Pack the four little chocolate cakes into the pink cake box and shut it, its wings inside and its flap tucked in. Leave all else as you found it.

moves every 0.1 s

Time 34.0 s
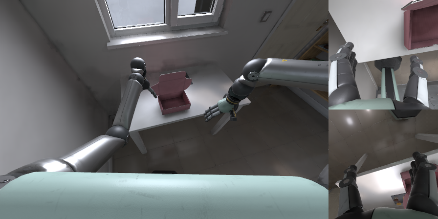C555 R580638333500600501400500501126t500425645i523574647m500574647r477574647e628537286 L468643376500600501600500499126t500576645i523426647m500426647r477426647e450616292

R499499499 L499499499
R504499500500502500500t500503500i500496500m500496500r500496500 L496499498504508500500t500496500i500504500m500504500r500504500
R512499503500504500500t500507500i500493500m500493500r500493500 L490499498511520499500t500492500i500508500m500508500r500508500
R520499505500506500500t500510500i500490500m500490500r500490500 L485499497517531500500t500490500i500510500m500510500r500510500
R525498506500508500500t500511500i500490500m500490500r500490500 L482498496521538504500t500489500i500510500m500510500r500510500
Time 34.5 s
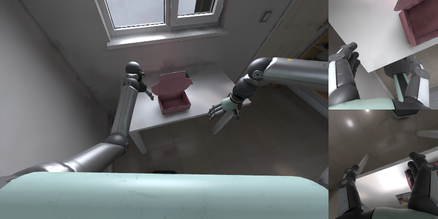C555 R587638335499600500400499508115t500432646i523565647m500565647r477565647e630538283 L464643376503598519594504465115t500567645i523435647m500435647r477435647e449622285

R527498507500509499500t500509500i500489500m500489500r500489500 L481498496523541508500t500491500i500510500m500510500r500510500
R528499507500509499500t500507500i500489500m500489500r500489500 L480499497522541511500t500492500i500511500m500511500r500511500
R527499508500509500500t500506499i500489499m500489499r500489499 L480500498521539515500t500494500i500511500m500511500r500511500
R527499508501509500500t500506499i500489499m500489499r500489499 L481500498521537519500t500494500i500511500m500511500r500511500
R525499507501508499500t500507500i500489500m500489500r500489500e501499498 L482499498519534520500t500494500i500511500m500511500r500511500
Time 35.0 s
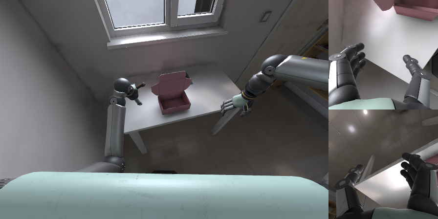C555 R602638340500600501403499525089t500443645i523549646m500549646r477549646e634540279 L454643376504584554541548422089t500557646i523450647m500450647r477450647e446633265

R521499505500507499500t500508499i500495500m500495500r500495500 L484499498516528519500t500493499i500511500m500511500r500511500
R513498504500505500500t500509499i500495500m500495500r500495500 L489499498510518513500t500492499i500511500m500511500r500511500
R505499501t500510500i500497500m500497500r500497500 L495500499504508506500t500491500i500505500m500505500r500505500
Rt500499500i500499500m500499500r500499500 L499499500t500490500i500505500m500505500r500505500
Rt500507500i500494500m500494500r500494500 Lt500490500
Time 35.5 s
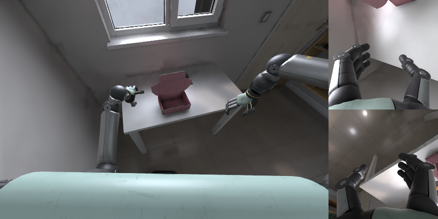C555 R607638342500600500405499530075t500451645i523543646m500543646r477543646e634539278 L451643376504577563514562423067t500547645i523461647m500461647r477461647e439635259

Rt500499500i500499500m500499500r500499500 Lt500495500i500501500m500501500r500501500
Rt500504500 Lt500493499i500506499m500506499r500506499
Rt500505500i500498500m500498500r500498500 Lt500499500i500501500m500501500r500501500
R498497498t500501500i500501500m500501500r500501500 L498499498t500497500
Rt500503500 L497498498t500497500
hold
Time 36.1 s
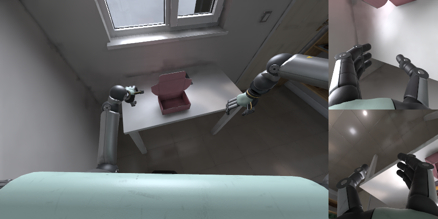C555 R607637342500600501405500530068t500455645i523541646m500541646r477541646e634539278 L450642375505577563514562423059t500540645i523464647m500464647r477464647e440635258

L499499499
hold
hold
R499495498 L499496499e498497503
R499488498e499489502 L499489499e498490503
R499482499e498483503 L498483499e499483502
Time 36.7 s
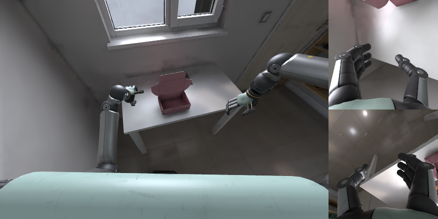C555 R607637341500600500405500530068t500456645i523542646m500542646r477542646e634539278 L450642375504577563514562423057t500539645i523464647m500464647r477464647e440635259

R498483499e498483503 L499483499e499482501
R499489499e498489503 L499490498e499489501
L499496499
hold
hold
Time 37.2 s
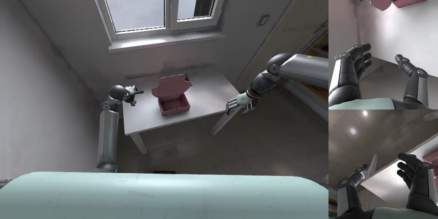C555 R607637342500600500405500530068t500456645i523542646m500542646r477542646e634539278 L450642375504578563514562423057t500538645i523464647m500464647r477464647e440635259

hold
hold
B502498502
B506494509
R499500500 B513487519
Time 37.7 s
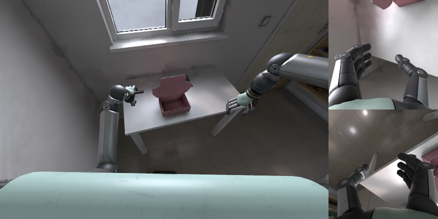C555 R607636342500600501405500530068t500456645i523542646m500542646r477542646e635539277 L451642376505577563514562423057t500538645i523464647m500464647r477464647e440635260

B520480528
B527473537
B533467546
B538463553
B543460559
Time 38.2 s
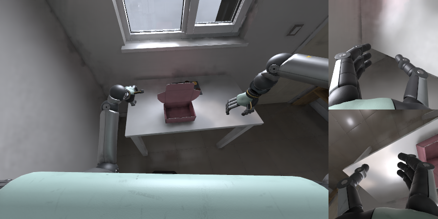C555 R607637342500600501405499530068t500456645i523542646m500542646r477542646e633539274 L450642376504577563514562423057t500538645i523464647m500464647r477464647e438635259

B545458563
B548455566
B550453568
B550453569
B549454568
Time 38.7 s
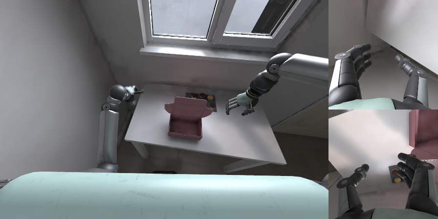C555 R607637342500600500405499530068t500456645i523542646m500542646r477542646e632539272 L450642376504578563514562423057t500538645i523464647m500464647r477464647e438635258

B547457564
B544460560
B538463554
B534467548
B528473539
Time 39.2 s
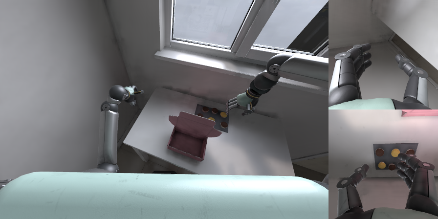C555 R606637341500600500405500530068t500456645i523542646m500542646r477542646e633539274 L450642375504578563514562423057t500538645i523464647m500464647r477464647e439635257

B522479530
B514485521
B507492512
hold
hold
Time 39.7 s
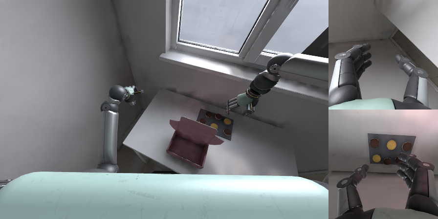C555 R606637341500600500405500530068t500456645i523542646m500542646r477542646e634539278 L450642375505577563514562423057t500538645i523464647m500464647r477464647e440635258

hold
hold
hold
hold
hold
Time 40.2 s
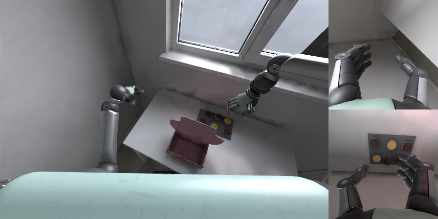C555 R607637342500600500405500530068t500456645i523542646m500542646r477542646e634539278 L450642375504578563514562423057t500538645i523464647m500464647r477464647e440635259

hold
hold
hold
R492509502501503499500 L497500500503506505500
R484519505502506498500 L493500500507512512500
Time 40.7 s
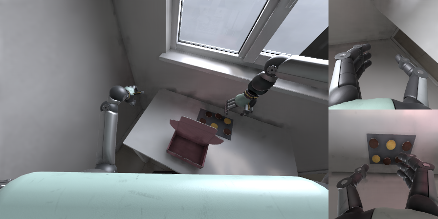C555 R605640343500600501406500533068t500456645i523542646m500542646r477542646e633539279 L450642376504576565506565424057t500538645i523464647m500464647r477464647e438635259

R477526508502508497500 L488499499510517518500
R473530510503509497500 L485499499511520521500
R471534510504509497500e485521524 L485498499511522524500
R471535510504510497500e482525524 L486498499510521525500e431473496
R472536510504511497500e478523526 L487499498509520526500e441471500
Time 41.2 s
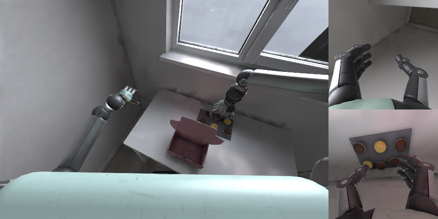C555 R591658349507600506413503549068t500456645i523542646m500542646r477542646e626548292 L443642376500563578451568445057t500538645i523464647m500464647r477464647e403626254

R472536510504511497500e475522526 L487499499508519527500e470483501
R473535510504510497500e473522525 L486498499507518529500e457466506
R474533509504509497500e473522522 L487499498505517528500
R477527508504508498500e475520518 L486497499504514524500
R482522506503506498500 L492499499502511519500
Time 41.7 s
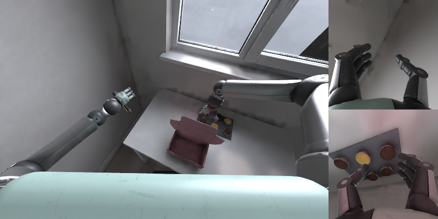C555 R578675354513599510423504564068t500456645i523542646m500542646r477542646e612560304 L436641375497554584411537473057t500538645i523464647m500464647r477464647e382610255

R490512503502504499500 L496497499501506511500
L499499498
hold
hold
hold
hold
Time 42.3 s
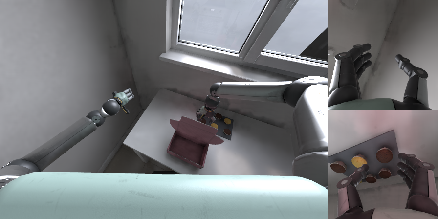C555 R576678355514598511425503566068t500456645i523542646m500542646r477542646e609562306 L435641375496554584408532476057t500538645i523464647m500464647r477464647e380608256

R501500500 L501499500
R502500500 L502499500
hold
hold
hold
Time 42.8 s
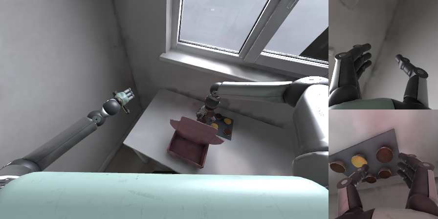C555 R576678355514598511425503566068t500456645i523542646m500542646r477542646e609562306 L436641376496554584408532476057t500538645i523464647m500464647r477464647e380608256

R500506499
R500513500
R500520499
R500524499
R500521499
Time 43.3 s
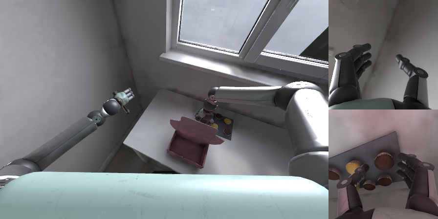C555 R576687355514598511425504566068t500456645i523542646m500542646r477542646e606568306 L436641376496554584408532476057t500538645i523464647m500464647r477464647e380608256

R499516499
R500509499
hold
R501500499500500500500
hold
Rt500502500m500498500r500498500
Rt500505500m500495500r500495500
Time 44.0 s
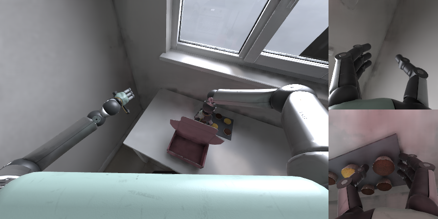C555 R576691355514598511425503566068t500456645i523543646m500542646r477542646e605571306 L436641376496554584408532476057t500538645i523464647m500464647r477464647e380608256

Rt500508500m500491500r500491500
Rt500511500m500489500r500489500
Rt500512500m500488500r500488500
Rt500512500i500499500m500488500r500488500
Rt500512500m500488500r500488500
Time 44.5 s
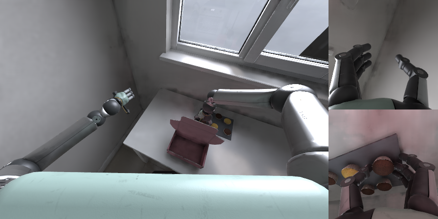C555 R576691355514598511425503566045t500467645i523543646m500530647r477528647e605571306 L436641376496554584408532476057t500538645i523464647m500464647r477464647e380608256

Rt500502499i500498500m500499499r500501500
Rt500504498i500496500m500497498r500503499
Rt500507497i500494500m500495498r500502499
Rt500508498r500499499
Ri500493500m500492499r500497500
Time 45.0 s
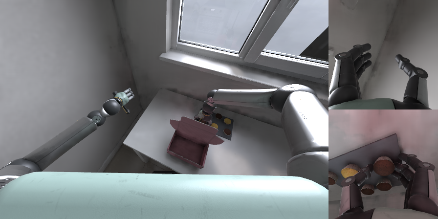C555 R576691356514598511425503566043t500470644i523542646m500531647r477526646e605571306 L436641376496554584408532476057t500538645i523464647m500464647r477464647e380608256

hold
hold
hold
R502490498
R502479498e504486501
R502468499t500507499i500496500m500491499r500498500e507479500
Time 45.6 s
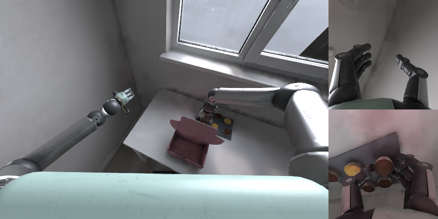C555 R577686355514598511425503566040t500472644i523537646m500530647r477524646e606568306 L436641376496554584408532476057t500538645i523464647m500464647r477464647e380608256

R505463495e512479496
R516468485e523480487
R527478474500499500500t500507499i500498500m500489498r500497500
R536487467
R540493464500499500500t500507499i500498500r500496499
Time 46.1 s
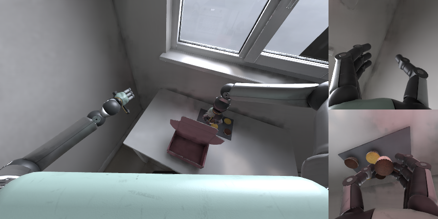C555 R585673347514598512424503565038t500473645i523535646m500529647r477523646e621558296 L436641376496554584408532476057t500538645i523464647m500464647r477464647e380608256

R541496463500499500500
R540496462499499500500t500508498i500498500m500489498
R540496462499499500500
R538497462500499500500
R529497458500499500500
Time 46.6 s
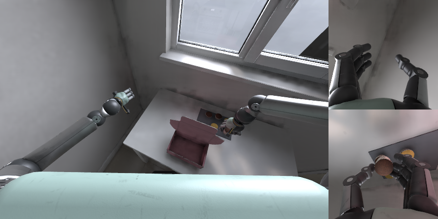C555 R609671325514598511423503564037t500473645i523533646m500528647r477522646e639556272 L436641376496554584408532476057t500538645i523464647m500464647r477464647e380608257

R517496453500499500500
R500497450500498500500
R485498448
R477499450
R476499451500499499500
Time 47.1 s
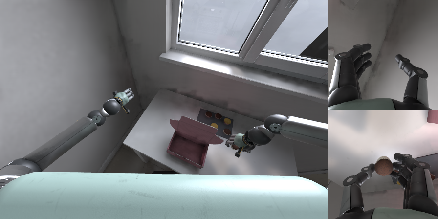C555 R608670299513598512421503562036t500473645i523533646m500527647r477521646e645557251 L436641376496554584408532476057t500538645i523464647m500464647r477464647e380608257

R475499452
R472499456500499500500
R463499477e496511524
R453500498499498501500
R449501516
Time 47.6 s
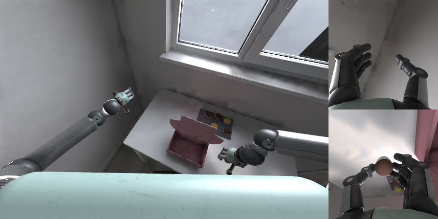C555 R592670283513598512420503561036t500473645i523533646m500527647r477521646e643562258 L436641376496553584408532476057t500538645i523464647m500464647r477464647e380608258

R450500525500499500500
R451499527e455511578
R452499526500499500500e450506569
R453499525e447501560
R453499524500499500500e446497552
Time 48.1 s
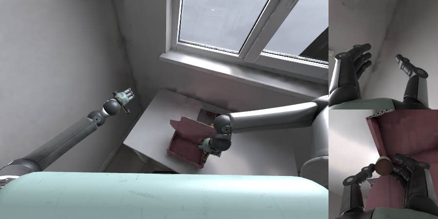C555 R563671297513598512419503558036t500473645i523533646m500527647r477521646e619568296 L436641376496554584408532476057t500538645i523464647m500464647r477464647e380608257

R460499521e454494539
R469499517e462490528
R484499508e478491515
Re493495505
R501500499
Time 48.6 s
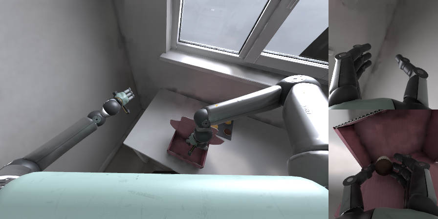C555 R550670304513598512418504558036t500473645i523533646m500527647r477521646e603564309 L436641376496554584408532475057t500538645i523464647m500464647r477464647e381608256

hold
R500501500t500507499m500492498 L501499499
R500509500t500505499i500501500r500499500
R500518499500499500500m500493498
R501527499t500504499
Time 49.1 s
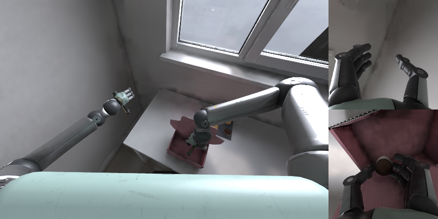C555 R550674305513598512418504557036t500473645i523533646m500527647r477521646e603567309 L436641376496554584408532476057t500538645i523464647m500464647r477464647e380608257

R501533499i500501500r500499500
R501531499i500501500m500493498r500499500
R501525499r500500501e497514497
R501519499i500501500m500494499r500501500e497509498
R500513499t500504500r500500499
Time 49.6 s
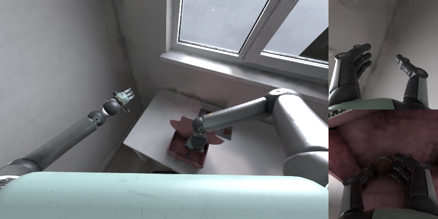C555 R550689305513598512418504557037t500473645i523534646m500528647r477522647e601576307 L436641376496554584408532476057t500538645i523464647m500464647r477464647e380608257

R500506499t500503500
Rm500493498r500499500
Rt500504499m500492498
hold
Rt500503499m500495499
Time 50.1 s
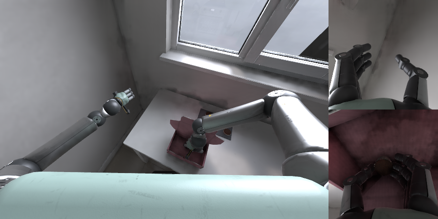C555 R550692305513598512418504557037t500472645i523534646m500527647r477522646e601577307 L436641376496554584408532476057t500538645i523464647m500464647r477464647e380608257

Rt500501500m500498500
Rt500499500m500501500r500501500
Ri500501500
Rt500499500i500502500m500501500r500502500
Rt500499500m500501500r500502500
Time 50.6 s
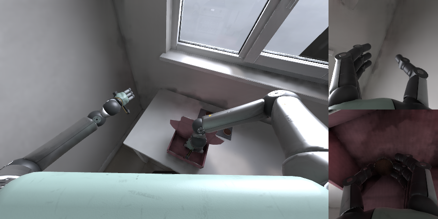C555 R550692305513598512418504557041t500471646i523535646m500529647r477523646e601577307 L436641376496554584408532476057t500538645i523464647m500464647r477464647e380608257

R500500499t500497500i500504500m500503500r500504500
Rt500491499i500507500m500507499r500509500
Rt500490499i500508500m500508499r500512500
Rt500493499i500509500m500505499
Rt500497500i500508500m500502500
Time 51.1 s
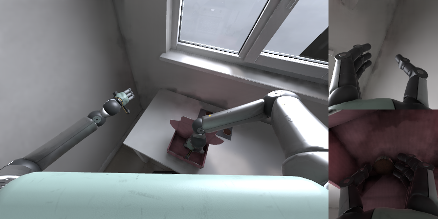C555 R550692305513598512418503557057t500462645i523542646m500537646r477533646e601577307 L436641376496554584408532476057t500538645i523464647m500464647r477464647e380608257

hold
Ri500505500
hold
R501498499i500502501
R501488500
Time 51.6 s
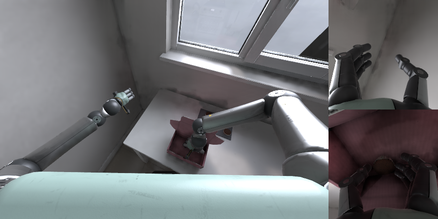C555 R550691305513598512418504557058t500462645i523548647m500537647r477536646e601577307 L436641376496554584408532476057t500538645i523464647m500464647r477464647e380608257

R500475500i500497500
R500463499i500495500r500501500
R504458497i500494500e506474503
R517465490500501500500i500495500e519474495
R532477482499502500500i500496500
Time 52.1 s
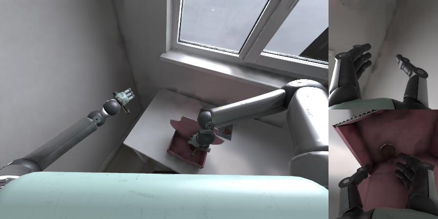C555 R554674303512598512418503558057t500462645i523543647m500537647r477536646e607566307 L436641376496554584408532476057t500538645i523464647m500464647r477464647e381608256

R542489476498503500500i500496500
R547495474498503500500
R547499473498503500500i500497500e553500446
R546499474498503500500i500497500e551500437
R546499474498503500500e546499428
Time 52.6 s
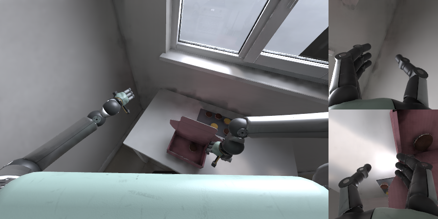C555 R579671289512599508422505562057t500462645i523538647m500537647r477536646e632563281 L436641376496554584408532476057t500538645i523464647m500464647r477464647e380608257

R546498475499503500500e537493425
R548498481499503500500
R546499492498503500500
R537499515498503500500
R528499537498503500500
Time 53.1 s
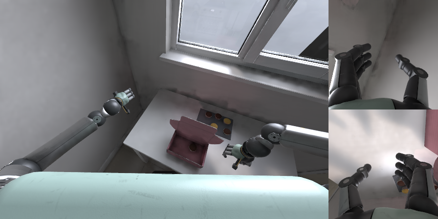C555 R603671288512599504425506566057t500462645i523537647m500537647r477536646e645558250 L436641376496553584408532476057t500538645i523464647m500464647r477464647e380608258

R523500548498503500500
R521500548498503500500
R521499547499502500500
R520499546499502500500e491499530
R514501547498503500500e487499538
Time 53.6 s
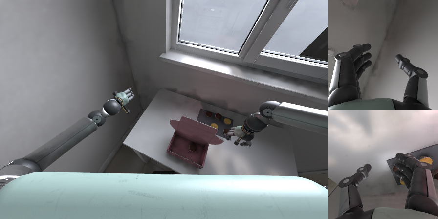C555 R613671311511599500428508569057t500462645i523537647m500537647r477536646e642558262 L436641376496554584408532476057t500538645i523464647m500464647r477464647e380608257

R505502550499503500500e483501542
R491504549499503500500
R481505548499503500500
R476506546498503500500
R477506545498503500500
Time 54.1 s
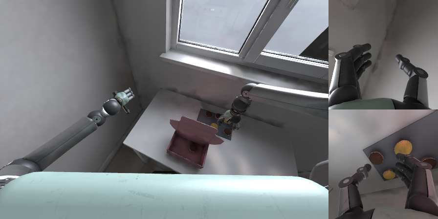C555 R608673338510599496432510573057t500462645i523537647m500537647r477536646e629561286 L436641376496554584408532475057t500538645i523464647m500464647r477464647e380608257

R477506546499502500500
R477506546499502500500e456509540
R477506546499503500500e449511541
R478506545499503500500e444514537
R481506537499502500500e446515528
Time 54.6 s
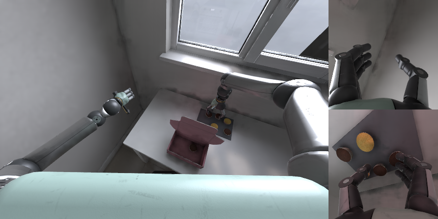C555 R595677365509599492436512576057t500462645i523537647m500537647r477536646e604567307 L436641376496554584408532475057t500538645i523464647m500464647r477464647e380608256

R486503529500502500500
R492501515
R498500503
hold
hold
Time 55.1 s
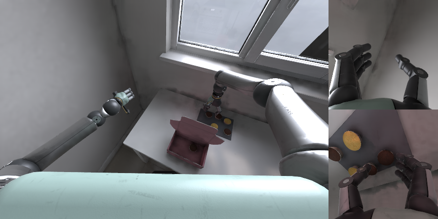C555 R592678372509599492437512577057t500462645i523537647m500537647r477536646e592570313 L436641375496554584408532476057t500538645i523464647m500464647r477464647e380608256

hold
hold
R500505499t500497500i500503500m500503500r500504500
R500513498
R500520498r500503500
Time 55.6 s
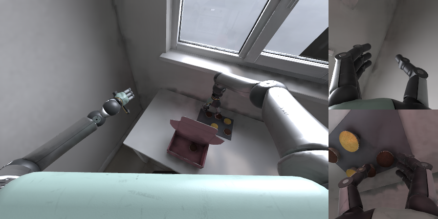C555 R592681372509599492437512577060t500460645i523539647m500538647r477539646e590572313 L436641376496554584408532476057t500538645i523464647m500464647r477464647e380608256

R501523498
R500521498
R500516498500500500500
R500509498
hold
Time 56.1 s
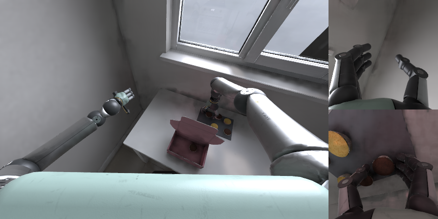C555 R592690372509599492437512577062t500459645i523538646m500539646r477540646e581581313 L436641376496554584408532476057t500538645i523464647m500464647r477464647e380608256

hold
Ri500502500m500502500
Rt500502500i500499500m500499500r500498500
Rt500505500i500495500m500495500r500495500
Rt500509500i500492501m500492501r500492501
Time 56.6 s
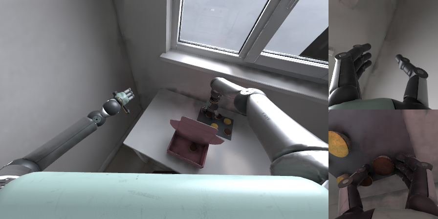C555 R592690373508599492437511577060t500460645i523537646m500538646r477538646e580581313 L436641376496554584408532476057t500538645i523464647m500464647r477464647e380608257

Rt500511500i500489501m500489501r500489501
Rt500512499i500488500m500488500r500488500
Rt500512500i500488500m500488500r500488500
Rt500502499i500501499m500498499r500500499
Rt500503499i500503500m500496499r500502500
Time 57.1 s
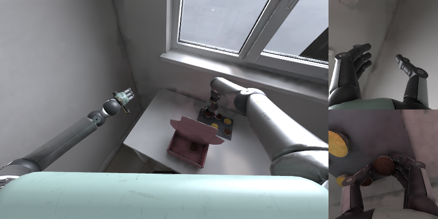C555 R592690373509599492437511577046t500469645i523526646m500532647r477525647e580581313 L436641376496554584408532476057t500538645i523464647m500464647r477464647e380608257

hold
Rt500506499i500498500m500492500r500498500
hold
hold
Rt500504499m500493499
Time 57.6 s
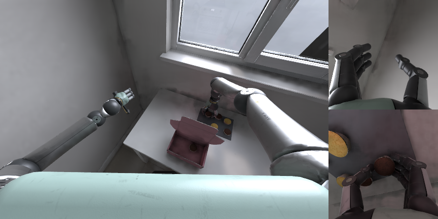C555 R592690373509599492437511577044t500471645i523526646m500532647r477525647e580581313 L436641376496554584408532476057t500538645i523464647m500464647r477464647e380608257

R502499495
R502492495
R501481496
R500469496m500492499
R502463493t500502500m500493499
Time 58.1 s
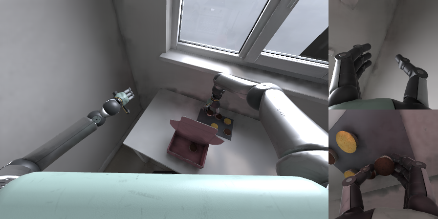C555 R592681371509599492437512577042t500471645i523525646m500531647r477525647e589575313 L436641375496554584408532476057t500538645i523464647m500464647r477464647e380608256

R509467481500498500500
R515475468500497500500e549475480
R520484458500497500500
R522492454500496501500
R523496451499496501500
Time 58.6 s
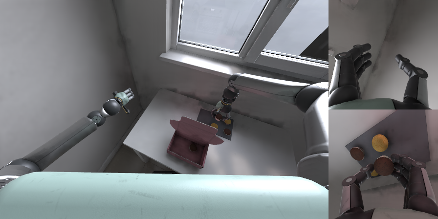C555 R602672352510599493433512573042t500470645i523525646m500530647r477525647e615563300 L436641376496554584408532476057t500538645i523464647m500464647r477464647e380608256

R522496452499496500500
R522496453500496500500
R522496452500496500500e531490462
R521496451500496500500
R517496450499496500500
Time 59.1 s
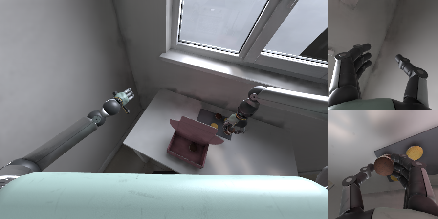C555 R613670326510599494427512568042t500470645i523525646m500530647r477525647e634559279 L436641376496554584408532476057t500538645i523464647m500464647r477464647e380608257

R506497449499496500500
R495498450500496500500
R485499451500496500500
R479499452500496500500
R478499452499496500500
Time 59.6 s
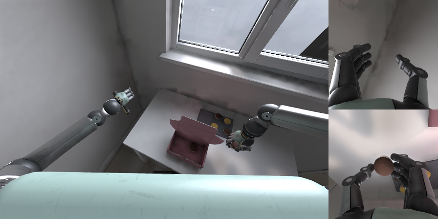C555 R608670299511599494422512562042t500470645i523525646m500530647r477525647e643558261 L436641376496554584408532476057t500538645i523464647m500464647r477464647e380608257

R477499453499496500500
R474499455500496501500e503499489
R470499460500496501500
R461499476500496500500
R452499494499495500500
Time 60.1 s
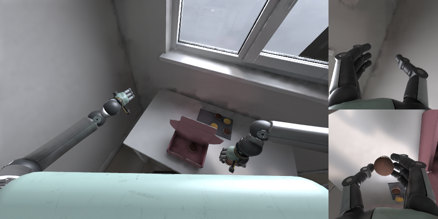C555 R591671281511599495418512556042t500470645i523525646m500530647r477525647e643561261 L436641376496553584408532476057t500538645i523464647m500464647r477464647e380608258

R448499508499495500500e472514565
R447500512500496500500e464513567
R449499512500497500500
R449499511500496501500e451507557
R450500510500496501500e446500554
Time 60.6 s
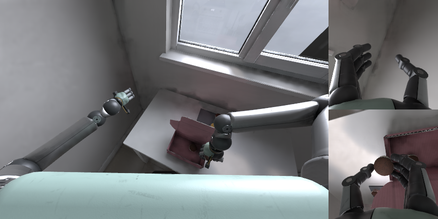C555 R563670287511599496414512549042t500470645i523525646m500530647r477525647e622567293 L436641376496554584408532475057t500538645i523464647m500464647r477464647e380608257

R450499511500496500500e444498549
R457499510500497500500e449495538
R468499508500497501500e463495523
R483499504
hold
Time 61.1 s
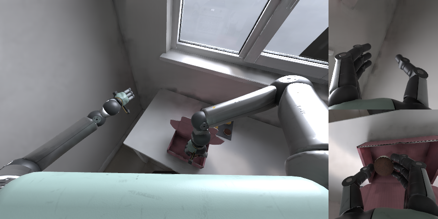C555 R546670291512599496411512545042t500470645i523525646m500530647r477525647e600565311 L436641376496554584408532475057t500538645i523464647m500464647r477464647e381608256

hold
hold
hold
R500500499
hold
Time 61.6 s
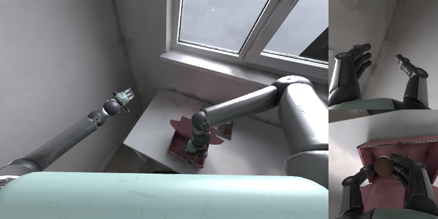C555 R546670291511599496411512545042t500470645i523525646m500530647r477525647e600565310 L436641376496554584408532476057t500538645i523464647m500464647r477464647e380608257

hold
R501500499
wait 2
R500500499500500499500
R500505499
R500514499
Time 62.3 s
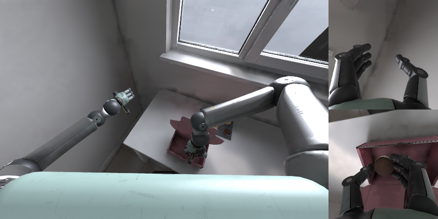C555 R546672291512599496411513545042t500470645i523525646m500530647r477525647e599566311 L436641376496554584408532476057t500538645i523464647m500464647r477464647e380608257

R501523499
R501531499
R501532499
R501529499
R500522499
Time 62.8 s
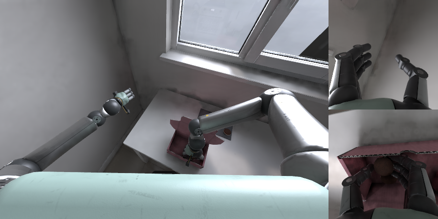C555 R546688291512599496411513544042t500470645i523525646m500530647r477525647e598577309 L436641376496554584408532476057t500538645i523464647m500464647r477464647e380608257

R500516499e497508499
R500510499
hold
hold
hold
hold
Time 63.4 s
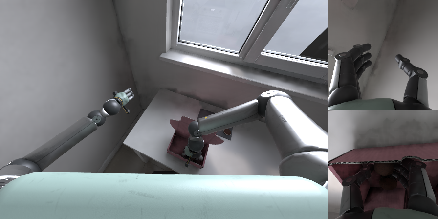C555 R546692291512599496411513544042t500470645i523525646m500530647r477525647e597579308 L436641376496554584408532476057t500538645i523464647m500464647r477464647e380608257

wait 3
Rt500502500m500497500
Rt500499500m500499500
Ri500501500m500501500r500501500
Rt500499500
Rt500499500i500502500m500501500r500502500
Rt500498500i500502500m500501500r500502500
Rt500494500i500506500m500505500r500506500
Rt500492500i500509500m500508499r500510500
Rt500494500m500506499
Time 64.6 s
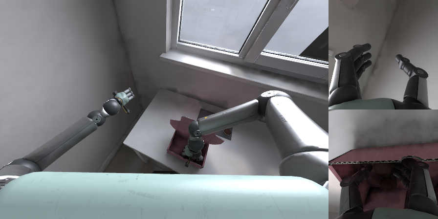C555 R546692291512599496411513544055t500464645i523532646m500536647r477532647e597579308 L436641376496554584408532476057t500538645i523464647m500464647r477464647e380608257

Ri500506500m500503500
Rm500499500
hold
R500493499
R500481499
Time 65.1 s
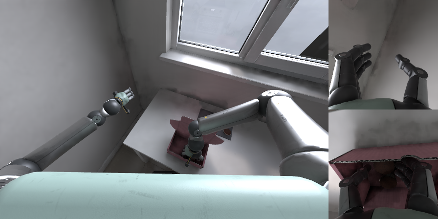C555 R546691291512599496411512544057t500462645i523536646m500537647r477536647e597579308 L436641376496554584408532476057t500538645i523464647m500464647r477464647e380608257

R501468500
R502459499
R512461497501499500500e516471500
R530471492501497501500
R543483488502495501500
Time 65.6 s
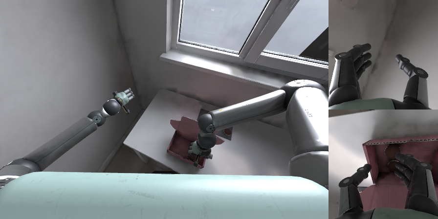C555 R552673290511599498410511543057t500462645i523536646m500537647r477536647e607566307 L436641376496554584408532476057t500538645i523464647m500464647r477464647e381608256

R550493485502494501500
R553498485502493501500
R553499485502493501500e557488436
R553498485503494501500e555486423
R552498486503494502500e546486411
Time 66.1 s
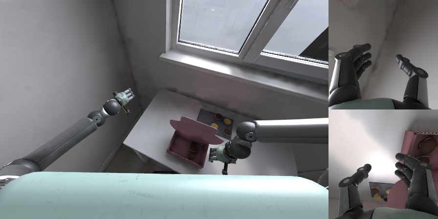C555 R582671282508600504405507531057t500462645i523536646m500537647r477536647e636560275 L436641376496554584408532476057t500538645i523464647m500464647r477464647e380608257

R551499490503493502500e535491406
R548499501503492501500e520496417 Le501500501
R541499516503492501500
R539500535502492500500
R530501546502493501500
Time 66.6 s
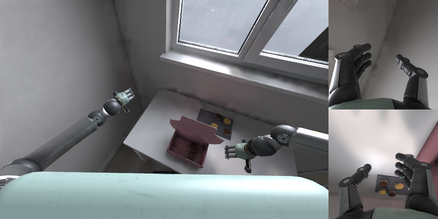C555 R603671289505600509402503519057t500462645i523536646m500537647r477536647e647557243 L436641376496553584408532476057t500538645i523464647m500464647r477464647e380608258

R522500550503494501500
R522500549503494501500
R522499547503493501500
R518500547503493501500
R511502549503494501500e493500534
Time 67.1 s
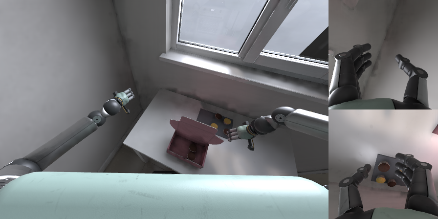C555 R615671319500599514400499506057t500462645i523536646m500537647r477536647e645557252 L436641376496554584408532476057t500538645i523464647m500464647r477464647e380608257

R503505551503494502500e489500541
R497506552503493501500
R493507551503493501500
R492507551503494501500
R493507550503494501500
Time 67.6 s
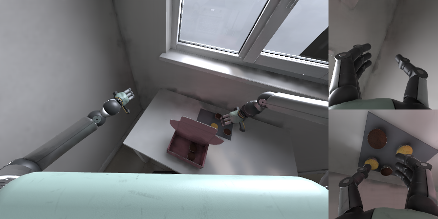C555 R613675347495598519400496493057t500462645i523536646m500537647r477536647e637559274 L436641376496554584408532476057t500538645i523464647m500464647r477464647e380608257

R492507550503494502500
R493507546502494502500
R494505539502495501500e475506531
R496503525502497500500
hold
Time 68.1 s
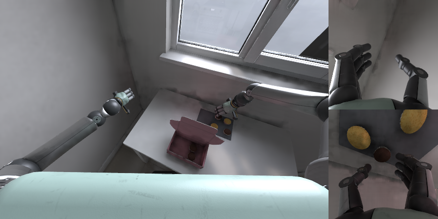C555 R611678367491597521401495484057t500462645i523536646m500537647r477536647e625563290 L436641376496554584408532475057t500538645i523464647m500464647r477464647e380608256

R500499500
hold
hold
R500506499t500497500i500503500m500503500r500504500
R500514499i500504500
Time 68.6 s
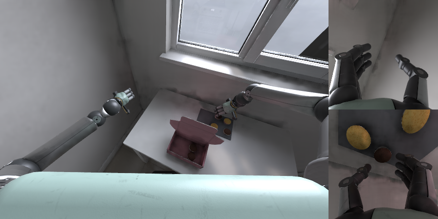C555 R611679368492597521401495485058t500462645i523537646m500537647r477537647e625564291 L436641376496554584408532476057t500538645i523464647m500464647r477464647e380608257

R499520498t500497500
R500522499i500502500
R500520498
R500516498
R500508499
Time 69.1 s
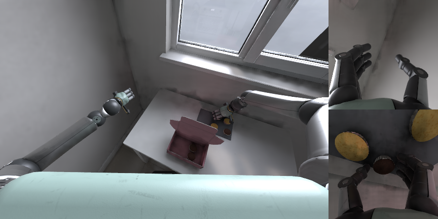C555 R611691367492597521401495484063t500459645i523540646m500539647r477540647e621571293 L436641376496554584408532476057t500538645i523464647m500464647r477464647e380608256

hold
R499499499
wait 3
Rt500504500i500497500m500496500r500497500
Rt500507500i500493500m500493500r500493500
Rt500510500i500490500m500490500r500490500
Rt500512500i500488500m500489500r500488500
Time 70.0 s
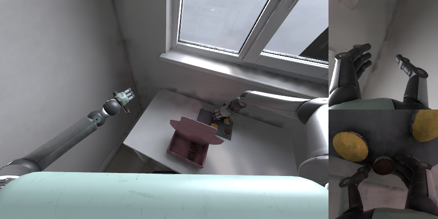C555 R611691368492597521401495484055t500462645i523536647m500535647r477536647e621572293 L436641376496554584408532476057t500538645i523464647m500464647r477464647e380608256

Rt500512500i500488500m500488500r500488500
Rt500503500i500492500m500499500r500492500
Rt500503499i500502500m500497499r500502500
Rt500503498m500496498r500504500
Rt500508498i500501500m500491498r500500499
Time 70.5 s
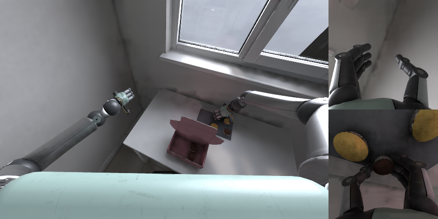C555 R611691368492597521401495485045t500469645i523527646m500531647r477527647e621572293 L436641376496554584408532476057t500538645i523464647m500464647r477464647e380608257

Rt500507499i500499500m500492499
Ri500497500
Rm500493499
Rt500505499
R500494499
R500484499
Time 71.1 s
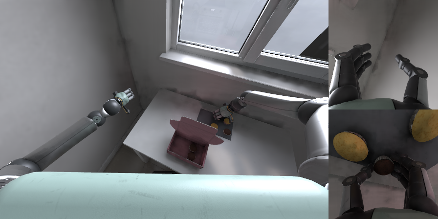C555 R611690367492597521401495484042t500471645i523525646m500531647r477525646e621571293 L436641376496554584408532476057t500538645i523464647m500464647r477464647e380608256

R500473498
R499464496
R498465486
R496472469500501500500e523479474
R495483455500502500500
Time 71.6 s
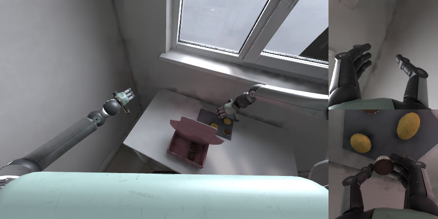C555 R610676363492597522401495485041t500471645i523525646m500530647r477525646e631561284 L436641376496554584408532476057t500538645i523464647m500464647r477464647e380608256

R494491447500502500500
R494496445
R493497445500502501500
R493497444
R493497445500502500500
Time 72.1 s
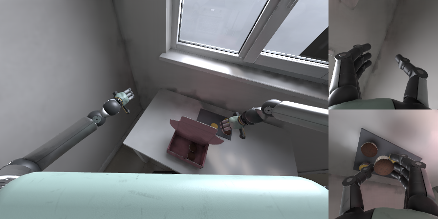C555 R607672331492597522401495489041t500472645i523525646m500530647r477525646e642558262 L436641376496554584408532476057t500538645i523464647m500464647r477464647e380608257

R493497445499502500500
R493497445499502500500
R493497445500502500500
R493497445500502500500
R493497444
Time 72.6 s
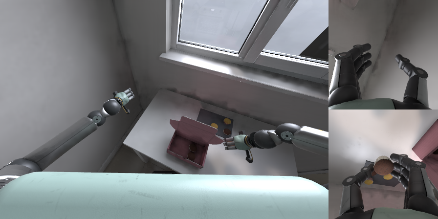C555 R603671301494597522400495493040t500472645i523525646m500530647r477525646e647556238 L436641376496554584408532476057t500538645i523464647m500464647r477464647e380608257

R493497446500502500500e499493454
R486497454e498494467
R472497470500502501500e500498493
R461499490500503501500
R455500513500503500500
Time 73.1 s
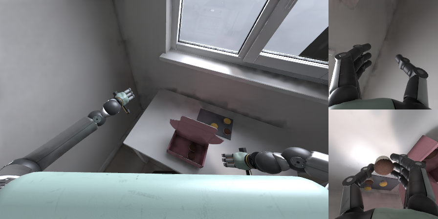C555 R595670282494597522400495496040t500472645i523525646m500530647r477525646e647555230 L436641376496553584408532476057t500538645i523464647m500464647r477464647e380608258

R453500526
R452499529500501500500
R452499527500502500500m500493499
R453499526500502500500
R452499528500502500500e459513579
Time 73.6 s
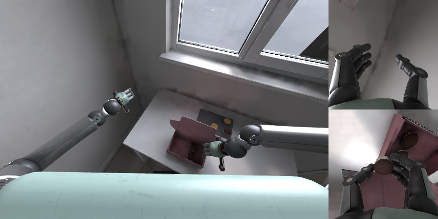C555 R569670295495597523400495500040t500472645i523525646m500529647r477525646e638565271 L436641376496554584408532475057t500538645i523464647m500464647r477464647e380608257

R453499528500503500500e453509571
R453499528e450507561
R453500528500502500500
R457500525500502500500
R465499520500502500500
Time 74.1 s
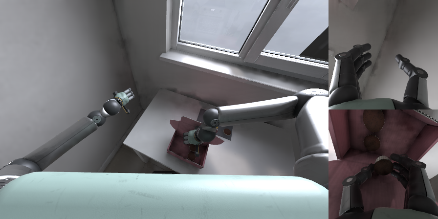C555 R544670311496597523400495504039t500472645i523525646m500529647r477525646e612570302 L436641376496554584408532475057t500538645i523464647m500464647r477464647e380608257

R477499513
R491499504
hold
R501499499
hold
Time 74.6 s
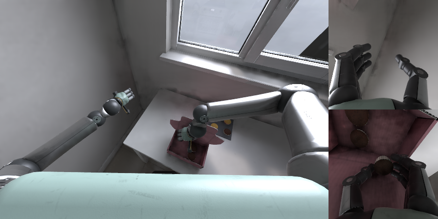C555 R535670316496597523400495505039t500472645i523525646m500529647r477525646e605570306 L436641376496554584408532476057t500538645i523464647m500464647r477464647e380608257

hold
R501509499
R501520499
R501529499e498515497
R500533499e496517497
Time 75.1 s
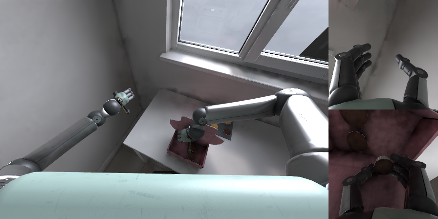C555 R535678316497597523400495505039t500472645i523525646m500529647r477525646e605575305 L436641376496554584408532476057t500538645i523464647m500464647r477464647e380608257

R500530499e498516496
R500525498
R500519498
R501514499
R501507499
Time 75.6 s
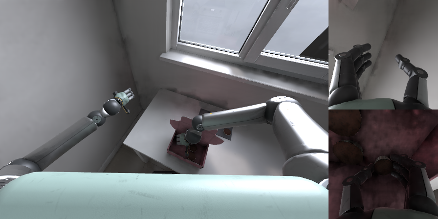C555 R535691316496597523400495505039t500472645i523525646m500529647r477525646e603582303 L436641376496554584408532476057t500538645i523464647m500464647r477464647e380608257

hold
hold
hold
Rt500502500m500497499
Rt500499500m500499500
Ri500501500m500501500r500501500
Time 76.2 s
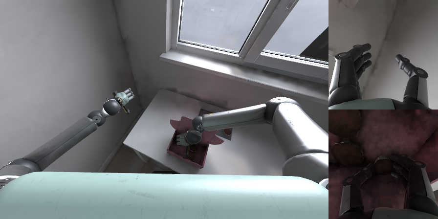C555 R535692316496597523400495505040t500471645i523525646m500529647r477525646e604582303 L436641376496554584408532476057t500538645i523464647m500464647r477464647e380608257

Rt500499500m500501500
Rt500499500i500502500m500501500r500502500
Rt500499500i500502500m500501500r500502500
Rt500495500i500506500m500505500r500506500
Rt500490499i500510500m500509499r500509500
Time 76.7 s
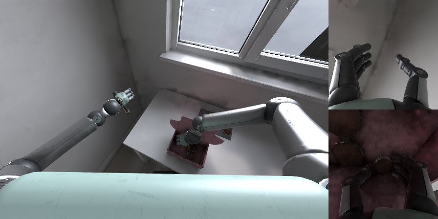C555 R535692316496597523400495505047t500468645i523529646m500533647r477529646e604582303 L436641376496554584408532476057t500538645i523464647m500464647r477464647e380608257

Rt500492500m500507500
Rt500495500m500504500r500506501
Rm500499500
Rm500499500
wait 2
R500493500
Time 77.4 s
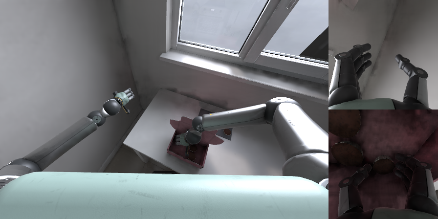C555 R535692316496597523400495505057t500462645i523536646m500537647r477537647e604582303 L436641376496554584408532476057t500538645i523464647m500464647r477464647e380608257

R500481500
R501469499
R501459499e504476507
R510460494500501500500e511474502
R525471485499502500500
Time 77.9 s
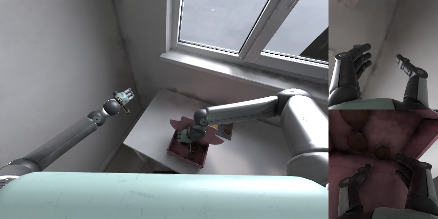C555 R537675315496597523400495505057t500462645i523536646m500537647r477537647e607573304 L436641376496554584408532476057t500538645i523464647m500464647r477464647e380608257

R538484477498502500500
R545493473498502500500
R546497471498503501500
R545499471498503501500
R545499472499503501500e541487442
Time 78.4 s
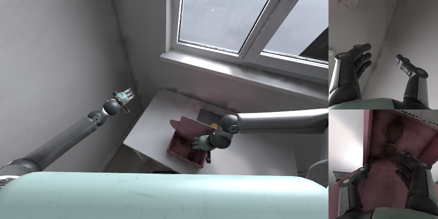C555 R560671301496598520401494511057t500462645i523536646m500537647r477537647e631567283 L436641376496554584408532476057t500538645i523464647m500464647r477464647e380608257

R545499472499502500500
R545499472498502500500
R545499471498503501500
R545499471499503501500
R546498471499503500500
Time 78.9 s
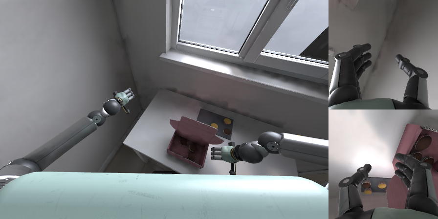C555 R585671286495598517402493516057t500462645i523536646m500537647r477537647e646559245 L436641376496554584408532476057t500538645i523464647m500464647r477464647e380608257

R544499481498503500500
R541501497498503501500
R534504517498503501500
R524506537498503500500
R516506548498503500500
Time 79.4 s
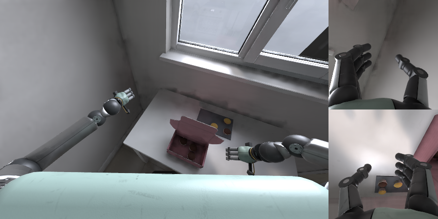C555 R604672290495599514403492521057t500462645i523536646m500537647r477537647e647555234 L436641377496554584408532476057t500538645i523464647m500464647r477464647e380608258

R514506551498503501500
R514506550498503501500
R514505550499503500500e493505545
R514505550499503500500
R515505551499502500500
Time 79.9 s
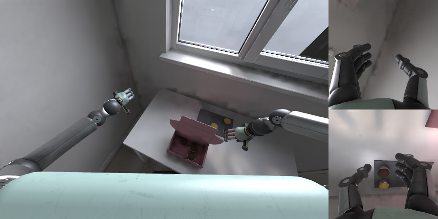C555 R612675318494599511404491527057t500462645i523536646m500537647r477537647e644558256 L436641376496554584408532476057t500538645i523464647m500464647r477464647e380608257

R513506544498502500500
R510504537499502500500
R507502524
R503500510500501500500
hold
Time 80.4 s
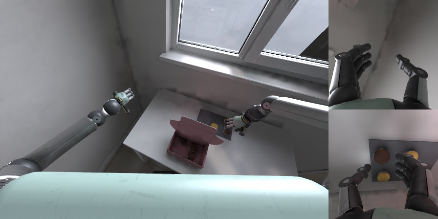C555 R617678334493599509405491530057t500462645i523536646m500537647r477537647e639561270 L436641376496554584408532476057t500538645i523464647m500464647r477464647e380608256

hold
hold
R500506499t500497500i500504500m500503500r500503500
R500514499t500496500
R499521498r500503500
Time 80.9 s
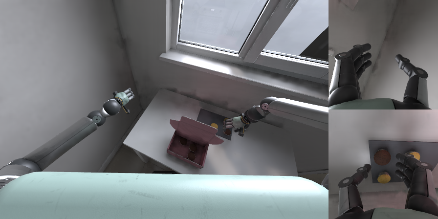C555 R617680334494599509405491530059t500461645i523537646m500538647r477537647e638562271 L436641376496554584408532476057t500538645i523464647m500464647r477464647e380608257

R499523498t500498500
R500521498
R499516499
R499508499
hold
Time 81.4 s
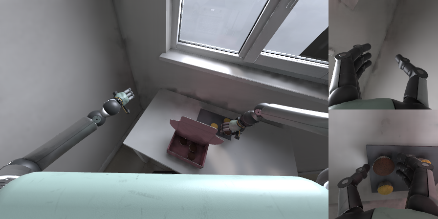C555 R617691334494599509405491530063t500459645i523539646m500540647r477539647e636567274 L436641376496554584408532476057t500538645i523464647m500464647r477464647e380608257

hold
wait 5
Rt500504500i500497500m500496500r500496500
Rt500507500i500493500m500493500r500493500
Rt500510500i500490500m500490500r500490500
Rt500512500i500488500m500489500r500488500
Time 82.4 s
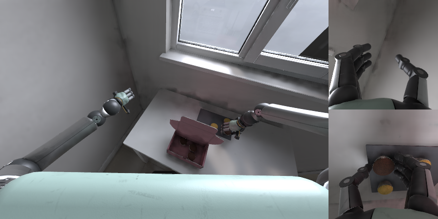C555 R617690334494599509405491530050t500465645i523533646m500533647r477532647e636567274 L436641376496554584408532476057t500538645i523464647m500464647r477464647e380608257

Rt500512500i500488500m500488500r500488500
Rt500501500i500492501m500499500r500493500
Rt500502499i500502500m500497499r500501499
Rt500503498
Rt500507498i500501499m500493498r500499499
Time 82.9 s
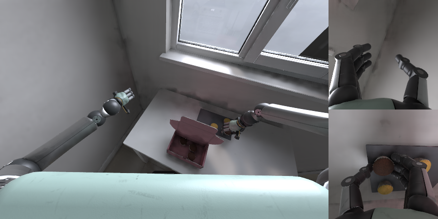C555 R617690334494599509405491530045t500469645i523528647m500531647r477527646e636567274 L436641376496554584408532476057t500538645i523464647m500464647r477464647e380608257

Rt500507499m500493499r500498500
hold
Rm500493499
hold
R499494499t500504499e500495501
R499485500e502491499
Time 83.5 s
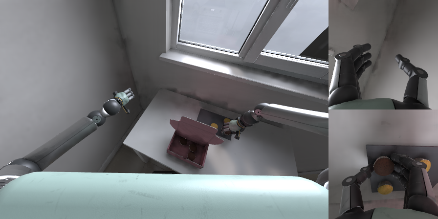C555 R617690334494599509405491530042t500471645i523526646m500531647r477525646e636566274 L436641376496554584408532476057t500538645i523464647m500464647r477464647e380608257

R499474499e505487495
R499466497
R497465487
R493471473500499500500
R488481460
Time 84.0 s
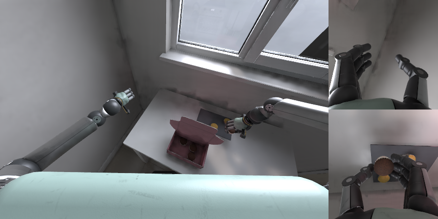C555 R616675328494599509405491529041t500471645i523526646m500530647r477524646e641559264 L436641376496554584408532476057t500538645i523464647m500464647r477464647e380608257

R486490453500499500500
R485495450500499500500
R485497449500499500500
R484496449500499500500
R484496449500499500500
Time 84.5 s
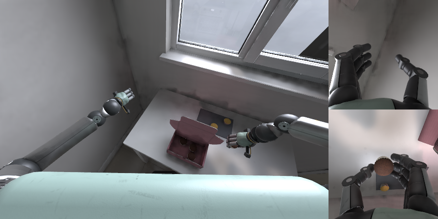C555 R608672302494599510404491528041t500471645i523526646m500530647r477524646e646557244 L436641376496554584408532476057t500538645i523464647m500464647r477464647e380608257

R484496448500498500500
R483497449
R475497461499499501500
R461497480499499501500
R453499500500498500500
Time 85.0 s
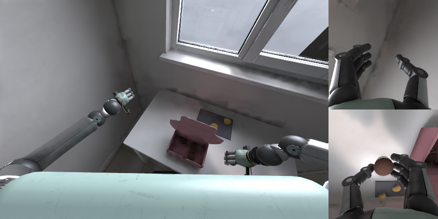C555 R597670281493599509404491526040t500471645i523526646m500530647r477524646e647555235 L436641376496553584408532476057t500538645i523464647m500464647r477464647e380608258

R450500512e495516561
R450499517500499500500
R451498519500499500500
R450499516
R450499517500499500500
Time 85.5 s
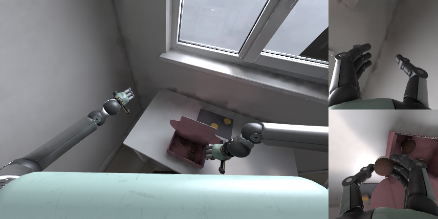C555 R570670287493599509403491523040t500471645i523526646m500529647r477524646e638564270 L436641376496554584408532475057t500538645i523464647m500464647r477464647e380608257

R450500518500498500500e457512567
R450500518e453509561
R450499519500499500500e451508553
R451499518500499500500e450508544
R455499515e454506535
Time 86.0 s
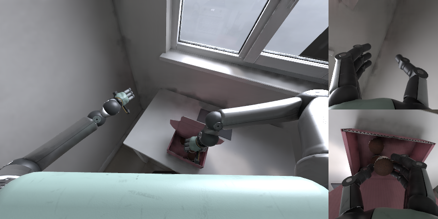C555 R541670299493599508403492521040t500471645i523526646m500529647r477524646e613569301 L436641376496554584408532475057t500538645i523464647m500464647r477464647e380608257

R463499512500499501500e462504524
R476499508
R490500503
R499500500501500500500
hold
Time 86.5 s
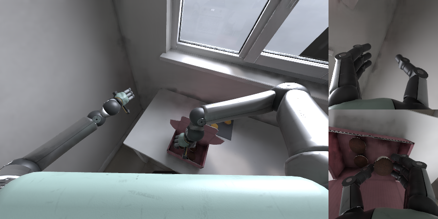C555 R529670303493599508402491520040t500471645i523526646m500529647r477524646e602571308 L436641376496554584408532476057t500538645i523464647m500464647r477464647e380608257

R501499498
hold
R500504499
R501514499
R501524499
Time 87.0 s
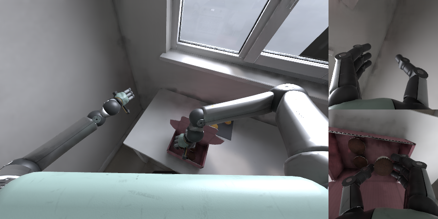C555 R529673302493599509402491520040t500471645i523526646m500529647r477524646e601573308 L436641376496554584408532476057t500538645i523464647m500464647r477464647e380608257

R501531500
R501532499
R501528499
R501522499e497510497
R501516499
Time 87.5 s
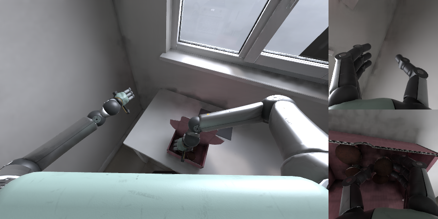C555 R529688303493599509402492520040t500471645i523526646m500529647r477524646e600582305 L436641376496554584408532476057t500538645i523464647m500464647r477464647e380608257

R500510499
hold
hold
hold
Rt500501500m500497499
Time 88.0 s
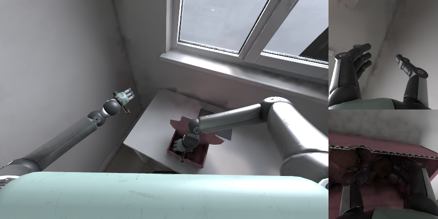C555 R529692303493599509402491520040t500471645i523526646m500529647r477524646e600583305 L436641376496554584408532476057t500538645i523464647m500464647r477464647e380608257

Rt500501500m500499500
Rt500499500i500501500m500501500r500501500
Rt500499500m500501500
Rt500498500i500502500m500501500r500502500
Ri500502500m500501500r500502500
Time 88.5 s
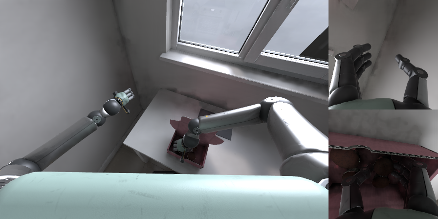C555 R529691303493599509402491520043t500470645i523527646m500531647r477525646e600583305 L436641376496554584408532476057t500538645i523464647m500464647r477464647e380608257

Rt500494500i500506500m500505500r500506500
Rt500491500i500509500m500507500r500510500
Rt500493500
Rm500503499r500507500
Rm500500499
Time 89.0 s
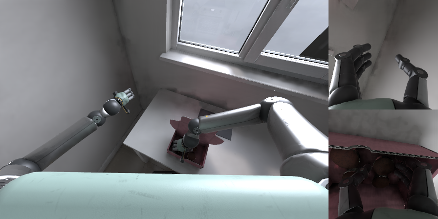C555 R529691303493599509402491520057t500462645i523536646m500537646r477536646e600583305 L436641376496554584408532476057t500538645i523464647m500464647r477464647e380608257

Rm500499500
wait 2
R501495499
R501486500
R500476500
R500469499
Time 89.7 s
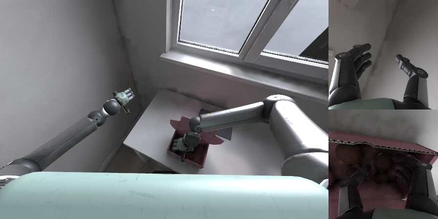C555 R529686303493599509402491520057t500462645i523536646m500537647r477536646e601581305 L436641376496554584408532476057t500538645i523464647m500464647r477464647e380608257

R501464500
R501463500e501476508
R500466500
R500472499
R501481499
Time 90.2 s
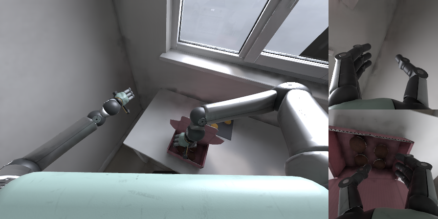C555 R529668303493599509402491520057t500462645i523536646m500537647r477536646e602569309 L436641376496554584408532476057t500538645i523464647m500464647r477464647e380608257

R501491499
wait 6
R501500499
hold
hold
hold
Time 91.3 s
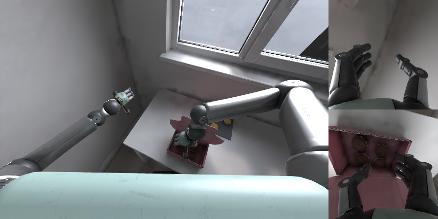C555 R530666303493599509402491520057t500462645i523536646m500537647r477536646e602568309 L436641376496554584408532476057t500538645i523464647m500464647r477464647e380608257

B498500496
B491502485
B481504469
B473507454
B466509443
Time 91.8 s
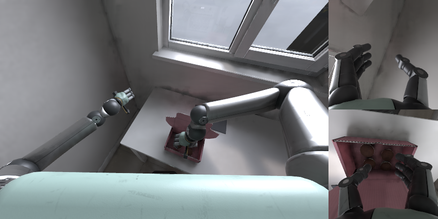C556 R530666302493599508402491520057t500462645i523536646m500537647r477536646e602568307 L436641375496554584408532476057t500538645i523464647m500464647r477464647e380608255

B461510435
B459510432
R500500500 B460510432
B464509438
B469508447
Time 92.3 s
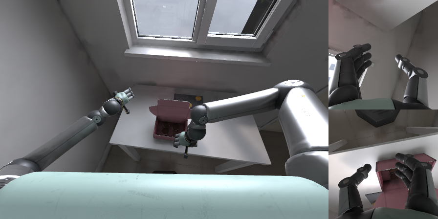C555 R530666303493599509402491520057t500462645i523536646m500537647r477536646e602568310 L436641376496553584408532476057t500538645i523464647m500464647r477464647e380608258

B476506458
B485504473
hold
hold
hold
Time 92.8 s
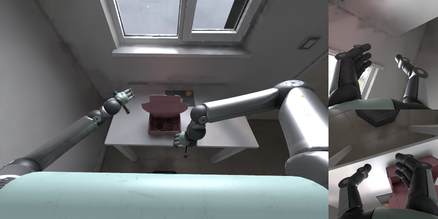C555 R530666304493599509402491520057t500462645i523536646m500537647r477536646e602568310 L436641377496553584408532476057t500538645i523464647m500464647r477464647e381608258

hold
hold
hold
hold
hold
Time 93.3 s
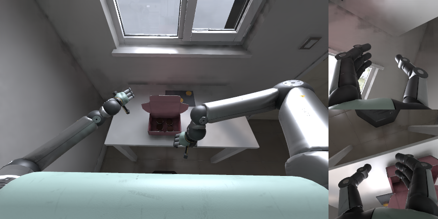C555 R530666303493599509402491520057t500462645i523536646m500537647r477536646e602568309 L436641376496554584408532476057t500538645i523464647m500464647r477464647e380608257

hold
hold
R504497508501493500500 L502500497498507504500
R508495517501485500500 L502502496495516508500
R511494525501479500500 L503504496493523511500
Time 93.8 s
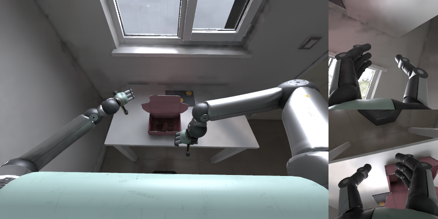C555 R531665306492599509401491509057t500462645i523536646m500537647r477536646e605567308 L437642375502556583404525485057t500538645i523464647m500464647r477464647e378606257

R513494531502475499500 L503506495492527513500
R514493534502473499500 L503507494490529514500
R514492533502472500500e509484495 L503507494490529514500
R514492534502471500500 L503506495490530514500
R514492534502471500500 L503506494490530514500
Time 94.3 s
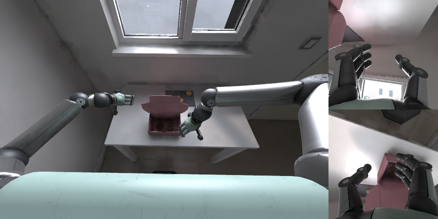C555 R537662323489599507407493464057t500462645i523536646m500537647r477536646e611559304 L439646373524570567405504530057t500538645i523464647m500464647r477464647e374597264

R514493534502471499500 L504506495490530514500
R515493534502471499500 L506506495490530514500
R515492534502471500500 L508506495490529514500
R514493533502472500500 L510506495490529514500e520485543
R514492534502472499500e489487508 L513506495490530515500e521475546
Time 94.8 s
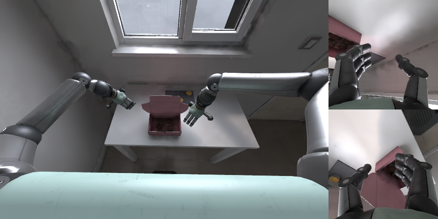C555 R546657344487599504443496418057t500462645i523536646m500537647r477536646e611553305 L442651369532589533442491581057t500538645i523464647m500464647r477464647e381590283

R514492534502472499500e485487510 L514505495491529515500e524470546
R513492534502472500500e484489510 L516506495491529514500e530468546
R513493531502473500500 L517506495491528514500e535469544
R511493527502477499500 L518504496492524512500e537471539
R509495520502482499500 L516503496494518510500e533477529
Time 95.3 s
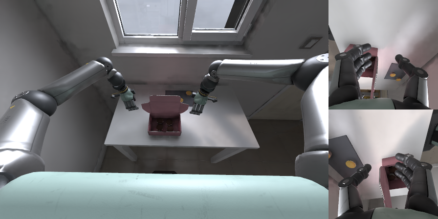C555 R552653361487599500489499401057t500462645i523536646m500537647r477536646e603547309 L450654366517598504492498600057t500538645i523464647m500464647r477464647e395574305

R505497510501490500500 L509501497497510506500e522487517
L503500497499504502500
hold
hold
hold
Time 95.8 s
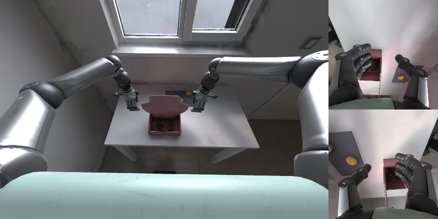C555 R554653364487599500498500400057t500462645i523536646m500537647r477536646e602546310 L452655366512599500502500600057t500538645i523464647m500464647r477464647e400571309

hold
hold
R500499499 L501500499
hold
hold
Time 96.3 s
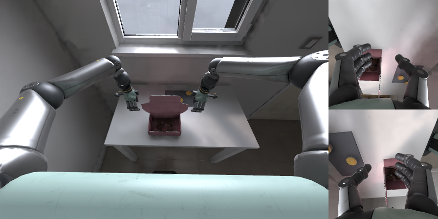C555 R553653364487599500498500400057t500462645i523536646m500537647r477536646e602546310 L452655366512599500502500600057t500538645i523464647m500464647r477464647e400571309

hold
R494499499t500503500i500497500m500496500r500497500 L506497498t500496500i500504500m500504500r500504500
R487499499t500505500i500495500m500495500r500495500 L512496497t500495500i500505500m500505500r500505500e508495506
R481499498m500495500 L519495497t500495500i500505500m500505500r500505500e511490508
R478500498t500505500i500496500m500495500r500495500 L522495498500501500500t500495500i500505500m500505500r500505500e514489509
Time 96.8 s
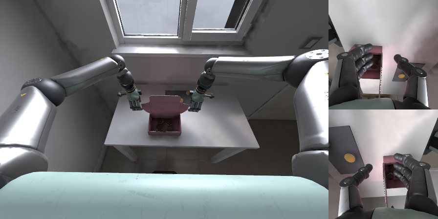C555 R547653364487599500498500400049t500465645i523532646m500532647r477532646e599547312 L458654365512599500502500600049t500534645i523468647m500468647r477468647e402569310

R476500499t500505500i500496500m500495500r500495500 L523497498t500495500i500505500m500505500r500505500e516491509
R477499499500501500500t500505500i500496500m500495500r500495500 L523498498t500495500i500506500m500506500r500506500e517492509
R480499499t500505500i500496500m500495500r500495500 L520499498t500495500i500506500m500506500r500506500e516493508
R484499499t500505500i500496500m500495500r500495500 L515499498t500495500i500506500m500506500r500506500e512494506
R492499499t500505500i500496500m500495500r500495500 L508499498t500495500i500506500m500506500r500506500e507497503
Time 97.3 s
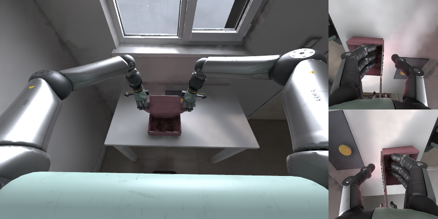C555 R537653364488599500497499400037t500471645i523527646m500526647r477526646e592548315 L468654365512599499502500600036t500529645i523475647m500475647r477475647e409564314

Rt500505500i500496500m500495500r500495500 Lt500495500i500506500m500506500r500506500
Rt500505500i500496500m500495500r500495500 Lt500495500i500506500m500506500r500506500
R500499499t500505500i500496501m500495500r500495500 Lt500495500i500506500m500506500r500506500
Rt500505500i500496501m500495500r500495500 Lt500495500i500506500m500506500r500506500
Rt500505500i500496500m500495500r500495500 Lt500495500i500506500m500506500r500506500
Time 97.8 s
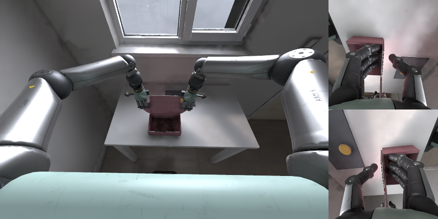C555 R536653364487599500497500400024t500478645i523522647m500519647r477519646e591548315 L469654365512599499502500600021t500522645i523483647m500483647r477483647e410564315

Rt500505500i500494500m500495500r500495500 Lt500495500i500506500m500506500r500506500
Rt500505500i500494500m500495500r500495500 Lt500495500i500506500m500506500r500506500
Rt500505500i500495500m500494500r500495500 Lt500495500i500506500m500506500r500506500
R500499498500501500500t500505500i500494500m500494500r500495500 L500499499500499500500t500495500i500506500m500506500r500506500
R500499497499506500500t500505500i500494500m500494500r500495500 L500499497499493500500t500495500i500506500m500506500r500506500e502497501
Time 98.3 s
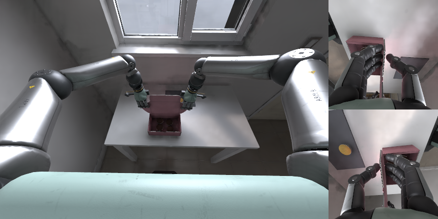C555 R536653364487599500496499400008t500485645i523514647m500511647r477512647e591548315 L469654364512599499500501600005t500515645i523492647m500492647r477492647e410564315

R500499495497513500500t500505500i500495500m500494500r500495500 L501499495498487500500t500495500e502493502
R499499493496520500500t500499500i500494500m500494500r500495500 L501499493496481499500t500495500r500503499e501490502
R498499492495524501500t500499500i500494500r500495500 L502499492495476498500t500495498i500503498m500504498r500505498e499491500
R497500491495526502500i500494500r500499500 L502499492495474498500t500484492i500509496m500509496r500511495e499495501
R497500491495526502500t500508497i500498498m500497498r500497498 L503499491495474498500t500475485i500514493m500514492r500517491e498500500
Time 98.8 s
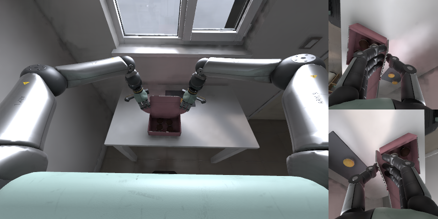C555 R536652361485599498456491411003t500484645i523506647m500504647r477508647e594551314 L469653361515599497461509592000t500512645i523499645m500496647r477493648e408559315

R496500491495526503500t500520491i500494496m500492496r500492496 L504499492495474497500t500472483i500513493m500515492r500519490e495507497
R495499492495526503500t500530484i500489493m500487493r500486493 L505499492495473497500m500515492r500521490
R494499493496526504500t500530483i500489494m500486493r500483492 L505499492495473496500r500520490
R493499494497526504500t500526485m500484492 L506499493496474495500i500512494
R493499493498526505500m500484491 L507499493498474495500
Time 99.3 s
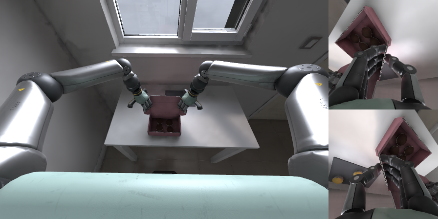C555 R533653357477597499420481443000t500489644i523502644m500504646r477507646e600556311 L472654358523597498423519561000t500511644i523499645m500497646r477495647e403564311

R492499492500526506500 L507500492499474495500
R492500491502526506500r500486493 L508501490502474494500
R492501489505525506500 L508501489505475493500
R491503487509523507500e522513483 L507504486509477492500i500514492r500517491
R491505484513521508500i500489495 L507506484513479491500
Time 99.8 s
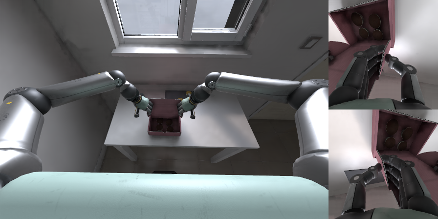C555 R530654353471594517406474479000t500489644i523503644m500504646r477506646e611563303 L475655353530594515407526526000t500511644i523498646m500496646r477495647e392571303

R491508481518518508500 L506509481517482491500
R492510480521514508500 L506512480521486492500e475522468
R493511481521508506500i500487493r500489494 L505513481521492494500t500474485i500516491
R495512483520503503500 L504514483519497496500e483527466
R495512485519501502500e512534470 L503515484518499497500e487531463
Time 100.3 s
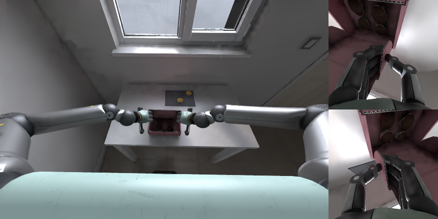C555 R527660345468576556406469489000t500489644i523505645m500504646r477504645e622576291 L478661345534576555406532515000t500511644i523496646m500496646r477497646e380583287

R496513486517501501500i500485492r500491496e508537470 L502515486518499498500i500518491m500515493r500514493e492532465
R497513487516500501500e501536475 L501516487517500499500e499531470
R497514488516499500500e495535480 L501516488516501500500e505532474
R497516488518499500500e487541480 L501519488517501500500e511536474
R498520488520499500500e481547477 L501523488520501500500e517541473
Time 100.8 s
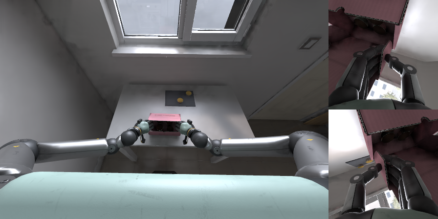C555 R527667341469558575406472482000t500489644i523505645m500504646r477504645e622595278 L477667340535558574407528522000t500511644i523496646m500496647r477497646e379600271

R498522489522499499500e477548475 L501525489521500500500i500519489e522540476
R499521491520500499500t500525486i500484491m500483491 L501524491520500500500
R499517493516500499500 L501520493516500500500
R498510496509500499500 L501512495508500501500
R498504497503500500500 L501506497
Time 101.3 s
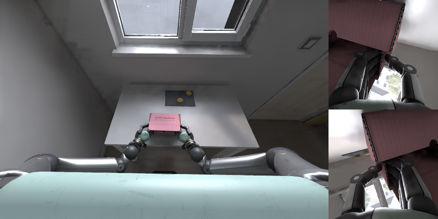C555 R527675338469533590405480475000t500490644i523504645m500504646r477505646e611613269 L477675337535532588407520530000t500511644i523497646m500496647r477496647e388614262

hold
hold
R498498498498499500500t500517491i500489494m500488494r500493497 L502500498498501500500t500481491i500513493m500511495r500511495
R498496499496499500500t500505498i500497498m500496498r500498499 L502498499497501500500t500494498i500504499m500503499r500503499
R498495499496499500500t500499500i500501500m500501500r500501500 L502498499496500500500t500501500i500499500m500499500r500499500
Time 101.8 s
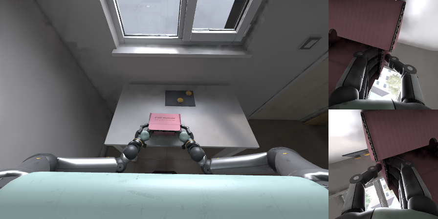C555 R527674337470535589405480475000t500489644i523505645m500505646r477506646e612612269 L477675337535534587407521529000t500512644i523496647m500496647r477496647e388614262

R498495499496499500500 L502498499496500501500
R498495500496499501500i500501500m500501500r500501500 L502497499496501501500t500501500m500499500r500499500
R499495500497500500500t500500499i500501500m500501500r500502500 L501497500496501500500i500499500r500499500
R499495500497500500500t500497500i500503500m500503500r500505500 L501497500496501500500t500502500i500496500m500497500r500496500
R499496500497499500500t500492500i500509501m500509500r500512500 L501497500497500501500t500507500i500490500m500491500r500491500
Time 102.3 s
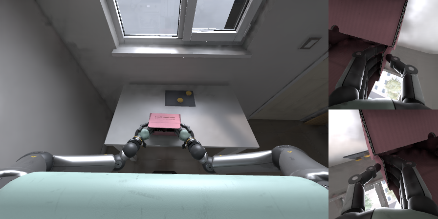C555 R527672338469540586405477477004t500485644i523507645m500507646r477508646e615609270 L477673337535540585407522528003t500515645i523494646m500494647r477493647e386611263

R499496500497499500500t500487500i500514501m500514500r500517500 L500496500497500500500t500513500i500486500m500486500r500486500
R499496499497500500500t500482500i500516501m500516500r500517500 L500496499497500500500t500517499i500485500m500484499r500485499
R499493493t500481500i500515501m500516500r500514501 L500493493t500519499i500485501m500485500r500485500
R500488485t500490501i500511501 L500488485t500514500i500486500m500486500r500487500
R500483477t500497501i500507500m500507500 L499483477t500511500i500487500m500487500r500487500
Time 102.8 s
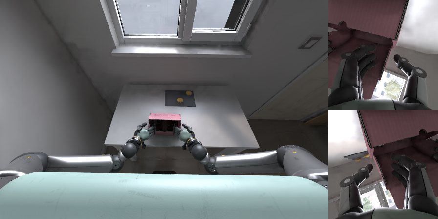C555 R526668333469543585405477477043t500466645i523526647m500527646r477528647e617608269 L477669333535543583407523527044t500535644i523473647m500473647r477474647e383609262

R499479472500500500500t500502500e505499492 L497479471499500500500t500509501i500488500m500487500r500488500
R500479471499502504500t500503500e505500491 L487478468497497497500t500510501i500488500m500488500r500488500
R500479473497503508500 L473478470494493494500t500510500i500489500m500489500r500489500
R500481476496505511500 L457485481489489491500t500507500e470467486
R501483480495506513500 L448494496486486489500t500503500e467455492
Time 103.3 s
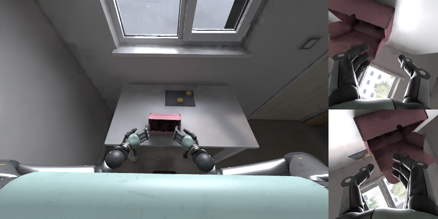C555 R526658320468544584408463484042t500469645i523529646m500529646r477529647e620608263 L463660320530551581407535512070t500547645i523458647m500458647r477458647e373600255

R501487484495507514500 L453500511484484487500t500499500
R501489487494507515500 L465502522483483486500
R501490490494507516500 L480503531483484487500t500498500
R500491491495506515500 L492504537484485488500
R499491493495506514500 L497505541484485489500
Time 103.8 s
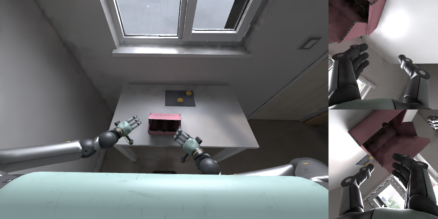C555 R527653314466544583420440499042t500469645i523529646m500529646r477529647e623607258 L450662333522566572419553476070t500545645i523458647m500457647r477457647e365583258

R499491494495506514500e503501489 L499506542484485488500
R497491495494506514500e503501489 L499506544484484488500
R496490496494507515500 L499506546483483487500
R495489499494507516500 L500507548482483486500e524506541
R492490503494507517500 L500508549481483486500
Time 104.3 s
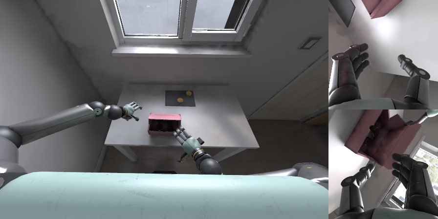C555 R524647312464543582443420517042t500469645i523529646m500529646r477529647e624608255 L449667361521582554449556435070t500545645i523457647m500457647r477457647e373585276

R490490506494507517500 L503508548481483486500
R488490507494507516500 L508510544481483486500
R487490508494507516500 L520512538482483487500
R488490509494507516500 L537514528484484488500
R488490509494507516500e491503512 L549517518486486489500
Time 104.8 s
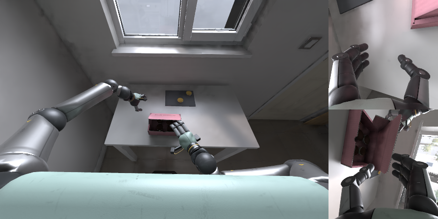C555 R518642316462542582470410532042t500469645i523529646m500529646r477529647e620611257 L459673381528590534482540410070t500545645i523457647m500457647r477457647e395591297

R487490509493507516500 L556518511487487490500
R487490509493507516500 L558516506489489492500
R487489510494507516500 L560514502491491493500
R486490509494507516500 L559510498494493495500
R486490509494507516500 L561505491e543503509
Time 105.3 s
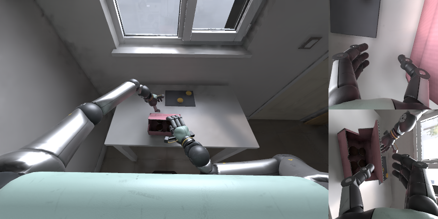C555 R510637322460540582507412546042t500469645i523529646m500529646r477529647e614614262 L494682383537590522506521402070t500545645i523457647m500457647r477457647e424596307

R489492507495506513500 L549501489
R494495503498503507500 L524498494500500500500
L505499497
hold
hold
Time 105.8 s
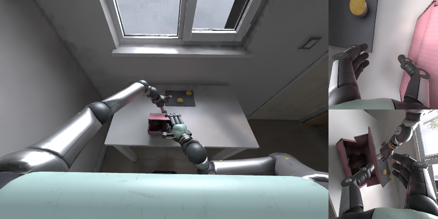C555 R508635324459539583517414549042t500469645i523529646m500529646r477529647e611615264 L503682382537590521506521402070t500545645i523457647m500457647r477457647e432597309

hold
hold
L498499499
hold
hold
hold
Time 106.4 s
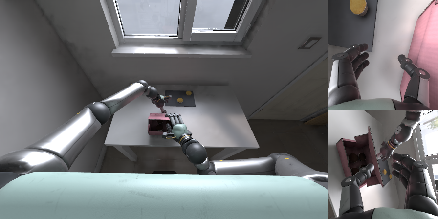C555 R508635324459539583517414549042t500469645i523529646m500529646r477529647e611615264 L503682382537590521506521402070t500545645i523457647m500457647r477457647e432597309

R496506502497499499500t500503500i500497500m500497500r500497500 L500498496
R491513506494498498500t500505500i500495500m500495500r500495500 L500498495
R489515511493497497500r500495500 L500498495
R489514513492497497500t500505500i500495500m500495500r500495500e504483525 L500498495
R492511511492497498500t500505500i500496500m500495500r500495500 L500497494500501500500
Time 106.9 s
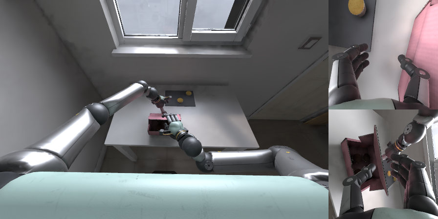C555 R504642329458548577512419557033t500473645i523524646m500524646r477524647e611611271 L503681380537590522506521402070t500545645i523457647m500457647r477457647e430598308

R494509508494498498500i500496500m500495500r500495500 L500498494
R496506504496498498500t500505500i500496500m500495500r500495500 L500498496
R496503502497498499500t500504500i500496500m500495500r500495500
Rt500504500i500496500m500495500r500495500
Rt500504500i500496500m500495500r500495500
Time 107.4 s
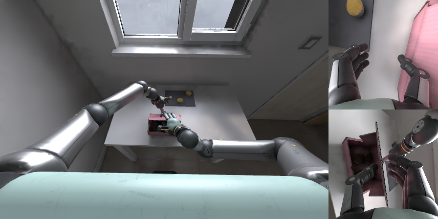C555 R502645332457555572508423564020t500479645i523518646m500517646r477517647e613606276 L503681378537590521505521402070t500545645i523457647m500457647r477457647e429598308

Rt500504500i500496500m500495500r500495500
Rt500504500i500496500m500495500r500495500
Rt500504500i500496500m500495500r500495500
Rt500504500i500496500m500495500r500495500
Rt500504500i500495500m500495500r500495500
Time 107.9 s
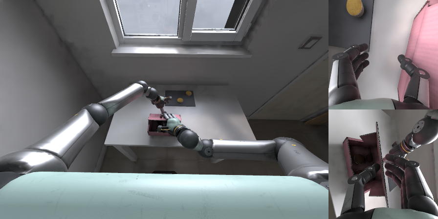C555 R502645332457555572508423564009t500484645i523514646m500511647r477511647e613606276 L503681378537591521505521402070t500545645i523457647m500457647r477457647e429598308

R499500498501500500500t500504500i500495500m500495500r500495500
R498502496507501501500t500504500i500495500m500495500r500495500e492514492
R498505494514501501500t500504500i500495500e484526481
R499508493521501500500t500504500i500495500m500499500r500499500e481530476
R500511492526502500500t500504498i500498499m500496498r500496498e480528476
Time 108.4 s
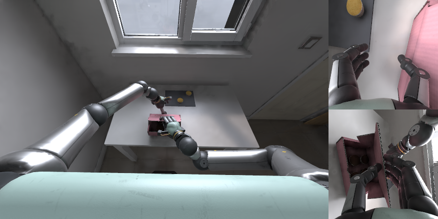C555 R501647331457540581510413548000t500488645i523507647m500506647r477506647e608615269 L503681378537590521505521402070t500545645i523457647m500457647r477457647e429598308

R500513493528502500500t500515492i500492496m500490495r500491495e480524480
R500514494529501499500t500524486i500486492m500484492r500485492e479520484
R501516496528500497500t500526484i500483491m500483491r500485492e479518484
R501518498528500494500t500524485i500482491m500482491r500486493e478519480
R501520501527501492500t500523486i500481490e475520477
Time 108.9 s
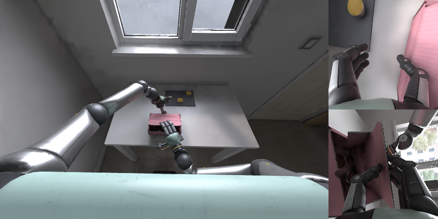C555 R501653328458497591507400499000t500492643i523510647m500506647r477503646e598626259 L503680379537590521506521402067t500542645i523457647m500457647r477457647e429598308

R501521503526502490500i500479490r500487494e471519477 Lt500504500
R502518507521503488500t500522487i500478489e474515483
R502515509515504489500e479510489 Lt500509500
R502509509507503493500t500522487i500481492m500483492r500487494e487506495 Lt500511500
Lt500513499
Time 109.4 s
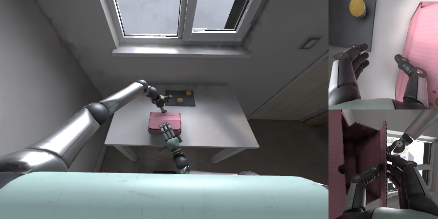C555 R501660329458473587491406467000t500492642i523510646m500507647r477503646e587633250 L504680380537590521506521402062t500537645i523457647m500457647r477457647e430597309

R502502505500501498500t500523486i500484493r500485492 Lt500515499
Lt500516499
Lt500516499
Lt500517499
R502502505499502498500t500518490i500489496m500487494r500488494 Lt500517499
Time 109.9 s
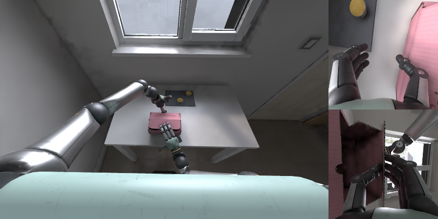C555 R501660329458473586490406466000t500492643i523509646m500507647r477504646e587633250 L503680380537590522506521402065t500540645i523457647m500457647r477457647e430597309

R504504510495505494500t500506497i500496499m500495498r500496498 Lt500517499
R505506515490508489500t500499500i500501500m500500501r500499500 Lt500517499
R505508515489511487500m500501500r500499500 Lt500517498
R503508511490512488500t500501499i500502500r500497499 Lt500517498
R502508507487512489500t500501498m500497498r500494497
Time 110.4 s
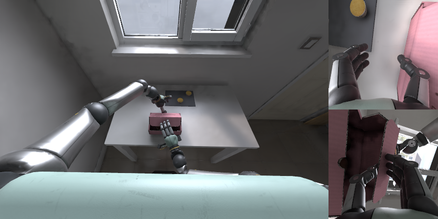C555 R503662334468490594471406480010t500487644i523514648m500515649r477515649e587633250 L503680380537590522506521402069t500544645i523457647m500457647r477457647e430597309

R502507504482511492500t500500499i500499499m500496498r500493497
R502509501475504501500t500497498i500501498m500498496r500496495e513495502
R502509499468497512500t500494498i500503498m500501496r500500495
R501506493464493517500t500489498i500508498m500502495r500500494
R499497489464492519500t500485499i500511500m500508497r500496495
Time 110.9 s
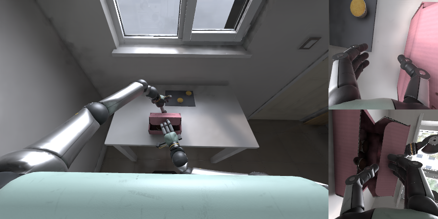C555 R503665332470524592476404517021t500480644i523518646m500519646r477531648e597629250 L503680381537590522506521402069t500544645i523457647m500457647r477457647e430597309

R499483486467492518500t500488500i500509500m500510500r500496496
R499471486470492517500t500494502m500507502e547462522
R499466491475493514500t500499502r500501501e541460528 Lt500509499
R499466497479495512500t500501501m500501501r500502502e531461530 Lt500504500
R499468503481495510500r500502502e522463531 Lt500500501
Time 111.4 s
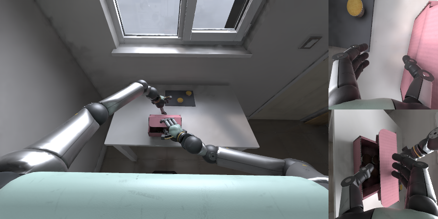C555 R502652326446555563499424565043t500468645i523529646m500529647r477527644e618611260 L503680379537591520505520402082t500557644i523457647m500457647r477457647e429597308

R501470514483495509500r500502503e514466535 Lt500496501
R503477519486497507500r500501502 Lt500494501
R503487512t500501500 Lt500492501
R501495503497499501500 Lt500491501
Lt500492500
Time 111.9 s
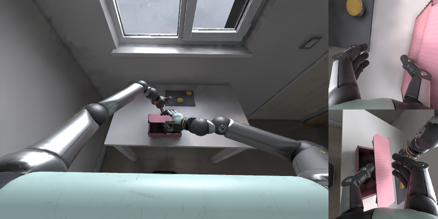C555 R502642331437560550503438579042t500469645i523529646m500529647r477529647e622600270 L503681378537591521505520402075t500550645i523457647m500457647r477457647e429598307

hold
R500498498
R501492495500499500500 L500499498
R501486496500498500500 L500499497
R500486504 L499499497
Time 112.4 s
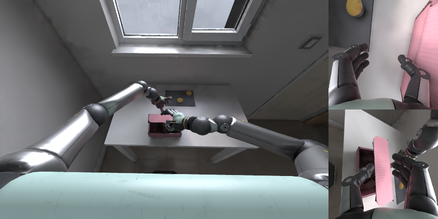C555 R503640330437560549502438579042t500469645i523529646m500529647r477529647e623599271 L503681378537591521505521402070t500545645i523457647m500457647r477457647e428598307

R500491513 L499499497500499500500
R500502516 L499499497
R499512512 L499499496
R499519500
R500523489 L499498496501499500500
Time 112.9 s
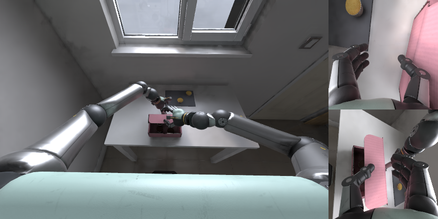C555 R503641336436560548501439579041t500470645i523529646m500529647r477529647e621599272 L503680377537591521506521402070t500545645i523457647m500457647r477457647e427598307

R500525485t500499500
R499526486 L499499496
R499524491t500498500e498507492
R500520495 L500500497
R500511497
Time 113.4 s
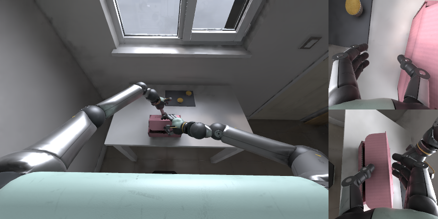C555 R503655330436560548501439579041t500470645i523529646m500529647r477529647e621604267 L503680376536590522507521403068t500544645i523457647m500457647r477457647e426599306

hold
Lt500502501
Rt500498501
R499503500 Lt500503501
R499513503 L499500498t500503500
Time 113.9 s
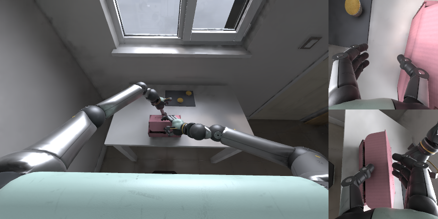C555 R503657331436560548501439579042t500469645i523529646m500529647r477529647e621604266 L503680376536590522507521402068t500543645i523457647m500457647r477457647e426599306

R499521506
R499521508502500500500
R499518507
R500515504t500501500 Lt500504500
R500513501
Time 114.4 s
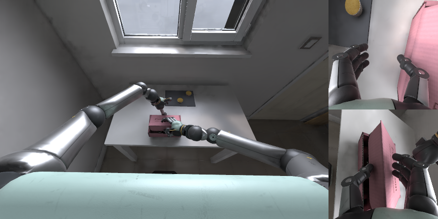C555 R503667333436560548501438578043t500468645i523529646m500529647r477529647e618608265 L503680376536590522507521402068t500543645i523457647m500457647r477457647e426599306

R500510500498500499500 Lt500504499
R500509499494500500500 L500500498500500500500t500505499
R499507500488500500500
R499506499484500500500t500502499r500499500
R500505498482501500500t500507498i500499500m500498499r500496499
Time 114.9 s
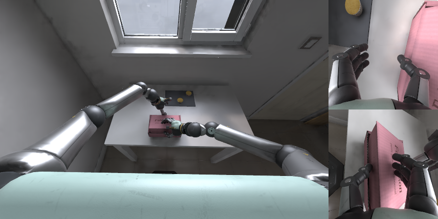C555 R503670332436566538501450587046t500465646i523529646m500529647r477534647e616608269 L503680376536590522507521402069t500544645i523457647m500457647r477457647e426599306

R500506495483501500500t500509498i500498500m500497499r500494499 Lt500505500
R501506494484500500500 Lt500505500
R501507493485500500500
R500508494488500500500e492497514
R500507496491500500500t500505499i500499500m500499500r500492499 L499500498
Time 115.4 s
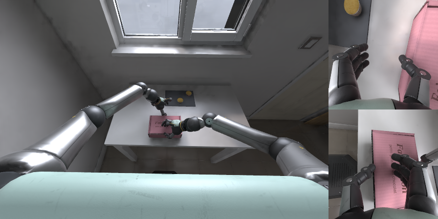C555 R503674329436574519501476597035t500473644i523527646m500526646r477532646e613607275 L503681375536591522507521402072t500547645i523457647m500457647r477457647e426599306

R500507497494500499500t500497501i500502501m500503501r500496501 Lt500499500
R499505498496500500500r500496501
Lt500498500
Ri500501500m500501500r500496501 Lt500498500
Rr500495501
hold
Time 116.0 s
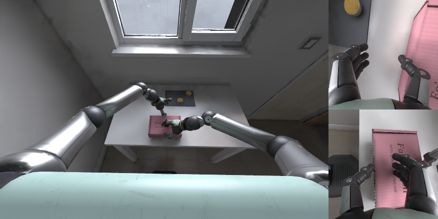C555 R503675330436575517502479598041t500470645i523529647m500529647r477531646e612606277 L503681375536591522507521402071t500546645i523457647m500457647r477457647e426600306

Rr500494501
Rt500499500m500501500 Li500499500m500499500r500499500
R500499496t500495500i500504500m500504500r500499501 L499491502t500504500i500495500m500495500r500495500
R502490495498499500500t500492500i500508500m500508500r500503500 L497481505t500507500i500492500m500492500r500492500
R507480495t500489500i500511500m500510500r500507500 L490472507t500509500i500490500m500491500r500490500
R513473494t500488500i500512500m500512500r500513499 L482467507i500493500r500493500
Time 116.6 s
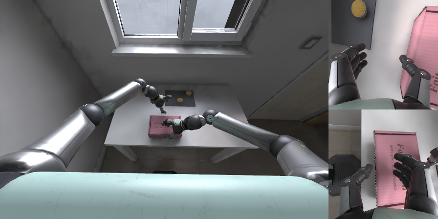C555 R505671328436575516501481598053t500464645i523535647m500535647r477533647e614604276 L501674377536590522507521402081t500550645i523451647m500451647r477451647e424597307

R520473491t500488500i500511500m500511500r500513499 L472468505
R524474489 L464475503
R527477489 L460481501e472488497
R528479489 L459481502m500499500
R528481489r500501500 L459481501
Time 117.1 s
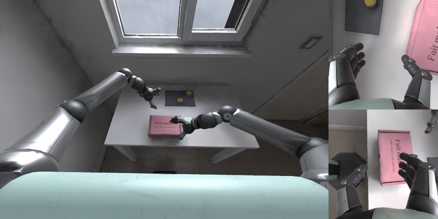C555 R518657323436575516501481598074t500453645i523545647m500545647r477545646e627594270 L482660380536590522507521403089t500554645i523447647m500448647r477447647e410590306

R528482489 L460481501
R525483490 L464483501
R519486491 L472486500
R512492494 L482492500
hold
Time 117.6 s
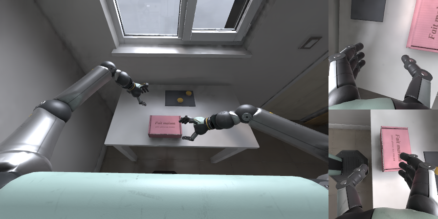C555 R530650319436575516501481598075t500453645i523546647m500545647r477546646e636584263 L466653381536590522507521402089t500554645i523447647m500447647r477447647e400586303

hold
hold
R500499499
hold
hold
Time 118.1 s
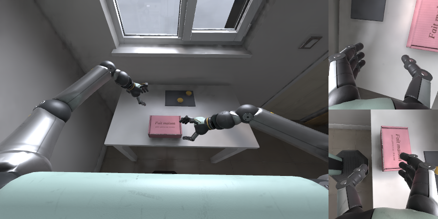C555 R530650318436575515501481598075t500453645i523546647m500545647r477546646e636584262 L466653381536591522507521402089t500554645i523447647m500447647r477447647e400586303

hold
hold
hold
hold
hold
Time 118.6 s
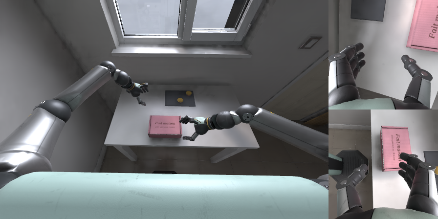C555 R530650319436575515501481598075t500453645i523546647m500545647r477546646e636584262 L466653381536591522507521402089t500554645i523447647m500447647r477447647e400586303

hold
hold
hold
hold
hold
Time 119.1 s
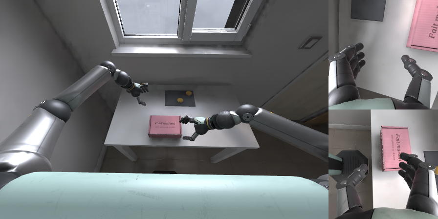C555 R530650319436575515501481598075t500453645i523546647m500545647r477546646e636584262 L466653381536591522507521402089t500554645i523447647m500447647r477447647e400586303

done
